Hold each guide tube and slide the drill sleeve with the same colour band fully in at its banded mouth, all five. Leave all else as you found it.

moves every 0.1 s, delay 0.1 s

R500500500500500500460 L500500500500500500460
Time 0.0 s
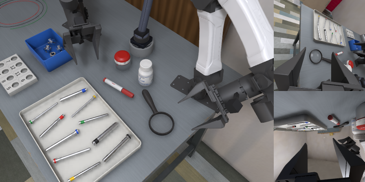C553 R455643391535544417589510543075 L530626328419557485463470588075

R497500498501505499460 L500501499497503497460
R492501495504512498470 L501504498493509494469
R488502492506520496500 L500506497488515490500
R485503489508527495500 L499507497484520487500
R484501487509530494500 L498508496481524485500
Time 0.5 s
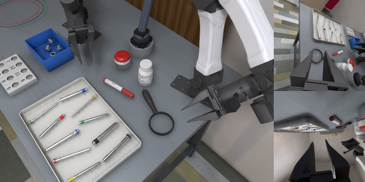C553 R454645390529546416593508537034 L529627328420559488467473591031

R483499487509533494500 L497508496481525485500
R483501488510534494500 L497509496481526485500
R483504491512534494500 L497509495481526485500
R482506493513534494500 L497509494480526486500
R481506495513534494500 L498509493480526487500
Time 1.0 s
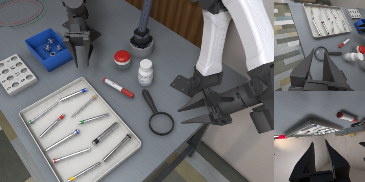C553 R450646386506554416600500507034 L526628328426568499492493599031

R481506496513534494500 L498510492481526487500
R479506497513534494500 L497510491481526488500
R479506498513533494500 L497510490481526488500
R479505499513533494500 L496509489481526489500
R481505500513533494500 L496509487480526489500
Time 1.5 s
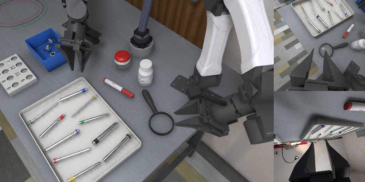C553 R445648382482567428595493470034 L523631327436577507524512596031

R481504500513533495500 L496509486480526489500
R484504500514533495500 L495510485480526490500
R485505501514533495500 L495510484480526490500
R487505501514533494500 L493510482480526491500
R488505501513533495500 L492510480480526491500
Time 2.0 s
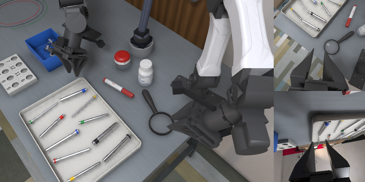C553 R442648379468576444582493443034 L520633325445583509549523584031

R490506500513533495500 L490509479480526491500
R493507498513533496500 L489509478480526492500
R499509494512531496500 L488509478481525492500
R505511490511528498500 L487508478482523493500
R509512486508521499500 L487506481485519495500
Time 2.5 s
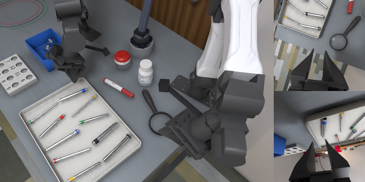C553 R442650374459585468557496418034 L515635321455589508574532559031

R510511483505513500500 L488504485489513497500
R507508486503507501500 L491502488493508498500
R505504491502503502500
hold
hold
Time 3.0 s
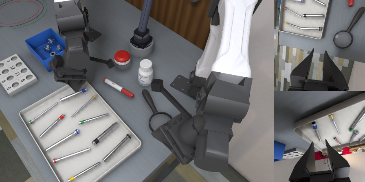C553 R445653369458587475549498413034 L512635319457590508580534549031

R500503499501501502500 L498502490495503499500
R497513495499499501500 L494503486492505498500
R494525490498498500500 L488506481487508497500
R493536491498497499500 L478508477482514495500
R493545497501497499500 L469509475478518495500
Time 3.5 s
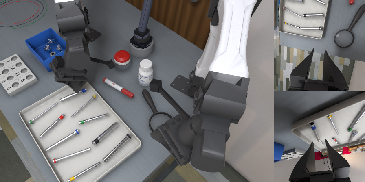C553 R445654368458587473549497413034 L511636319458591506582535545031

R493542503504498499500 L462509475477521494500
R495533505505499499466 L460508477477522495500
R498522504 L464507482481519496500
R499514503 L470505486486515497500
L479504490491510498500
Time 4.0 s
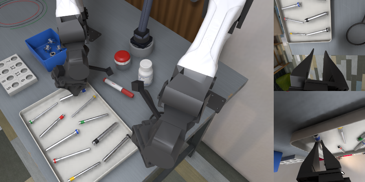C553 R443664369458587476550500413012 L498639316463593498591537517031

L486502491494506499500
hold
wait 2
R498492505502499499500 L490502489493505499500
R498474506 L485503486489508499500
R501460504500499497500 L475505486485513498500
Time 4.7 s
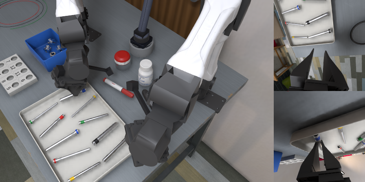C553 R442664369458587476550500413012 L495639316464593497593536510031

R504448500497498494500 L467506486482517498500
R511441488489497489500 L461506488480519497500
R516442480483496485500 L457507489480521497500
R518451478479495482500 L457506491480521497500
R520460477477494480500 L457506491480521498500
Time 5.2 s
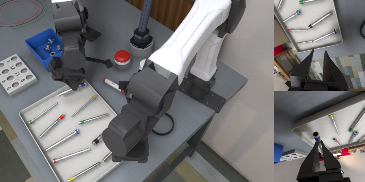C553 R444652368463588471550493414012 L485641317466594491594533489031

R521462474474494479500 L457506491480522498500
R521463476473494478500 L457506492480522498500
R520461477474495477500 L456505492480522497500
R520456476473496477500 L455505493481522497500
R520453476473496477500 L455505494481522497500
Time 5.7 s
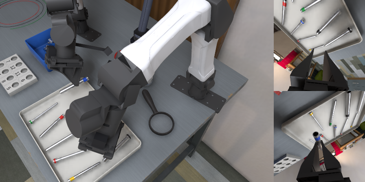C553 R450641363484584449548461421012 L470644318466592483587525457031

R519451478473496477500 L454506494481522498500
R519451480473496477500 L455507495481522497500
R518451481473496477500 L456508495481522497500
R518450482474496478500 L455507495481522497500
R517450483474496478500 L455507496481522498500
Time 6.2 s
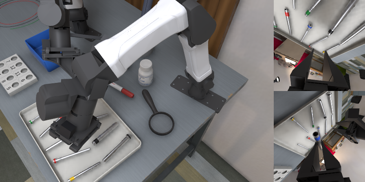C553 R454630358502572431540436434012 L458646320464590477575513435031

R514453486477497481500 L455506497481523498500
R510460491480498484500 L454507498482522498500
R505472496486499488500 L456507499483520498500
R502482500491500493500 L459507500486517499500
R500488501 L467506500
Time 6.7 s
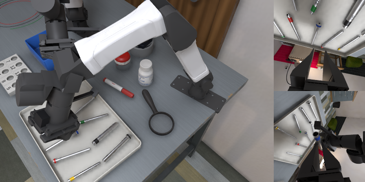C553 R457621354515557419529419449012 L444648322460587472556499417031

R499490501 L476505500493507501500
L483503498
hold
L489502496497501501500
hold
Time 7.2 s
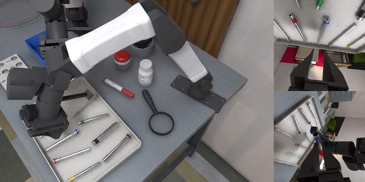C553 R457621355515556419528419449012 L438649323458586470549493413031

hold
L492518496501502501500
L493533495503504500500
L491545493504504500500
L492555494505504499500
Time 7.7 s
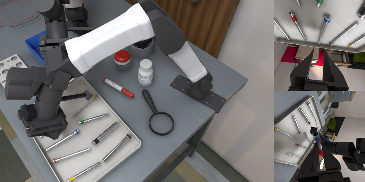C553 R457621355515556418528418449012 L436649323457585470549494413031

L497557494504502497500
L501551495504501496500
L503539497503501497500
L503527498502501497500
L503520499
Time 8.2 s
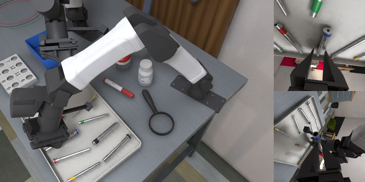C553 R457621355515556418528418449012 L436663321459588474547496412031

hold
L503519499502501498469
hold
hold
hold
hold
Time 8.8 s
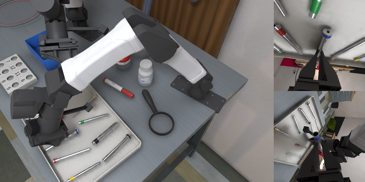C553 R457621355515556418528418449012 L435664321459588474547496412009

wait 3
L505495502501501499500
L505471505502501501500
L505450511506500505500
L506433517511499510500
L507428523517498516500
L508431525521497521500
L514441527524496524500
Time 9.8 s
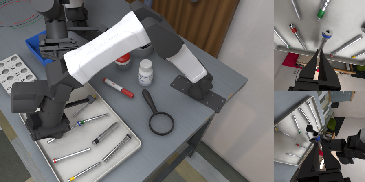C553 R457621355515556418528418449012 L437651326453586483547508412009

L524458531526497523500
L530470536528497521500
L532471539528498522500
L533466542528498523500
R501487499 L535460543528498524500
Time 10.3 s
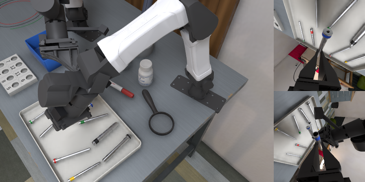C553 R457621355515556418528418449012 L452644337439579504548541422009

R502489491494500497500 L537458543529498524500
R504492481493500497500 L538461542529499523500
R508496465490499497500 L540465542530499521500
R511504450489499497500 L541468541529499520500
R512519442492501498500 L541470539528499519500
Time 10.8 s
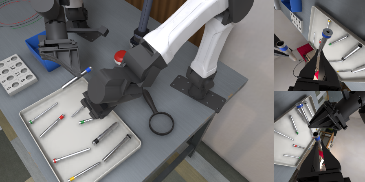C553 R458623350516554417528417452012 L469635350424561522541571443009

R510525443494502498500 L537472533524499517500
R511520456495502498500 L526479520517499514500
R512512472497502499500 L513487507510498511500
R510498487 L500492496505499507500
R509485497494501499500 L492494490501499505500
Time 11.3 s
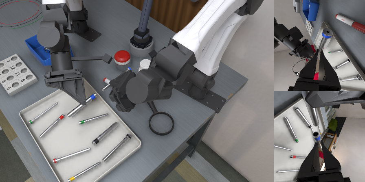C553 R461637340516557419528419448012 L479631357417547530534585459009

R506481498 L490494491500500504500
hold
R501481497
L492490494
R502482498494502498500 L492489494500500504500
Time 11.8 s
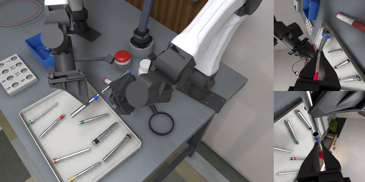C553 R463636340516556419529419449012 L478633356417547530534585460009

R509480500495500493500 L492491493501497502500
R515478502497497488500 L492492492503495500500
R515479503 L493493491502495500500
R513480502496497491500
L493494491499497501500
hold
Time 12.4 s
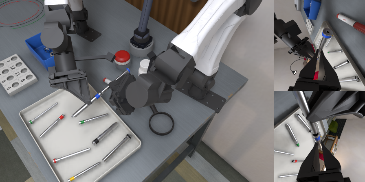C553 R464635340521556420524418448012 L478632356417548529536586464009

hold
R509482502495496497500 L493493492499498502500
R511483503494493498500 L493493493500498502500
R512482504494492498500 L493492493
R512483504 L492492492500497501500
R509487502496495498500 L488492489498496502500
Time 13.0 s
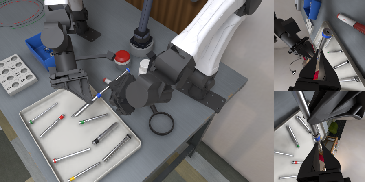C553 R466635341524556421524417449012 L478632356417548529537586465009

R506491500498497498500 L484493485497495502500
R506492500 L483494484496496503500
R506492501 L484494483495496503500
hold
hold
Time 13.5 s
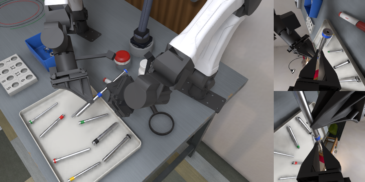C553 R466635341524556421524417449012 L477633355417548528538586466009

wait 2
R510492503499496497500 L487493482494496503500
R513491505499495497500 L484493477494495504500
R512491504 L484494477
R509491503499497498500 L486494480496496503500
R503492500498499499500 L489493487497498503500
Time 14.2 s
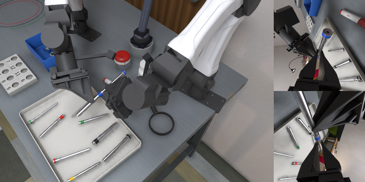C553 R467635341525556421524417449012 L475633353416548527538586466009

R498492497498501500500 L492493492499499502500
R496492496
L494493494
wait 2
L494493494499499502529
hold
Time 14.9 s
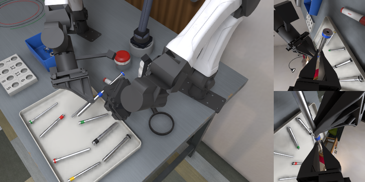C553 R466635341524556421524417449012 L475633352416548527538586466011

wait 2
L500495501500499500500
L512500514503499497500
L523502526505499495500
L533502535505498493500
L537503540
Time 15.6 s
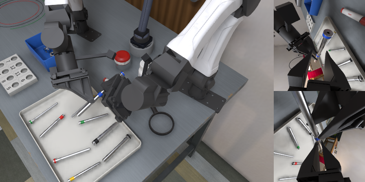C553 R466635341524556421524417449012 L475632354416547527538586466038

L534503538
L527503531503499495500
L518504520502499497500
L511505512
L506506507502499497500
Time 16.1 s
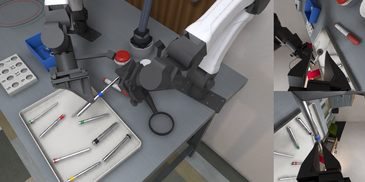C553 R466635341524556421524417449012 L485630366417548528538586467038

hold
hold
L504507504501499497462
hold
hold
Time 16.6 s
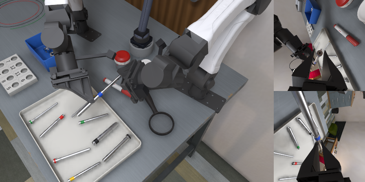C553 R466635341524556421524417449012 L485630366417548528538586467017

hold
R503491499498499499500 L499503497499499500500
R509491502498497498500 L489496485494498504500
R513490504498495497500 L480492475491498507500
R515490505499494497500 L474491468490498508500
R515490506499494496500 L469491464489498509500
R516490507 L467492462
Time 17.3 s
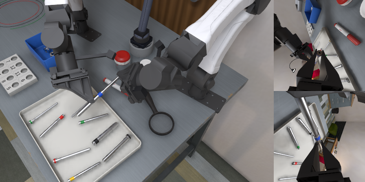C553 R467635341525556421525417449012 L483631363416548527538586466015

R517490507499493496500 L466493460489498509500
R519490508 L464493458
R526490512500489494500 L463494452487495508500
R535489517501486492500 L462493447485493508500
R545489524502482490500 L463492443483490508500
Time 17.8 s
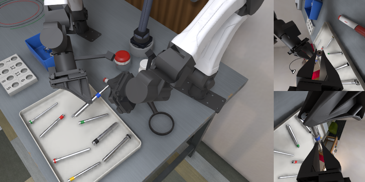C553 R465635341523556420525418449012 L476633356416547528537586466015

R555488531503477488500 L465489440480488509500
R557488533504476487500 L470488443479487509500
R552488530503478488500 L475486451481488509500
R538489522502484491500 L480487465485492508500
R521490511500491494500 L486488480492497506500
R509491503499496496500 L490489489496499505500
R502491499498499498500 L492490493497501504500
R499491497497500498500 L492491494498501504500
R499491498497500498500 L492491494
R500491498
hold
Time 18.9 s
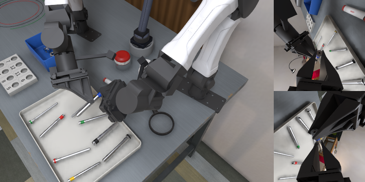C553 R466635341524556421525418449012 L472634352416547528537586466015

hold
L493491493497500504517
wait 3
R501489499497500500500 L503494500499502501500
R497487499498500503500 L521498510502504497500
R491490504500500508500 L532497511500505496500
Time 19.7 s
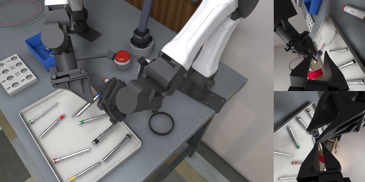C553 R466635341524556421525418449012 L472634352416547528537586466032

R482496512505499514500 L536491503493505496500
R475500519509498520500 L527492491485506496500
R470499524511497524500 L512502478479507493500
R469498525512496526500 L497511468474508490497
R471502525513495526500 L488520463472509488500
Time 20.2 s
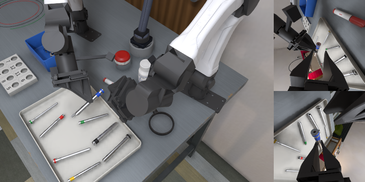C553 R461641347517568429538429441012 L479633350420553527539581455032

R473508525515494527500 L484528464472510485500
R473512527516494527500 L484530466472511484500
R472513527517494528500 L483526466471512485500
R470514527518494529500 L482524463470512486500
R470514527518494530500 L482522461470512486500
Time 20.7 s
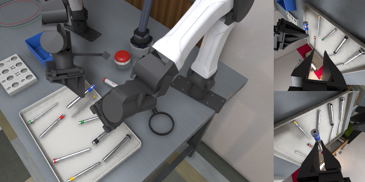C553 R454645354502580441556450434012 L473639340429568518541561432029

R470516527519494530500 L482522461470512486500
R469516528520494531500 L481522461469512486500
R468516527520494531500 L480520460469511487500
R472518523517494528500 L478518459469511488500
R478524516513495522500 L475516456468511489500
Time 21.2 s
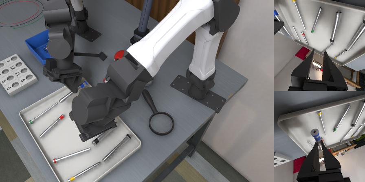C553 R446650363480588456570482431012 L465645328439579503536531412029

R484530506507496515500 L472514456468511491500
R487534495502498509500 L470513458470511492500
R489536492500500504500 L471511467476509494500
R492533494500500502500 L474508478484506497500
R495525495500500501500 L479505487490504499500
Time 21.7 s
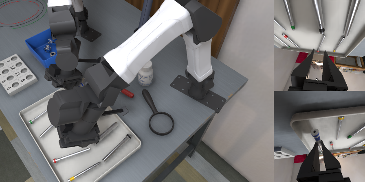C553 R441659366467588465573500432012 L457651317448584486526500403029

R495516497 L485502493
R496511498500500501512
hold
hold
L489500494497501502500
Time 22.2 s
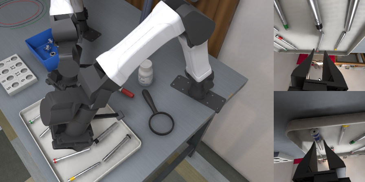C553 R440663365467588465573500432024 L454653315449584482524494403029

R495510501
R495510502
R495511502502499501500
L490500494
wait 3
R498490507502500502500 L488512494497500503500
R500472510 L486524493498499505500
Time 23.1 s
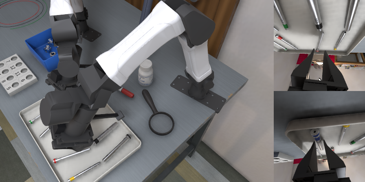C553 R440664366467588465573500432024 L454653315449584482524494403029

R499460506502495501500 L487536495499499504500
R496452497502490499500 L493547500501499501500
R488460474500485498500 L500548504503499497500
R481477456500482498508 L503540506503499496500
R475492451499487498500 L503527505502499497500
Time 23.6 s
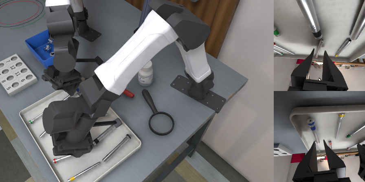C553 R438652361470587462578499438024 L453663315449584482524494403029

R475506456499492499500 L501517504501499498471
R484513471500496499500
R493508482499498499500
hold
hold
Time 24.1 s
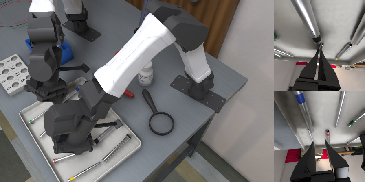C553 R431654353471588462580501440032 L452663314448584482524494403007

hold
R502500488
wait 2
R502501489 L504493504501500499500
R502501490 L505470505500501500500
L505450509498506502500
L505434515495511505500
L504428523491518509500
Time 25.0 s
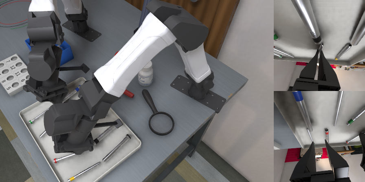C553 R431653352471587461580500440032 L454661316450585483523494403007

L502431532487524512500
L503441539486527514500
L507456544486528512500
L508464544486527512500
L505463542485527514500
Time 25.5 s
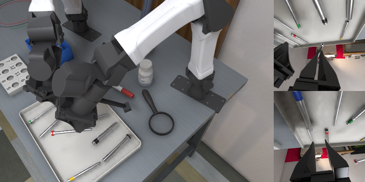C553 R431653352471587461580500440032 L457640326437576485502483402007

L503459543484528516500
R502502492499499499500 L503457543484529517500
R501503495502499499500 L501460543484529517500
R500504497505498499500 L501466542484528516500
R499505487507498498500 L501473540485526515500
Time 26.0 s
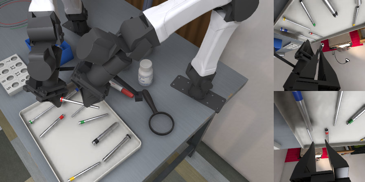C553 R431653351471587461580500440032 L461629341424565494477466409007

R498506478 L501478537487524513500
R498507471505498498500 L500483528491518511500
R497507472502499499500 L500487521
R497508483 L499490514497507507500
hold
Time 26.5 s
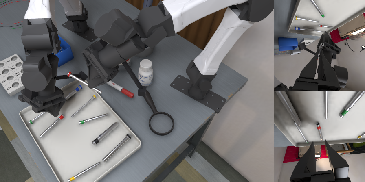C553 R431653341472587460580499440032 L463624351419558504463454419007

hold
hold
R496518496501499500500 L491487509495508509500
R494529491499499501500 L485484514491513513500
R493541491 L482483523487519517500
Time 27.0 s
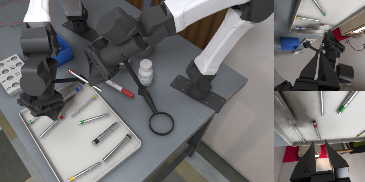C553 R431653339472587459580498440032 L462624353418557506461452421007

R492550494500499501500 L481485531485523519500
R493551500504499501500 L482488537484526520500
R494542504505499500500 L483491541483527519500
R496529503504499500500 L483497543484528518500
R497519502502499500468 L483503545484528516500
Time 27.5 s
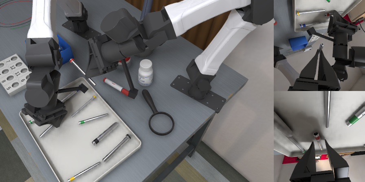C553 R430664339471587461580500441032 L458626364415548520450436441007

L484504545484528516500
R496519503503499500500 L485505544484528516500
R497520504 L486506544485528516500
R497521505504499499500 L487507543485528516500
L489507543485528515500
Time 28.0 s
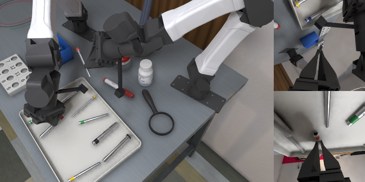C553 R430664338471587460580500441010 L455630377417543536446423465007

L490507543486527515500
L492509539488524512500
L495512534491520509500
L498513524495514505500
L500511516498508502500
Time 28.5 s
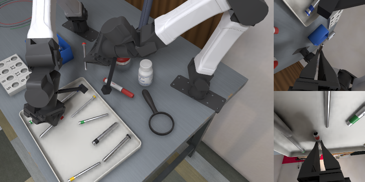C553 R430664338471587461581500441010 L452634389424541551447416490007

L501508510
L500504507500503501500
L500503506
hold
R498517505
R500498507503500500500
R504475510501499499500
R509454512501495494500
R514435515500491489500
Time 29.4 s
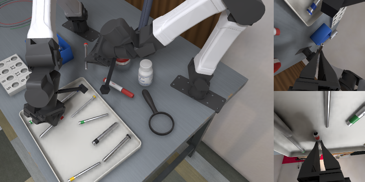C553 R430663338471587460580500441010 L452636391426542553447416492007

R518427510496486483500
R521427502491483478500
R521442505491482475500
R521462511494481473500 L499502505
R523475512495480472500 L495499502500503501500
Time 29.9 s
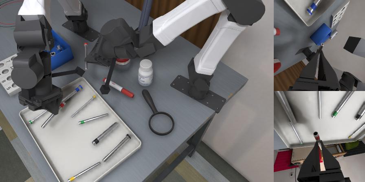C553 R435647341492589455586483451010 L452636391426542553447416492007

R525479512493479472500 L490497498500504500500
R526480513492479472500 L483496492
R527478512490479471500 L477493486500505501500
R527478510489479471500 L477491479500503502500
R527481510490480470500 L483493477500501502500
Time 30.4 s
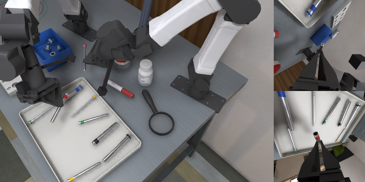C553 R441645346527586456584457467010 L449636388427542553446416493007

R526488511492480470500 L491498483500501500500
R526495514494481470500 L496501490500500499500
R525497518497481469500
R525500523500482469500
R522502524501483470500
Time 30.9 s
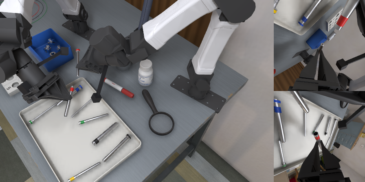C553 R447642350556572460573434482010 L446636382425542552447416492007

R519503526503485472500
R513505525
R506505523504493485500
R502497518502497492500
R499488514499499496500
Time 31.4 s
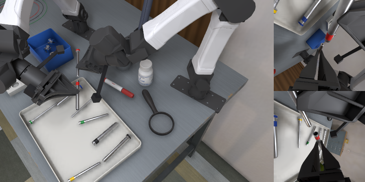C553 R453642356578555470555417493010 L446636382425542552447416492007

R499485510498500498500
R500483508
hold
R500483506
R500486506497499499500 L496499498500501499500
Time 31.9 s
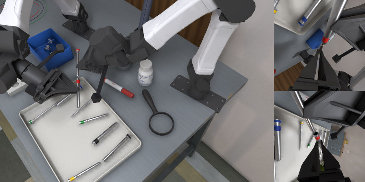C553 R452642357578554470555417492010 L446636382425542552447416492007

R500489506496498499500 L495500492500496498500
R500492506495497500500 L494501486500491497500
L493501485
R500491506497498499500 L493500487
hold
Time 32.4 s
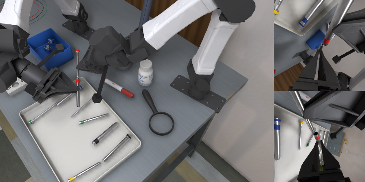C553 R452642357578554470556417495010 L446637381424543549446417490007

L494498493
hold
hold
R500491505497498499500 L494496495497500502500
R500491505495497500500 L493495495494502504500
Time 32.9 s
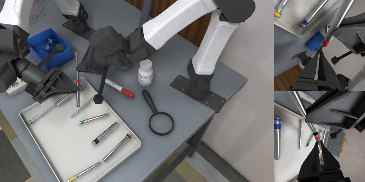C553 R452642357578554470556417495010 L446637380424544547445417489007

hold
R500490505496498499500 L493495495495501503500
hold
hold
L495497494500498500500
L495498493501497499500
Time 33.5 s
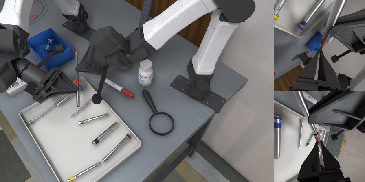C553 R452642357578554470556417498010 L446636380424544547447415493007

L495498491
L496499491
R501492504500499499500 L501506492501500498500
R502494503501500499500 L506514493501502496500
R503495503 L508517491501502495500
R503495504502500499500 L508518490500500495500
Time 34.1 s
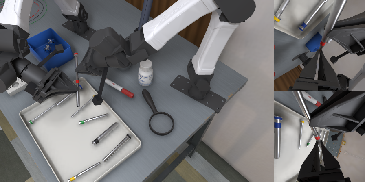C553 R452642357578554470556417498010 L446637378423544547447416491007

L508518492
hold
hold
hold
R502494506503500498500 L508518491
R503494507 L508519487
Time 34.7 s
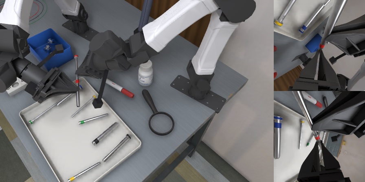C553 R452642357578554470556418498010 L447637376423544547447416492007

L508519485500499494500
R502494506 L507519487
R502494502501500499500 L507517495500500495500
R501494499499500499500 L506515501501502495500
L506514503
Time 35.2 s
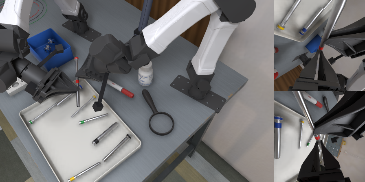C553 R452642357578555470557418498010 L447637374423543547447416492007

hold
hold
L503507501501501498500
L501501499500501500529
L500500499
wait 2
L499499500500500501500
L491493504500497503500
L482486510501493505500
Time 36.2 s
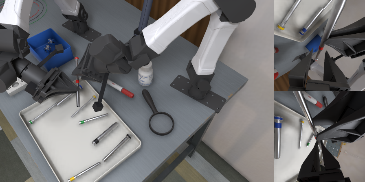C553 R452642357578555470557418498010 L447637374423543547447415492036

L477483520
L476483530501493505500
L477485535502495504500
L479487536502496504500
L483489531501498504500
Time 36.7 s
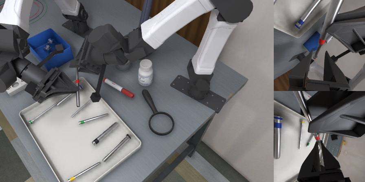C553 R452642357578555470557418498010 L443635384422542546448415491036

L486490525501500504500
L489491514500500503500
L490491507
hold
L491492502500499503500
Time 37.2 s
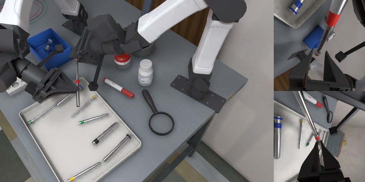C553 R452642357578555470557418498010 L441635392423541548449415491036

hold
L492493501501499503464
hold
hold
R501494499
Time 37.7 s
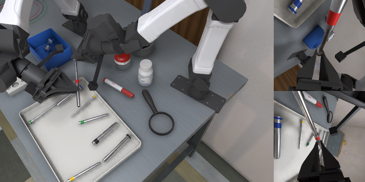C553 R452642357578555470557418498010 L441635392423542548448415491013

R501494500 L493492500500500503500
R501494502500500499500 L500497493498500502500
R502495505502500499500 L507502484497501500500
R502495507503500498500 L511507477497501499500
R503495509504500498500 L513510470496501498500
L514511465
R504494510505500497500 L514511463496500497500
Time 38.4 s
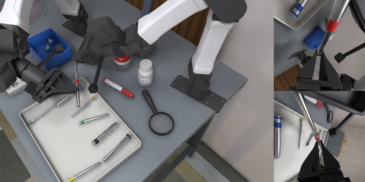C553 R452642357578555470557418498010 L442636388423542548448415491013

R504494511 L513513461496499497500
R504494512506500497500 L513516457496497496500
R505494516508499496500 L513524448495492494500
R506494521510499496500 L513531440493488491500
R508493528514499494500 L512533430491481490500
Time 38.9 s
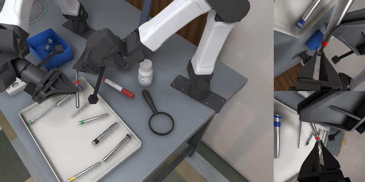C553 R452642357578555469557418497010 L444637380425542551448415492013

R509492534518499493500 L511533425490476489500
R510492534 L509531432490476489500
R509493532517499494500 L508527445491479490500
R506494520510499496500 L506521466494487492500
R503495508504499498500 L504515482496494495500
R501495504501499499500 L503512494498498496500
R501495501499499500500 L503509501500502497500
L503509503500502497500
hold
R501495502
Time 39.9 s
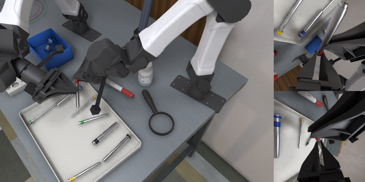C553 R452642357578554469557418498010 L445639372424543549447415491013

hold
L503510500500501497517
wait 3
R500495501499500500500 L505509500500500496500
R499493499498502502500 L513507498502497494500
R497491496498504505500 L522504496504493491500
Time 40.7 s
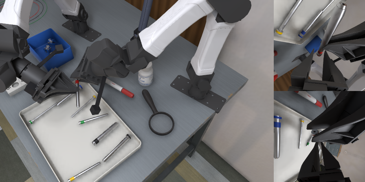C553 R452642357578554469557418498010 L445639372424543549447416491030

R493495491498508511500 L528501494507487489500
R488499487499513517500 L530497491510481488500
R484500483499517522500 L527500488512476488500
R482500482499519525500 L523507485513472486500
R480500481499521526500 L523516484514471484500
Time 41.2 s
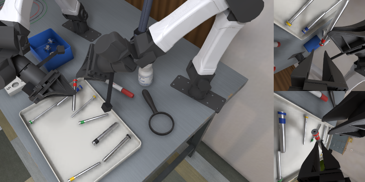C553 R449644355568564465566425490010 L451635370420544542445420478030

R477499481499521527500 L523518485515471483500
R475494478497522527500 L520510485515471485500
R474488475495523528500 L516501484515471488500
R473485474495523528500 L515499486514472489500
R474485475495522528500 L515499486514472489500
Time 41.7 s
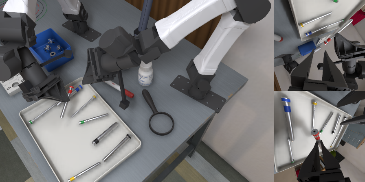C553 R443648350535583456582450472010 L456638365417551523445435447030

R474493479498521527500 L515498486514472489500
R474501484502520527500 L515497485513472489500
R474505488504521527500 L515501485513472488500
R475509491505521527500 L516507484513472487500
R475512493507521527500 L517509484513472486500
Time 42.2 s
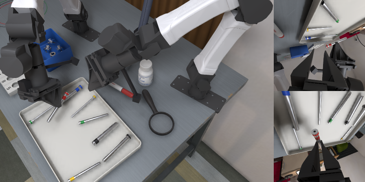C553 R437648346505588453586472457010 L460640361420559509455450426030

R476515494507521527500 L519510483513471486500
R479515490505519525500 L519509482514471485500
R484516484501516521500 L519509483514470485500
R492525481498510514500 L520509483514470485500
R497535482497505508500 L520508484514470485500
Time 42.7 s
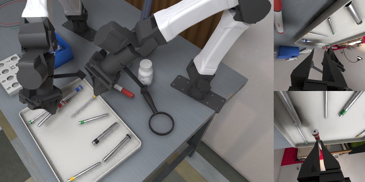C553 R432653342474587459581496441010 L465642357427568497473467410030

R494537486498502504500 L521508485514471485500
R490536491499501503500 L521508486513471485500
R490531498502500502500 L520507486513471486500
R493524500503500501512 L520507487513472486500
R494518500 L519507487513472486500
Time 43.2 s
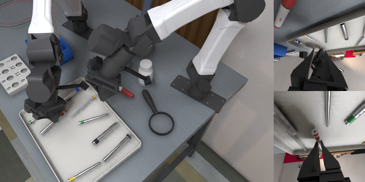C553 R431662341470587461580500440014 L470644352440579488500485401030

L518506487513473487500
R495514500 L513504487510477489500
R495516501 L509502488507482491500
L504500489504488494500
L500499491501493497500
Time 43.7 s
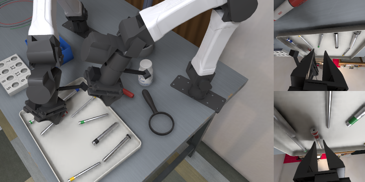C553 R430663340470587460580500439022 L473645349450585485520494402030

L500499492
hold
L500499494
hold
R496510502
R500490505
R502468508500501501500 L498499494500498499500
R495452510499500502500 L489498492499499502500
R483440509496501502500 L477497489498500506500
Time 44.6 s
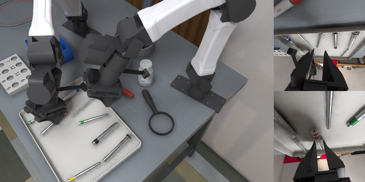C553 R431663342470588462580501440022 L473645348451586485522495403030

R467441506490501502500 L461503485498501508500
R454452507487502501503 L449509482498503509500
R446470514490504501500 L449514482498503507500
R451490522496505500500 L459515485499502505500
R469501518499503499500 L473510490500501503500
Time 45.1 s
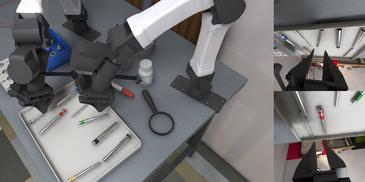C553 R420649345467584457577497436025 L466649345450585485522495402030

R487501511499500499500 L483503493
R497494504 L487498494500501503500
R502489498496498499500
R502486496
hold
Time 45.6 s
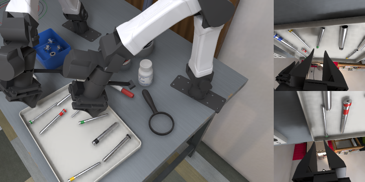C553 R412653351465586462574500432025 L462653344450585485521495402030

L488498497
L486509500500502504500
L483522504
L484533505501502504500
L490543506502501502500
L499543508503501498500
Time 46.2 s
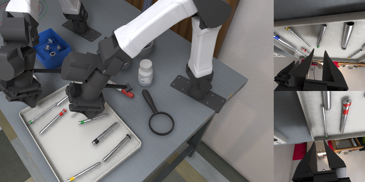C553 R412653351465586462574500432025 L459656343448584484521495402030

R502486495 L503535508503501497500
L501522508503501498500
L500514507
L500513507503501499470
hold
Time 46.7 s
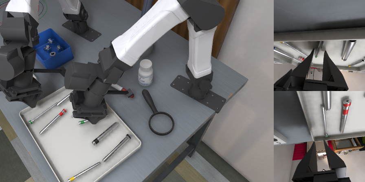C553 R412653351465586462574500432025 L460663344450586485521495402023

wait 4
R502486496 L505493508
R502487497 L508473509504500498500
R504486498494501501500 L509458510507498501500
R508486499494504502500 L509446512512496505500
R520486503493505502500 L506446515517494511500
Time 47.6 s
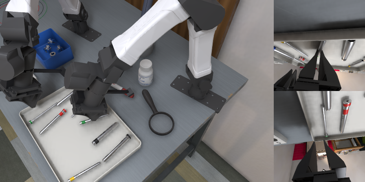C553 R412653351465586462574500432025 L461662345452587486521496402009

R532488507 L506456518522493515500
R537490512496502501500 L508466518525492516500
R533492514499500501500 L510473519527492517500
R519492512500500501500 L514477521528492517500
R507493512 L512474521529492519500
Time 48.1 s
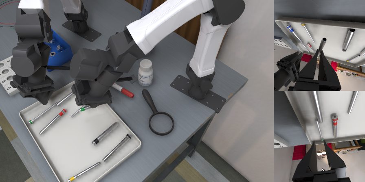C553 R423652353466585460574499433025 L465647348440580499528521406009

R500494513 L510468519528492520500
L510465518528492521500
L510466518527492520500
L511469516526492519500
L509476510521493516500
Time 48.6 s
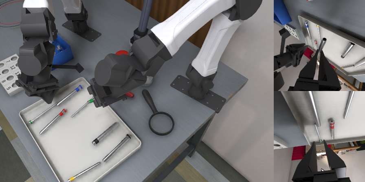C553 R425652354466585461575499433025 L470641352427567511533549419009

L505482503515494512500
L497486495508496509500
L490489490502498506500
L489491491
hold
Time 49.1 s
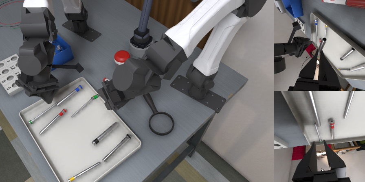C553 R425652354466585461575499433025 L473637352419557515533565431009

hold
hold
R494509498498502502500
R490524489497502502500
R489537487497501502500
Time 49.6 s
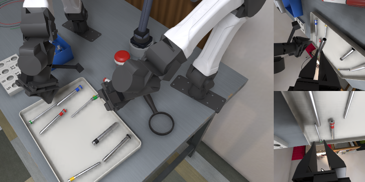C553 R424653355466585461574500433025 L473637352420558516533565431009

R490544488498500501500
R492545495502499500500
R494539504505499500500
R496526504
R498517503
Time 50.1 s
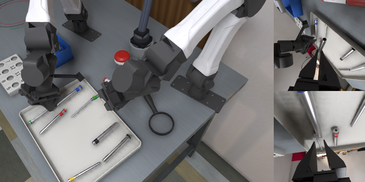C553 R423664353465586462574500433025 L473637352420558516533565431009

R498514502502499499475
hold
hold
hold
hold
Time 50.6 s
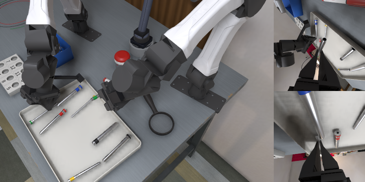C553 R423664353465586462574500433006 L473637352420558515533565431009

hold
R502491505501500500500
R507469506500501499500
R515454504497502496500
R522442500493502491500
R528436486484503487500
R533439474478503483500
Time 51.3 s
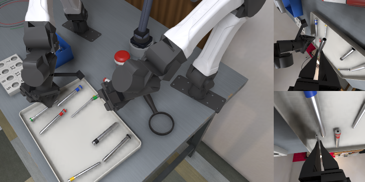C553 R424660355466587463574500432006 L473637352420558515533565431009

R536451470475504480500
R538462468474504479500
R540463464471504477500
R541461464470504477500
R541458466469504476500
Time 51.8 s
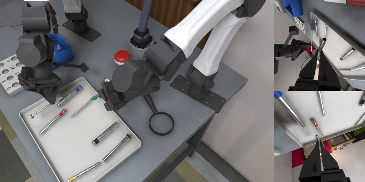C553 R433647348478582447568474432006 L473637352420558515533565431009

R541454465469504475500
R541451466468504475500
R541449468468504475500
R540449471469503476500
R538452477472503477500
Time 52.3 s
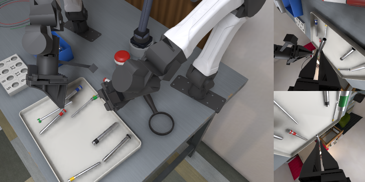C553 R445638338493567426553439441006 L473637352420558515533565431009

R534460486
R529470496484502487500
R522479504489502493500
R514485508493502498500
R507487506
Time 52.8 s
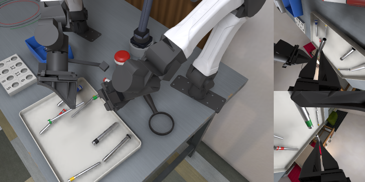C553 R455634336501555417542424450006 L473637352420558515533565431009

R502486503
hold
hold
hold
hold
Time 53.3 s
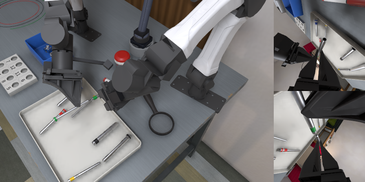C553 R456635338500556417543425449006 L473637352420558515533565431009

R501483498 L489488493499499505500
R501483498494502498500 L488486492499499506500
hold
L489488493
hold
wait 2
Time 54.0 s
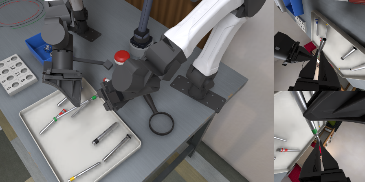C553 R456635338500556417542425449006 L472636352419556515533565431009

hold
R507484500495496499500 L492490495501499504500
R512484503495491500500 L492490496502498503500
R515484504495489500500 L492490496503497503500
R515485505495489500500
R511490509498495499500 L494492496501498502500
R507495513501502498500 L495494495498499502500
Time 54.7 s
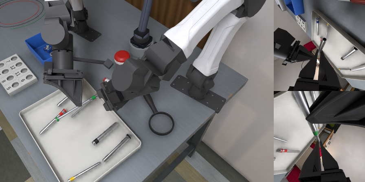C553 R458635338504556417545425451006 L472636352419556515534566433009

R509497515502502498500
R511497516502501498500 L495493493496499503500
hold
hold
hold
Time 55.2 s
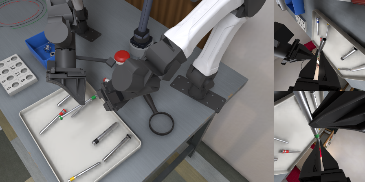C553 R459635340504557418544425451006 L472636352419556515534566433009

hold
R511497514502499498500 L493491490496498504500
R515497517502498497500 L492490488495498505500
R516496516 L492490489
R514495514501498498500 L493491491496498504500
R508493510499499498500 L496494495498499502500
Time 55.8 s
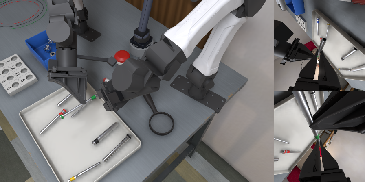C553 R460635341503557418544425450006 L472636352419556515534566433009

R502491506498501499500 L498496499499500501500
R500490505 L499497500500500501500
R501490505498501499500
R501490505
hold
R501490505498501499529
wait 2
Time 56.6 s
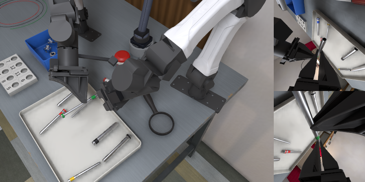C553 R460635341503557418544425450010 L472636352419556515534567433009

hold
R501493503
R497495492498498499500
R491497481498495500500
R482502474500494500500
R475506469502494501500
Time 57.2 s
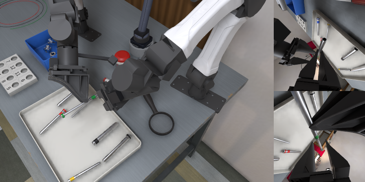C553 R459634340503556417544425451035 L472636352419556515534567433009

R470509468503496501500
R472510472 L499497499
R478509478503498501500
R483508483503499501500
hold
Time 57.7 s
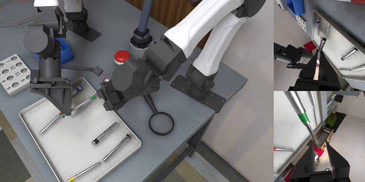C553 R449634329503556417544425451035 L472636352419556515534567433009

R496507495
R499507497503498500500
R499507498
hold
R499507499503498500465
hold
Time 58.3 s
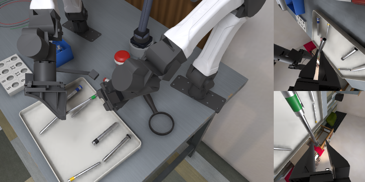C553 R447634327502556417544425451035 L472636352419556515534567433009

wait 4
R505499500500499499500 L497495496498499502500
R514491504497499498500 L494492491496498503500
R523487510496499497500 L492489488495497505500
R529488516496499496500 L490488485494497506500
R536490522497499496500 L489487484493497506500
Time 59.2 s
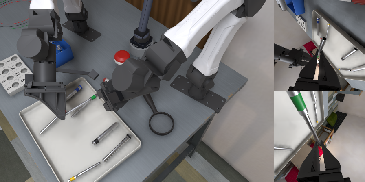C553 R448635328502556417544425451012 L472636352419556515534566433009

R540491525 L488486484493497507500
R541492527499498495500
R539492527 L488485484
R541492528499497495500 L487484482492496508500
R549495531500494494500 L485482478490495509500
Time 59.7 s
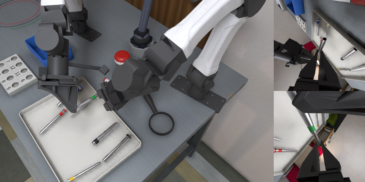C553 R455635335500556417544425450012 L472636352419556515534566433009

R558500537503488492500 L481477470487493511500
R569506545507481490500 L475469459482490515500
R571509546509478489500 L472464454480489517500
R565509542509478489500 L471463453479489517500
R549504532507483491500 L475467461483491515500
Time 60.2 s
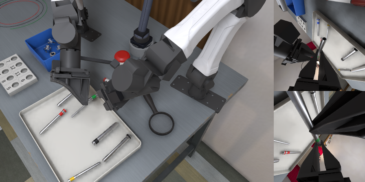C553 R464636341502556417545425451012 L472636351419557514534566433009

R528497519502490493500 L482477476489495511500
R514491509499496495500 L488485488494498507500
R503486502495501497500 L494491498498500504500
R498484499494502497500 L497495502500501502500
R498483498494502497500
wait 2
R501488500496501498517
R501492500497500499500
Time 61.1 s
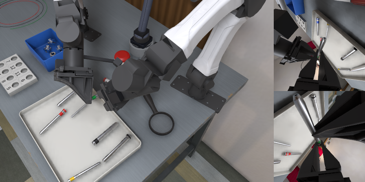C553 R463636341501556417545425451012 L472636352419556515534567433009

R501493500498500499500
R500493502
R496493511501497501500
R492492520502494504500
R489486524499490509500
R488480525495487515500 L498497498498500501500
R493477521491484519500 L498502495494501497500
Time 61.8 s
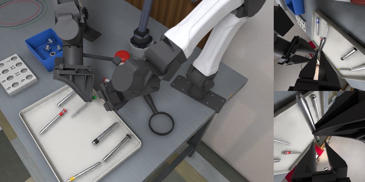C553 R462633343502555416548426453029 L472636352419556515534567433009

R500478516487482521500 L498508491489503493500
R504480514485481522500 L497514487483505489500
R507481514484480522500 L495517485478507486500
R507479514483479523500 L493519484475509485500
R509477515482478524500 L492520483473510484500
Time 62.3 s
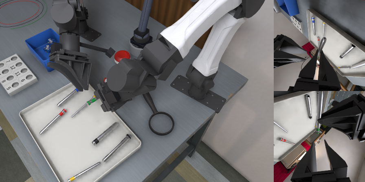C553 R460629349504548412568434467029 L471639351423562512535558426009

R509477516482477524500 L491520482472511483500
R508479516482477525500 L489520480472511483500
R508482516483478525500 L488518480471511483500
R508485516483478526500 L488518480471511483500
R509486516483478526500 L488517481471511483500
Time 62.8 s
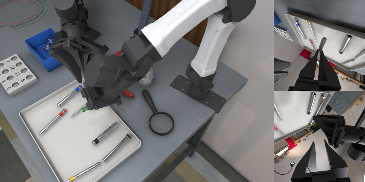C553 R461625355513536408588454495029 L466646346437578500531526409009

R508487516483478526500 L487516481472511484500
R508487516483478525500 L482515484475510487500
R509487515483478525500 L477516487479508492500
R509488514483478525500 L477524492486506497500
R509489513483478525500 L479532496491504501500
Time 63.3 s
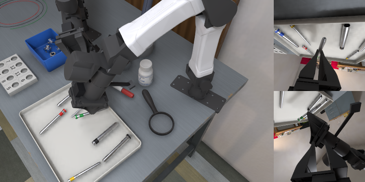C553 R461624359523529407596477517029 L461652343448584487522499402009

R508490512484478525500 L483533497495503502500
R506492511484479525500 L490532499497502501500
R505492510484480525500 L498527500499501499500
R503493510484481524500 L501520501499501498512
R503494509486484521500 L500513500
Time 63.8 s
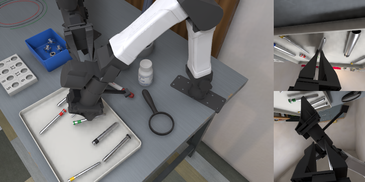C553 R462623363536524410592509539029 L458663343450585485519494402010

R502495508489487516500
R501494506492492509500 L501511501
R500494504494495504500 L502512501499501498500
R499495503496498501500
hold
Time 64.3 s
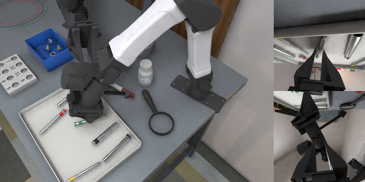C553 R463623365542524412585524547029 L458663343449585485519494402021

hold
R503490494492494506500 L507492502499501497500
R506486487488490511500 L512474502499500497500
R509486481484485517500 L518462496500495497500
R510489477483483521500 L525453487500488499500
R510491474482481523500 L534458476500481500500
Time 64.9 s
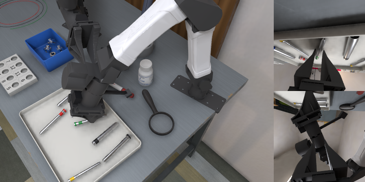C553 R464623364545523414581531550029 L460662344452587486519494402021

R510491474481480524500 L545473466500474500512
R509492473481480525500 L556489460501470497500
R509495474482479525500 L564500461502470495500
R509502477485479525500 L567506465503471493500
R508509479488479526500 L562504468503473494500
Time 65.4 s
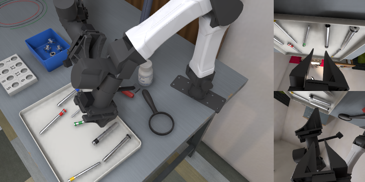C553 R466626357555526421559555559029 L472652332454585474542495410033

R508513481489479525500 L549499474501478496500
R508515483491479525500 L536497481500484498500
R507516483491479525500 L524498491
R506515483491480525500
R506513483490480524500
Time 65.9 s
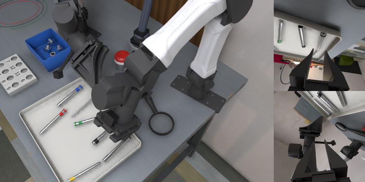C553 R469630350564533430525576559029 L487652322465587466563495423033

R506514484490480524500
R506515484490479524500
R505516484491479523500
R505515484491480522500
R504514484492482520500
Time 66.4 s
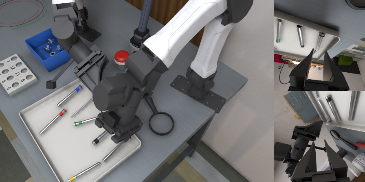C553 R471633344567541438496585552029 L487652322465587466563495423033

R504511485494486516500
R503508486
R501505489499495505500
R500503493
R499503496502499500500
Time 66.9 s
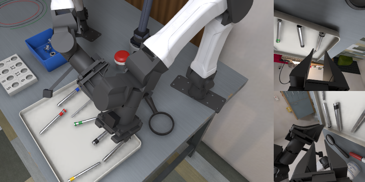C553 R472635338567547443475587542029 L487652322465587466563495423033

R499504497
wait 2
L498510496498498501500
L488521492496499504500
L486531491
L487539492497500502500
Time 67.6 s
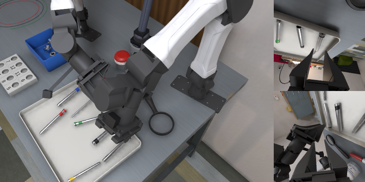C553 R472635338567547443475587542029 L486655321463586465563495422033

L495538495500500499500
L502530499501500497500
L504520500
L504513500500500498500
hold
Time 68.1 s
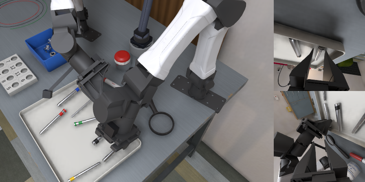C553 R472635338567547443475587542029 L485664321465587466563495422033

L503510500500500498467
hold
hold
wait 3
R500504498 L505492501501500498500
R502505498 L506474502502501498500
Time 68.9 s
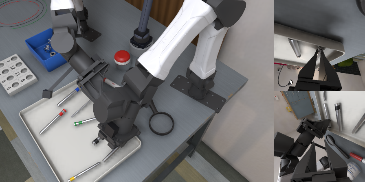C553 R472635338567547443475587542029 L485664321465587466563495422011

R503506496503501500500 L505460506505506500500
R506507493504503501503 L503447509508512503500
R513508485506505501500 L499441507509517510500
R521507476506507501500 L497444505509520516500
R534506470 L501453507510523519500
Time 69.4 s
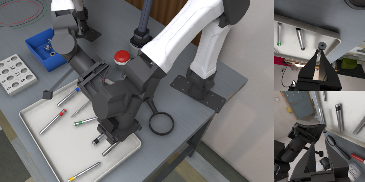C553 R475634336567548443475587544032 L486651321459588475556502417011

R540506467503504500500 L506461512512524520500
R536504470500502500500 L512471518514525520500
R528503474498501499500 L517478524516526521500
R517503481498501499500 L518482526518526521500
R509502486 L518486528519526520500
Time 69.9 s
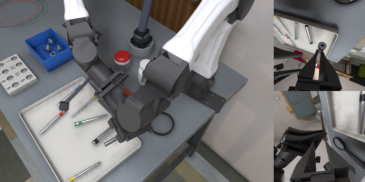C553 R488634327567547443476587542032 L491645322442581495538522410011

L517485526518524520500
L514483521515522519500
L510484510512515515500
L506485500508509511500
L502488495504504507500
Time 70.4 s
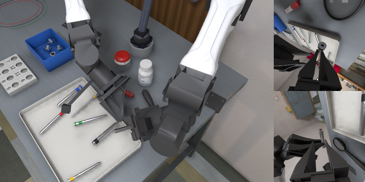C553 R488635327567547443476587543032 L499642327431569520515542410011

L499492494502501504500
hold
L497495496
hold
hold
R510499487498502497500
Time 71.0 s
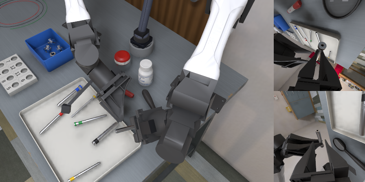C553 R488635326567547443476587543032 L499641325429567522513543411011

R515502482498502496500
R520507478
R521512477
R518512481
R514509485499502499500
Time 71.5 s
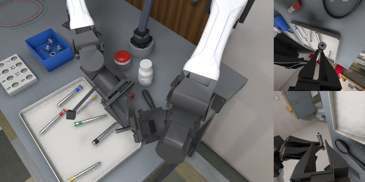C553 R493637323568545443478588543032 L499641325429567522513543411011

hold
R507498489
hold
R504498491498501499468
R504501492
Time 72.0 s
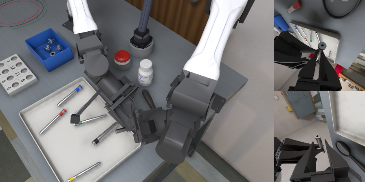C553 R495638321568545443478588543032 L499641325429567522513543411011

hold
hold
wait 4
L497495499502499502517
hold
hold
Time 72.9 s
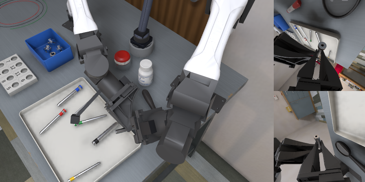C553 R495639321568546443478587543011 L499641325429567522513543410024

hold
R504495493 L501493500502500501500
R504493493497501499500 L508490503503502500500
R499484493495502498500 L514484500501500498500
R490470493492504497500 L519478492497497495500
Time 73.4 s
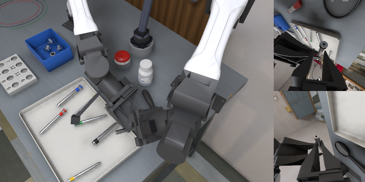C553 R495639321568546443478587544011 L501640325430567523513543411028

R478463492490506497500 L512476482492491493500
R466462490490508497500 L499478473487485492500
R453462490490511497500 L486484472484480492500
R440463488490513497500 L474494475483475491500
R435464488490514497500 L465503480482473491508
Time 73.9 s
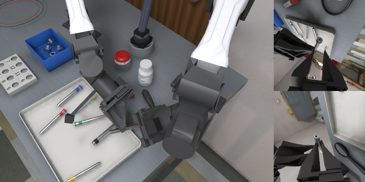C553 R487638320565546439480587544011 L502635321433574512524536410028

R436467489491513498500 L462513488482472491500
R439469491491511498500 L464519494484471490500
R442470492491510498500 L465518496483472491500
R442470493491509498500 L467520497483473491500
R441471493491509499500 L469525499484474490500
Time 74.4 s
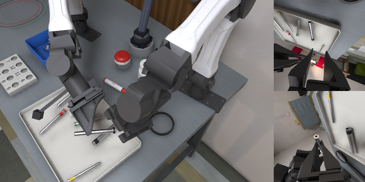C553 R464638317555545430487588546011 L488642323444582487546517413036

R441478492493508499500 L469527501485475490500
R441491490497508500500 L465524502487478491500
R442498489499508500500 L467522504489483492500
R442499489500509500500 L470515506491489495500
R442499489500509500500 L474505504493494498500
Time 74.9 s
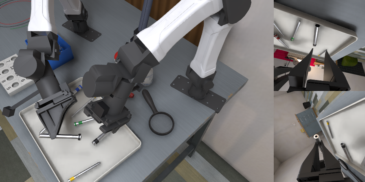C553 R441638315544545423494588548011 L477651329460586469561499421036

R440499488500510500500 L477498501495498501500
R437502489500511500500 L482496499497500502500
R435504491501513500500
R440505492501513500500
R450503493501511499500
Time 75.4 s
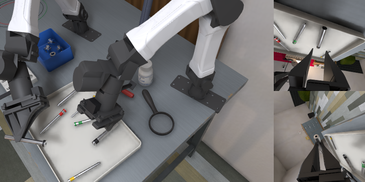C553 R416638312531546417501587548011 L473652331462586466562496421036

R464501493500509499500
R477500493
hold
hold
R493500494
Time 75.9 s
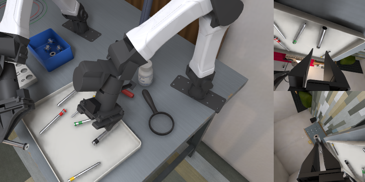C553 R409638311527545415505587548011 L473652331462586466562496421036

hold
hold
R499483497496506494500 L488509494497500502500
R504469500494509488500 L487521492495501503500
R508465503493513482500 L488532490495501502500
R508464505493516478500 L494540490497501500500
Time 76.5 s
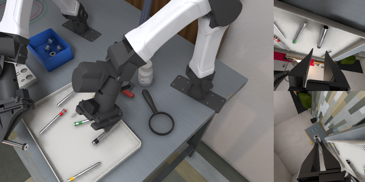C553 R409638312526545414513586549011 L471654330460584464562496422036

R512462507494517475500 L504540493499500496500
R514461507494517475500 L508533494500500496500
R512463506493514478500 L507521496500500497500
R510466506493511483500 L506514496500499498464
R507470504493507491500
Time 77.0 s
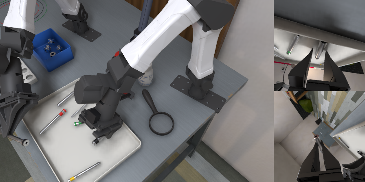C553 R414636315523541412542578547011 L472663330463586465561495421025

R505472501493504497500
hold
hold
hold
hold
R504461495491504494500 L507492498500500497500
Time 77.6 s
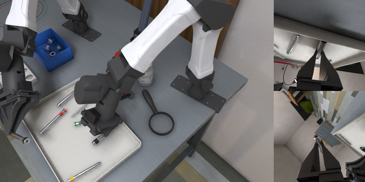C553 R414636316523540411546576546011 L472663330463586465562495421014

R506454491490507487500 L509474501501501498500
R511455490491509480500 L507458507505503502500
R516459488492511476500 L503446513510507508500
R519466486494511473500 L502445518514509516500
R521474485496512472500 L505455522517511520500
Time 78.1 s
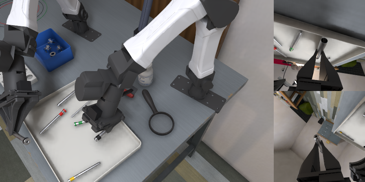C553 R418636316523540411563564545011 L474654331459586471560501420014

R522479485497512471500 L512465524518512522500
R522484485498512471500 L519473525519513522500
R522487485498513470500 L529479527521512521500
R523488485499513469500 L532477524522510521500
R523489485499513469500 L527479514517506518500
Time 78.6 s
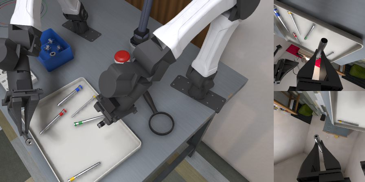C553 R425636315524537410582541539011 L480645335439578488551527419014

R523492486500513468500 L518484504511502512500
R523497489501513469500 L504488496504501508500
R523502492502513469500 L493491490500501505500
R524503493502513469500 L490491490498501504500
R524504494503513468500
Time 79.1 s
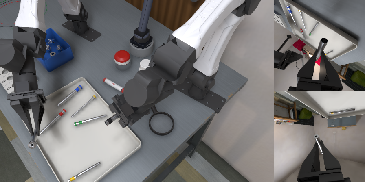C553 R433636315525534409596506528011 L485640334430571494548540422014

R524505494503513468500 L490491490
R525507494504513467500
R525508494504514467500
R525507494504514467500
R524505494503514467500
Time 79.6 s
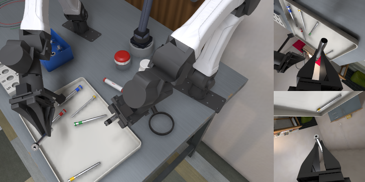C553 R441636314524531408595473516011 L484640334430571494548540422014

R523504494503514467500
R522503494503514467500
R522503494503513467500
R522503494503513468500
R522504494502513468500
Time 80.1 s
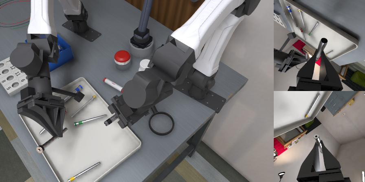C553 R449636314522528407581442502011 L484640334430571494548540422014

R522504494502513468500
R521504494502513468500
R521503494503513468500
R520502495502514468500
R520501495502514468500
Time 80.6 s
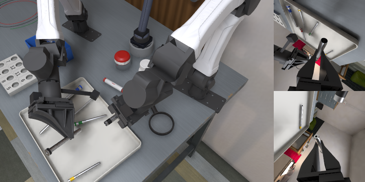C553 R456636313520527406560421490011 L484640334430571494548540422014

R520502496502514468500
R520503496502513470500
R519501497501512472500
R519486502497509479500
R519471506493506486500
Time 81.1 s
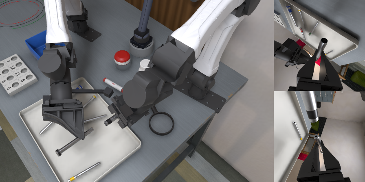C553 R464636314517526405529407480011 L484640334430571494548540422014

R517470509492503492500
R514470509492501496500
R509467507
hold
hold
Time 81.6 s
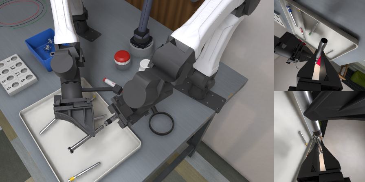C553 R469638317518528406526406477011 L484640334430571494548540422014

hold
R507466501492499494500 L492491494500498504500
R511467503493496491500 L492491495503496504500
hold
R511468503493496493500 L492492495502497504500
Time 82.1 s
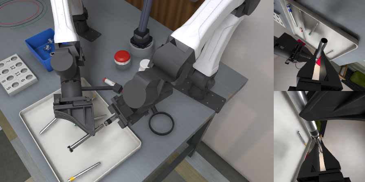C553 R469637317518527405524405478011 L484640334430571494548541423014

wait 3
R506471502491497500500 L492492495
R505472502491497503500 L492491496501500504500
hold
hold
L492492496
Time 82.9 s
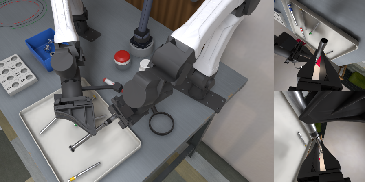C553 R470637317520527406524405478011 L484640334430571495549543424014

hold
R506471501
hold
R506471501491497500500
R509471503491495500500 L492492496501498504500
R511472505491493501500 L492492496502497504500
R513472505491491501500 L492491496503496504500
R513471506
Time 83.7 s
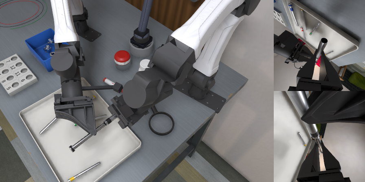C553 R470637317521527406525406479011 L484640334430571495550544425014

R511469506491497498500 L494492496500498503500
R509467506492502496500 L495493495498499503500
R511468508 L495493494497500503500
R514469509493500496500 L494492493496500503500
R513470507
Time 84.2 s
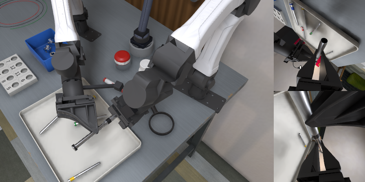C553 R472637319522527406526406479011 L484640334430571495551545427014

L494492493
hold
hold
R514470507493498496500 L492490490495499504500
R519472510493496495500 L491489487494499505500
R519472511 L492489488
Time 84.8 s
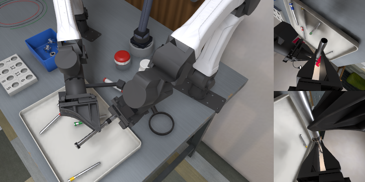C553 R474637320523527406526406479011 L484640334430571494551545427014

R515471508493498496500 L493491490495499504500
R505469503492501497500 L495493496498500503500
R498467499491503497500 L498496501500501502500
R496467498 L498497502501501501500
R497467498491503497500
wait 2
R499472498492502497500 L499497500
R501476498493501498529 L499497500500500501500
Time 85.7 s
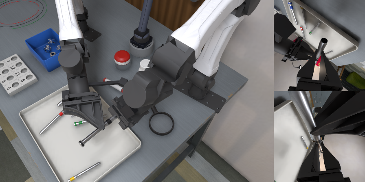C553 R475638321523528407525406478011 L484640334430571494552544427014

R501477497494500498500
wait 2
R501480497
R497491492498498499500
R492502486501495501500
R485504477502494501500
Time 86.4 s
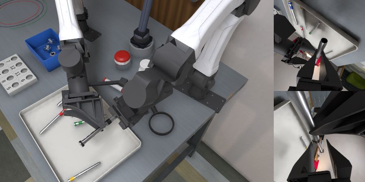C553 R475637321524526407525405480040 L484640334430571494552544427014

R477507470
R471515469505497502500
R470514470504499502500
R477510476503499502500
R485509482502499501500
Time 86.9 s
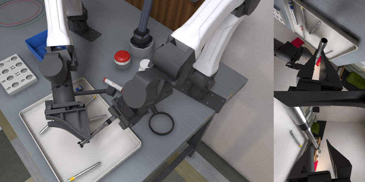C553 R465635310524525406525405481040 L484640334430571494552544427014

R492510489502499501500
hold
hold
hold
R493509494501501502460
hold
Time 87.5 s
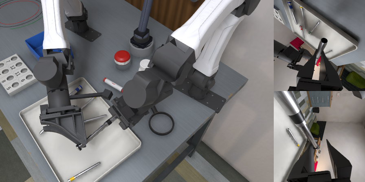C553 R464635308525525407525405481038 L484640334430572493552544427014

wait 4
R500490496497501499500 L497495499500501502500
R508473502493501498500 L495492495497500503500
R517466508491501497500 L492490491496500505500
R524466514491500496500 L491487488494500506500
R530467520 L490486487494499506500
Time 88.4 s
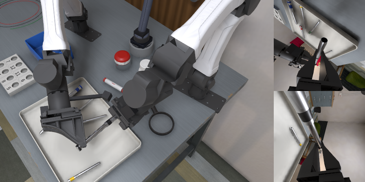C553 R465637308525527407526406479011 L484640333430571493552543427014

R535468524492498495500 L489486486493499507500
R541470527493496495500 L488485484
R548471531493493494500 L487484481491498507500
R558473536495489494500 L484481476489497508500
R570476541496484493500 L481477469485495510500
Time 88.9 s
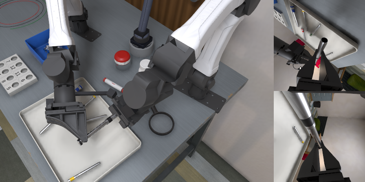C553 R466637313516526405525406478011 L485640336431572497550546427014

R584479548497476493500 L475469457480493514500
R600484556500468492500 L467458443474491518500
R607485559501462492500 L463452435470489521500
R606486557501461492500 L461451432469489522500
R573483541499471494500 L467458448476492519500
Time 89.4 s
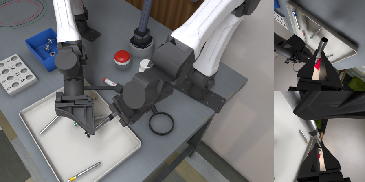C553 R475638321518528406525406477011 L485640336432573496552544427014

R544476524496481495500 L473468464483496515500
R521471512494490496500 L482479479490498510500
R505467503492497496500 L490489492496500506500
R499464499490500497500 L493493497498501504500
R499464499 L494493497
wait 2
R502475500494499498500 L494494497498501503500
R502485501497499498529 L495494497
R502488501
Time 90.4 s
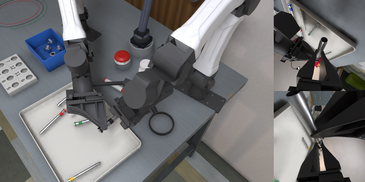C553 R477639322520528406525406477011 L485640335432573494553544428014

L495494497
R502487501497499499500
R502487501
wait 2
R500499496501494500500
R497509492504490501500
R494510488504491501500
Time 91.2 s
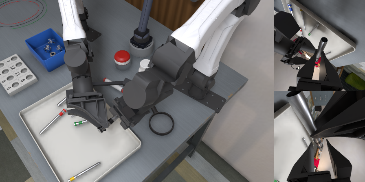C553 R477639322522528407525406478040 L485640335432573495553544427014

R489509485503495502500
R490513489503498502500
hold
hold
R501513498504498502460
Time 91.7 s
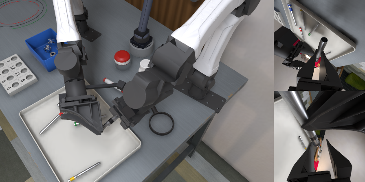C553 R473638318524528407526406479040 L485640335432573495553544427014

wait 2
R502508497502498501500
R503505498501498501500
R508493502498498500500 L493491494497500504500
R514481507495498499500 L491487490495500505500
R522481513495496497500 L487483485493499507500
R531483520497493496500 L484479479490498509500
R543487528499489496500 L479473472486498512500
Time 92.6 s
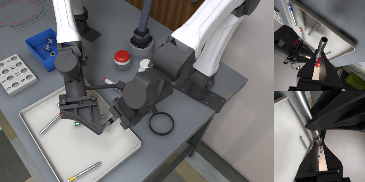C553 R474638319524528407526406478017 L485640334432573494553544427014

R554492536501484495500 L474466464482497515500
R566497545503478494500 L467456454477496519500
R576501553505473494500 L461446445472495523500
R578503556507470493500 L458440440470494525500
R580505557508468493500 L456436438468494526500
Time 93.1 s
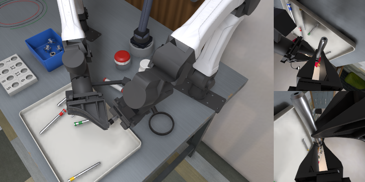C553 R479638323526528408526406479017 L485640334432573493554543427014

R580505557 L456435437
R576505554508469494500 L457438440469494526500
R562501543506476495500 L463449450475496522500
R546496530503483496500 L470462463481497517500
R528490519500491497500 L479473477488499512500
R512484509497497497500 L486483489494500507500
R505481504496500498500 L491488495497500505500
R502479501495502498500 L493492499499500503500
R502479501 L494492499
L495492498499500503500
hold
R504479502
R504480502495501498517
R503484501496501498500
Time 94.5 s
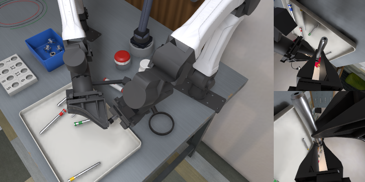C553 R478638323523528407526406478017 L485640335432573495553544427014

R501488500497501499500
R500489500
R498490501498500499500 L494492497498500503500
R493493509501499501500 L492493494497499502500
R486497518505497504500 L489494489494497500500
R478505529511497508500 L487497481489494497500
R469510537517498513500 L483501473484491492500
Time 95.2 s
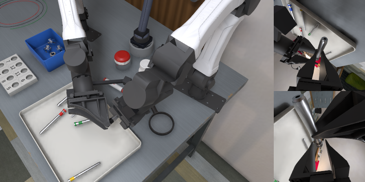C553 R477639323524529407526406478034 L485640335432573494553544427014

R461507536520501518500 L477505469480490489500
R458502535521503522493 L472507468476490486500
R456499538523504524500 L470508471475491484500
R453495539524505526500 L471510475476492483500
R450487538523506527500 L472511479478493483500
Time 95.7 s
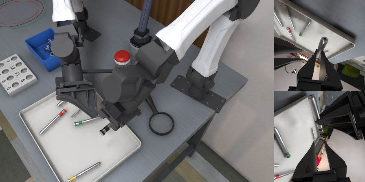C553 R466640333517548414540417462027 L480646331446582480562522424014

R449482539522505527500 L471512482480495485500
R450482541522505527500 L464513484483497492500
R451485542523504526500 L459516486487499500500
R452488543523504526500 L469524490492501502500
R454489543523504525500 L480530492495501502500
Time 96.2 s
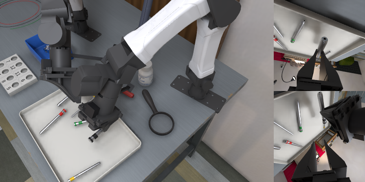C553 R453635343498567426556440444027 L472654329463586465563496423014

R455495542524503525500 L491527492497501501500
R456499539525503524500 L501524493498500500500
R456498536525503524500 L506520494499499498500
R457497532523503523500 L504513495499499499512
R464499523519503519500 L500508494
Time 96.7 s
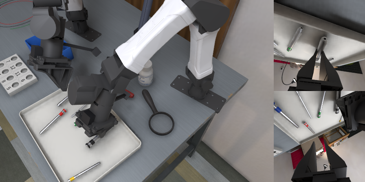C553 R441632353478579443565468431027 L470663328464586465563494423014

R473500515514502514500 L500507494499500500500
R483500506508502509500 L502508495
R489499500504501505500 L504510496500500498500
R493500498
hold
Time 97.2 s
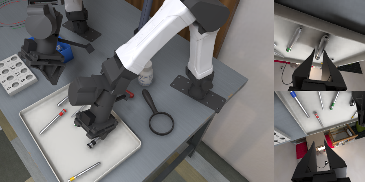C553 R434630356466581452567485427027 L469663328463586464563495423026

hold
hold
L507492502500500497500
R496503500503500502500 L509475505500501497500
R501507499503499502500 L506462502501507498500
R507514497504497503500 L499452493501515500500
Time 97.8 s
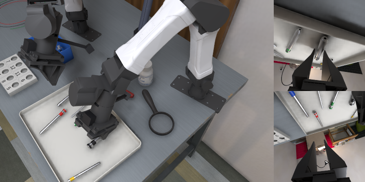C553 R434630356466581452567484427027 L471662329466588466563494422026

R517525493505495503500 L485459474501522502500
R527537489507493503500 L477476456501527502504
R541549487510489501500 L478495443502527499500
R548557488513487500500 L482512439504525495500
R542553493514488500500 L488519447504518494500
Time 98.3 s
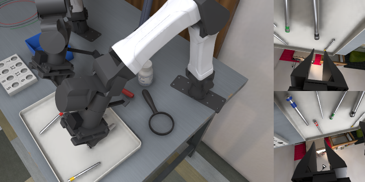C553 R443642355468585458573494432027 L463651312455585471546494411030

R533541497512490500500 L493514458504511496500
R522524499508493499500 L495506475503505498500
L496502488502502499500
R507504499503497499500 L498502497502501499500
hold
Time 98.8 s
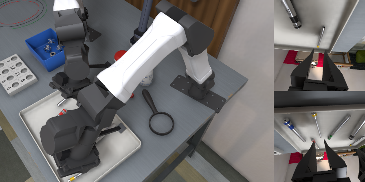C553 R451652355470589464577500436027 L460653300455585474540493409030

hold
hold
R502516494500498499500 L492516501501500501500
R499528488498499498500 L485526500500500504500
R498540486 L484538500
R497550489 L488547501501500502500
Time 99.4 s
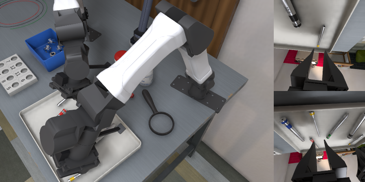C553 R450654353471588462577498436027 L459654299453584473541493409030

R495550497503499499500 L495548505503500498500
R494541503505499500500 L499540508503500497500
R496528503 L499527507503500498500
R498518502503499499500 L499517506502500499500
hold
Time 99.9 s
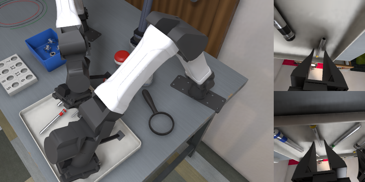C553 R449664353470589465577500436027 L459664300455586475540494409030

R498517502503499499473 L499517506502500499470
hold
hold
hold
hold
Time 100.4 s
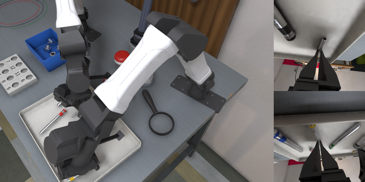C553 R449664353471589464577499436005 L458664300455585475540494409008

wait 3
R498493506 L500515504
R497470507502498500500 L499513504501500499500
R497449506500495504500 L499512503
R497433503497491509500
R500432500493485513500 L500512504
R500441499490480517500 L501509505
R504455498489477519500 L504489506
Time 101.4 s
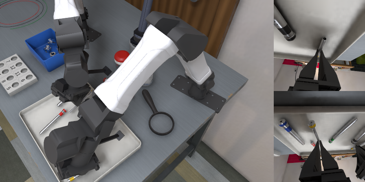C553 R449654353469588463579502439005 L458663300455585475540494409008

R505467494488475519500 L507467508501502499500
R504475491488474519500 L509451516501507501500
R503476487487474519500 L510439527501514502500
R504473485486474520500 L513438540501521505500
R505470484485473520500 L517447553502528506500
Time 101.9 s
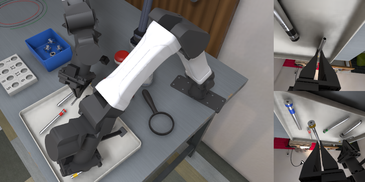C553 R451646354467578447591513462005 L461659302457587477538495408008

R506468484485473520500 L527462569504532504500
R505469485485473520500 L539479582507534499500
R506470486486473519500 L545487587508535496500
R507471487486473518500 L544485584508534497500
R510472487486472517500 L541480579507532499500
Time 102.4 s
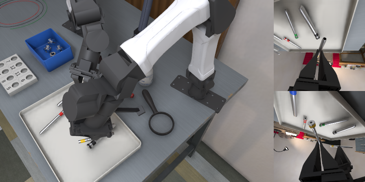C553 R454641351472565430595531491005 L470644324447585495506498400008

R513472487487471516500 L538479573506530500500
R515473488487470516500 L529481563504524501500
R516473488487470516500 L518484550503518501500
R516473490487470517500 L505484533501512503500
R515472491487471517500 L495484517499507504500
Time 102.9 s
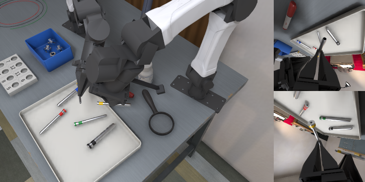C553 R455638350482555418586549514005 L478636345446583513477500403008

R512472491486471517500 L493491506499502502500
R508471491486472517500 L494498500499500499500
R508472491486472517500 L495499497499499499500
R508472492487472518500 L495499496499498498500
R510473493487472518500
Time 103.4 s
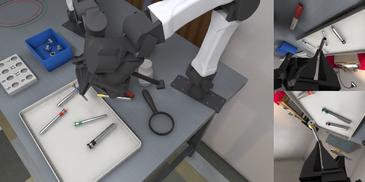C553 R457635349496547412571564530005 L478635347446583514475500403008

R509473494487472518500
R509474496487472518500
R510475497487472518500
R510475498487472518500
R511476499487471518500
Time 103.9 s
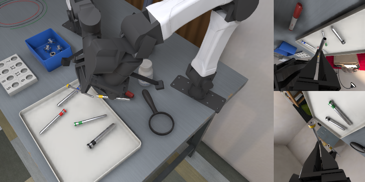C553 R459632348515540410544579543005 L477636347447584514475500403008

R511476500487471518500
R511478501487471518500
R511484505490471518500
R509491508493473517500
R505493508495478514500
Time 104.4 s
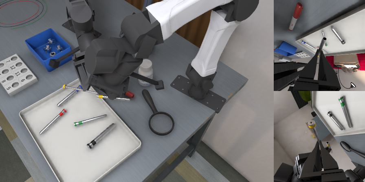C553 R462629348532538414515588545005 L477636347447584514475500403008

R500494507
R497496507498491506500
R496498506500496503500
R497499506
R497500506501499501500
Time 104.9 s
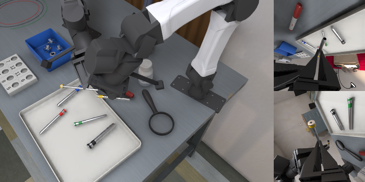C553 R461627348540538417502591542005 L477636347447584514475500403008

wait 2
R494489503495497499500
R491484500491496498500
R490498497491498496500
R493514494493500495500
R500525496497501496500
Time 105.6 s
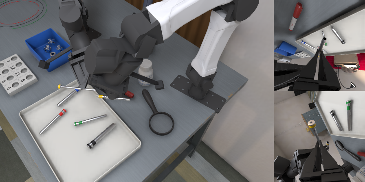C553 R459628348540537416503591541005 L477636347447584514475500403008

R504532499502502499500
R504528501504502499500
hold
R502505500500501499500
hold
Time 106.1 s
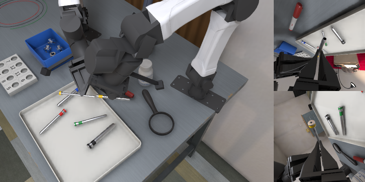C553 R459636348540537416504591542005 L477636347447584514475500403008

hold
R508504501500497497500 L502499501501498497500
R513504503501494495500 L506501502502496495500
hold
R511504503501495496500 L505500501501497496500
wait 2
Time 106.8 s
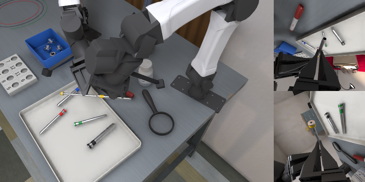C553 R461636348543537418504590543005 L478636347448585514477502403008

hold
R507502501499496500500 L500499501501498498500
R508501501497494502500 L499498502501497498500
R509501501497494503500 L499498503502497498500
R509500501497493504500 L499498504502497498500
R509500501497493504500 L499498504502497498500
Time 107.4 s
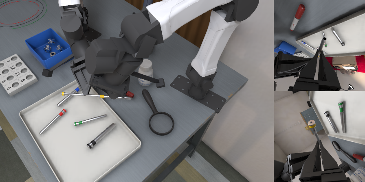C553 R461635348545537418502591542005 L478636348448585514479503402008

R509500501497494503500 L498498504
R509501500498498499500 L496497502501498501500
R509501500498502495500 L494495500500500503500
R513503501499502495500 L492494500499501504500
R515504502499500496500 L491494500
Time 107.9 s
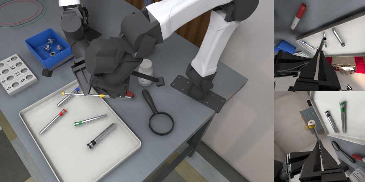C553 R462635349545537418501591541005 L478636348448584514480504402008

R513504502
R510504502 L491494499
hold
hold
R514493497497498497500 L488492498498501506500
R521484493495498495500 L485490498498502507500
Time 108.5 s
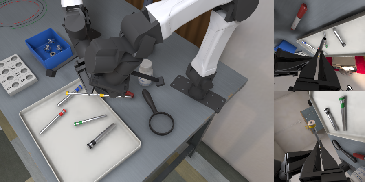C553 R464635349545536418503591541005 L478636349448584515480505402008

R524483492495497496500 L486490498
R522484491 L489492498498501506500
R514485490495499497500 L494495498499500503500
R506486490495501498500 L499497498499499501500
R503487490496502498500 L500498498499499500500
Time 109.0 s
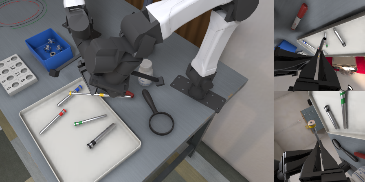C553 R467635349545535418503591541005 L478636349448584515480505402008

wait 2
R503488493496501499500
R502490496497500499529
hold
R502491496
hold
R501491497
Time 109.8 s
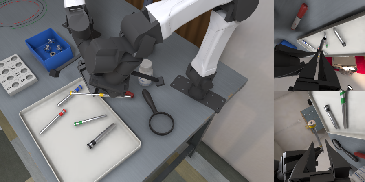C553 R467635349545535418504591541034 L478636349448584515480505402008

R496492501497497500500
R489494505498493500500
R479497506499492501500
R468500506
R464502507500495502500
R466505507501497502500
R474506507502498501500
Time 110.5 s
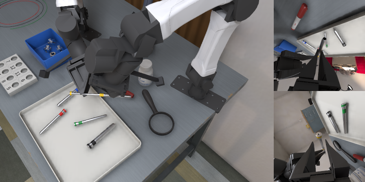C553 R456635348546534418503592540034 L478636349448584515480505402008

R483505507502500501500
R492504507
hold
R499503507502498501466
hold
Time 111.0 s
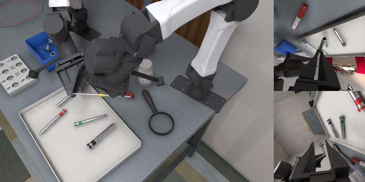C553 R450636347544535417503592540034 L478636349448584515480505402008

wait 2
R501500505 L499497499499500501500
R507496500499499499500 L495495499499501503500
R514491494497500498500 L490493499499501505500
R523488491496499497500 L487491499499502507500
R530486490 L484490499498502508500
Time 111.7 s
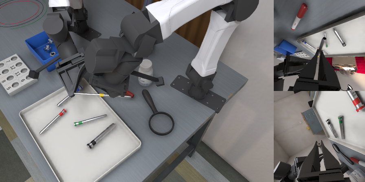C553 R451636348545535418503591541011 L478636349448584515480505402008

R535485489495499496500 L483489499498502508500
R535486489 L483489498498502508500
R538486489495499496500 L482489498498502509500
R543485490 L480488499498502510500
R551484491495495495500 L477486499498503512500
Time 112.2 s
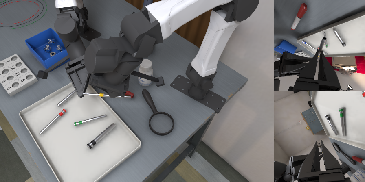C553 R459636347544536417504591541011 L478636348448584515480504402008

R558482494495491494500 L472482499498504514500
R570479499494484492500 L460474499497505520500
R580476503493477490500 L448467498496507526500
R579475506493474489500 L444463497495507528500
R571475506 L444463497495507528500
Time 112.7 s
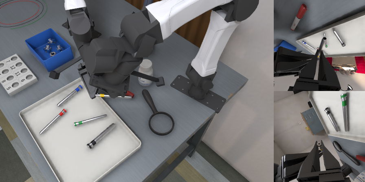C553 R468636347544536418504591541011 L478636348448584514479504402008

R550479502494482492500 L456472497496505522500
R532482497495489494500 L470481499498504515500
R516486493495496496500 L484489500499502508500
R503488490496501497500 L497496500500500502500
R501489490496502498500 L499497500500500501500
R501488490 L499497500
R502488490
hold
R503489491496501497517
R502491493497501498500
R501494496498501499500
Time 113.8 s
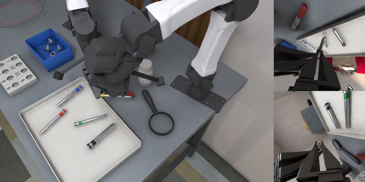C553 R470636346544536418503591541023 L478636349448584515480505402008

R501495497
R500496499499500499500 L497497499
R494500508502498500500 L493498493498498502500
R486503520505497500500 L488498484497494503500
R475506531510501497500 L480500468495488505500
R464508540514506494500 L471503450492482506500
R461508538517512490500 L466508431491475506500
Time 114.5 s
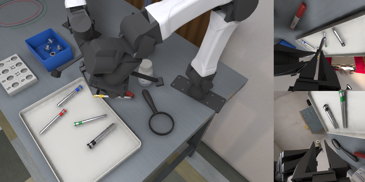C553 R464635351544538418505590544028 L477637345448584511485504401008

R463507534519517487540 L463511419490471506500
R464501529519521485540 L463514413490469505500
R462493525518524484537 L465517412491468504500
R459487523517527484500 L468519414492468503500
R456479521515528483500 L469520417492468503500
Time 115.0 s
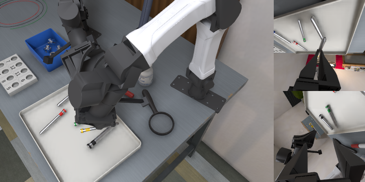C553 R454634359535545418524581554075 L469645322448585491513498401008

R457474521514529483500 L470521422492472504500
R458475524515528482500 L470523430493477505500
R459479527516528482500 L474525446
R461483530517527482500 L479529462495491504500
R465484531517524481500 L490533482498496501500
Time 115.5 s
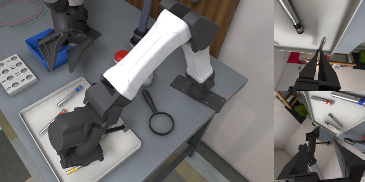C553 R438625364519552416556564552075 L461656300452584474539494408008

R470483529516522481500 L498534495500498498500
R474485521513518483500 L503529500501499497500
R479487512510514487500 L506525503502499497512
R486489504506509491500
R493491499503504495500 L504517501
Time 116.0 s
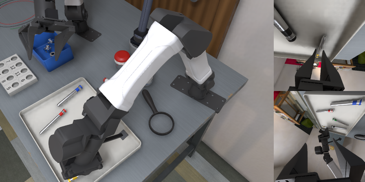C553 R428619369509558419574550544075 L461663300454585475539494408020

R498497497 L503516500501499498500
R500500498502500497500 L503516500
hold
hold
hold
L507492502
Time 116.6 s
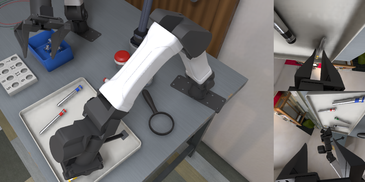C553 R427617368508558419576549543075 L461663300454585476539494408020

L511469503
L518452507502497497500
L523435512502496497500
L522418516500495501500
L519414519498495503540
L515423518497496505540
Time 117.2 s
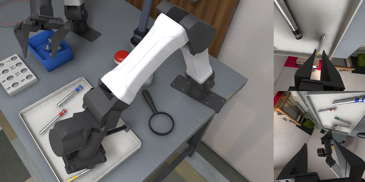C553 R427617368508558419576549543075 L465650304456587477539496408020

L510438513496497505540
L506458507496498504534
L502474504497498503500
L500484502
hold
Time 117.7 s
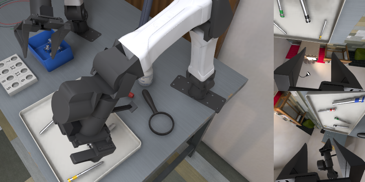C553 R427617368508558419576549543075 L467634306451583473541495409075

hold
hold
L500486502
hold
hold
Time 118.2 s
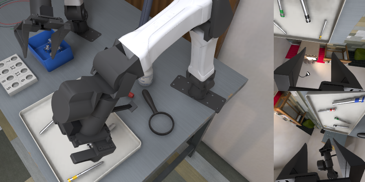C553 R427617368508558419576549543075 L467634306451583473542495409075

hold
hold
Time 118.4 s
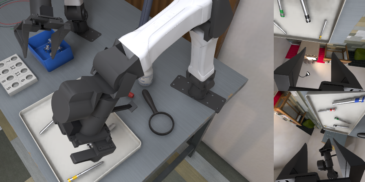C553 R427617368508558419576549543075 L467634306451583473542495409075

hold
hold
hold
hold
hold
hold
hold
hold
hold
hold
hold
hold
hold
hold
hold
hold
hold
hold
hold
L500487502
done
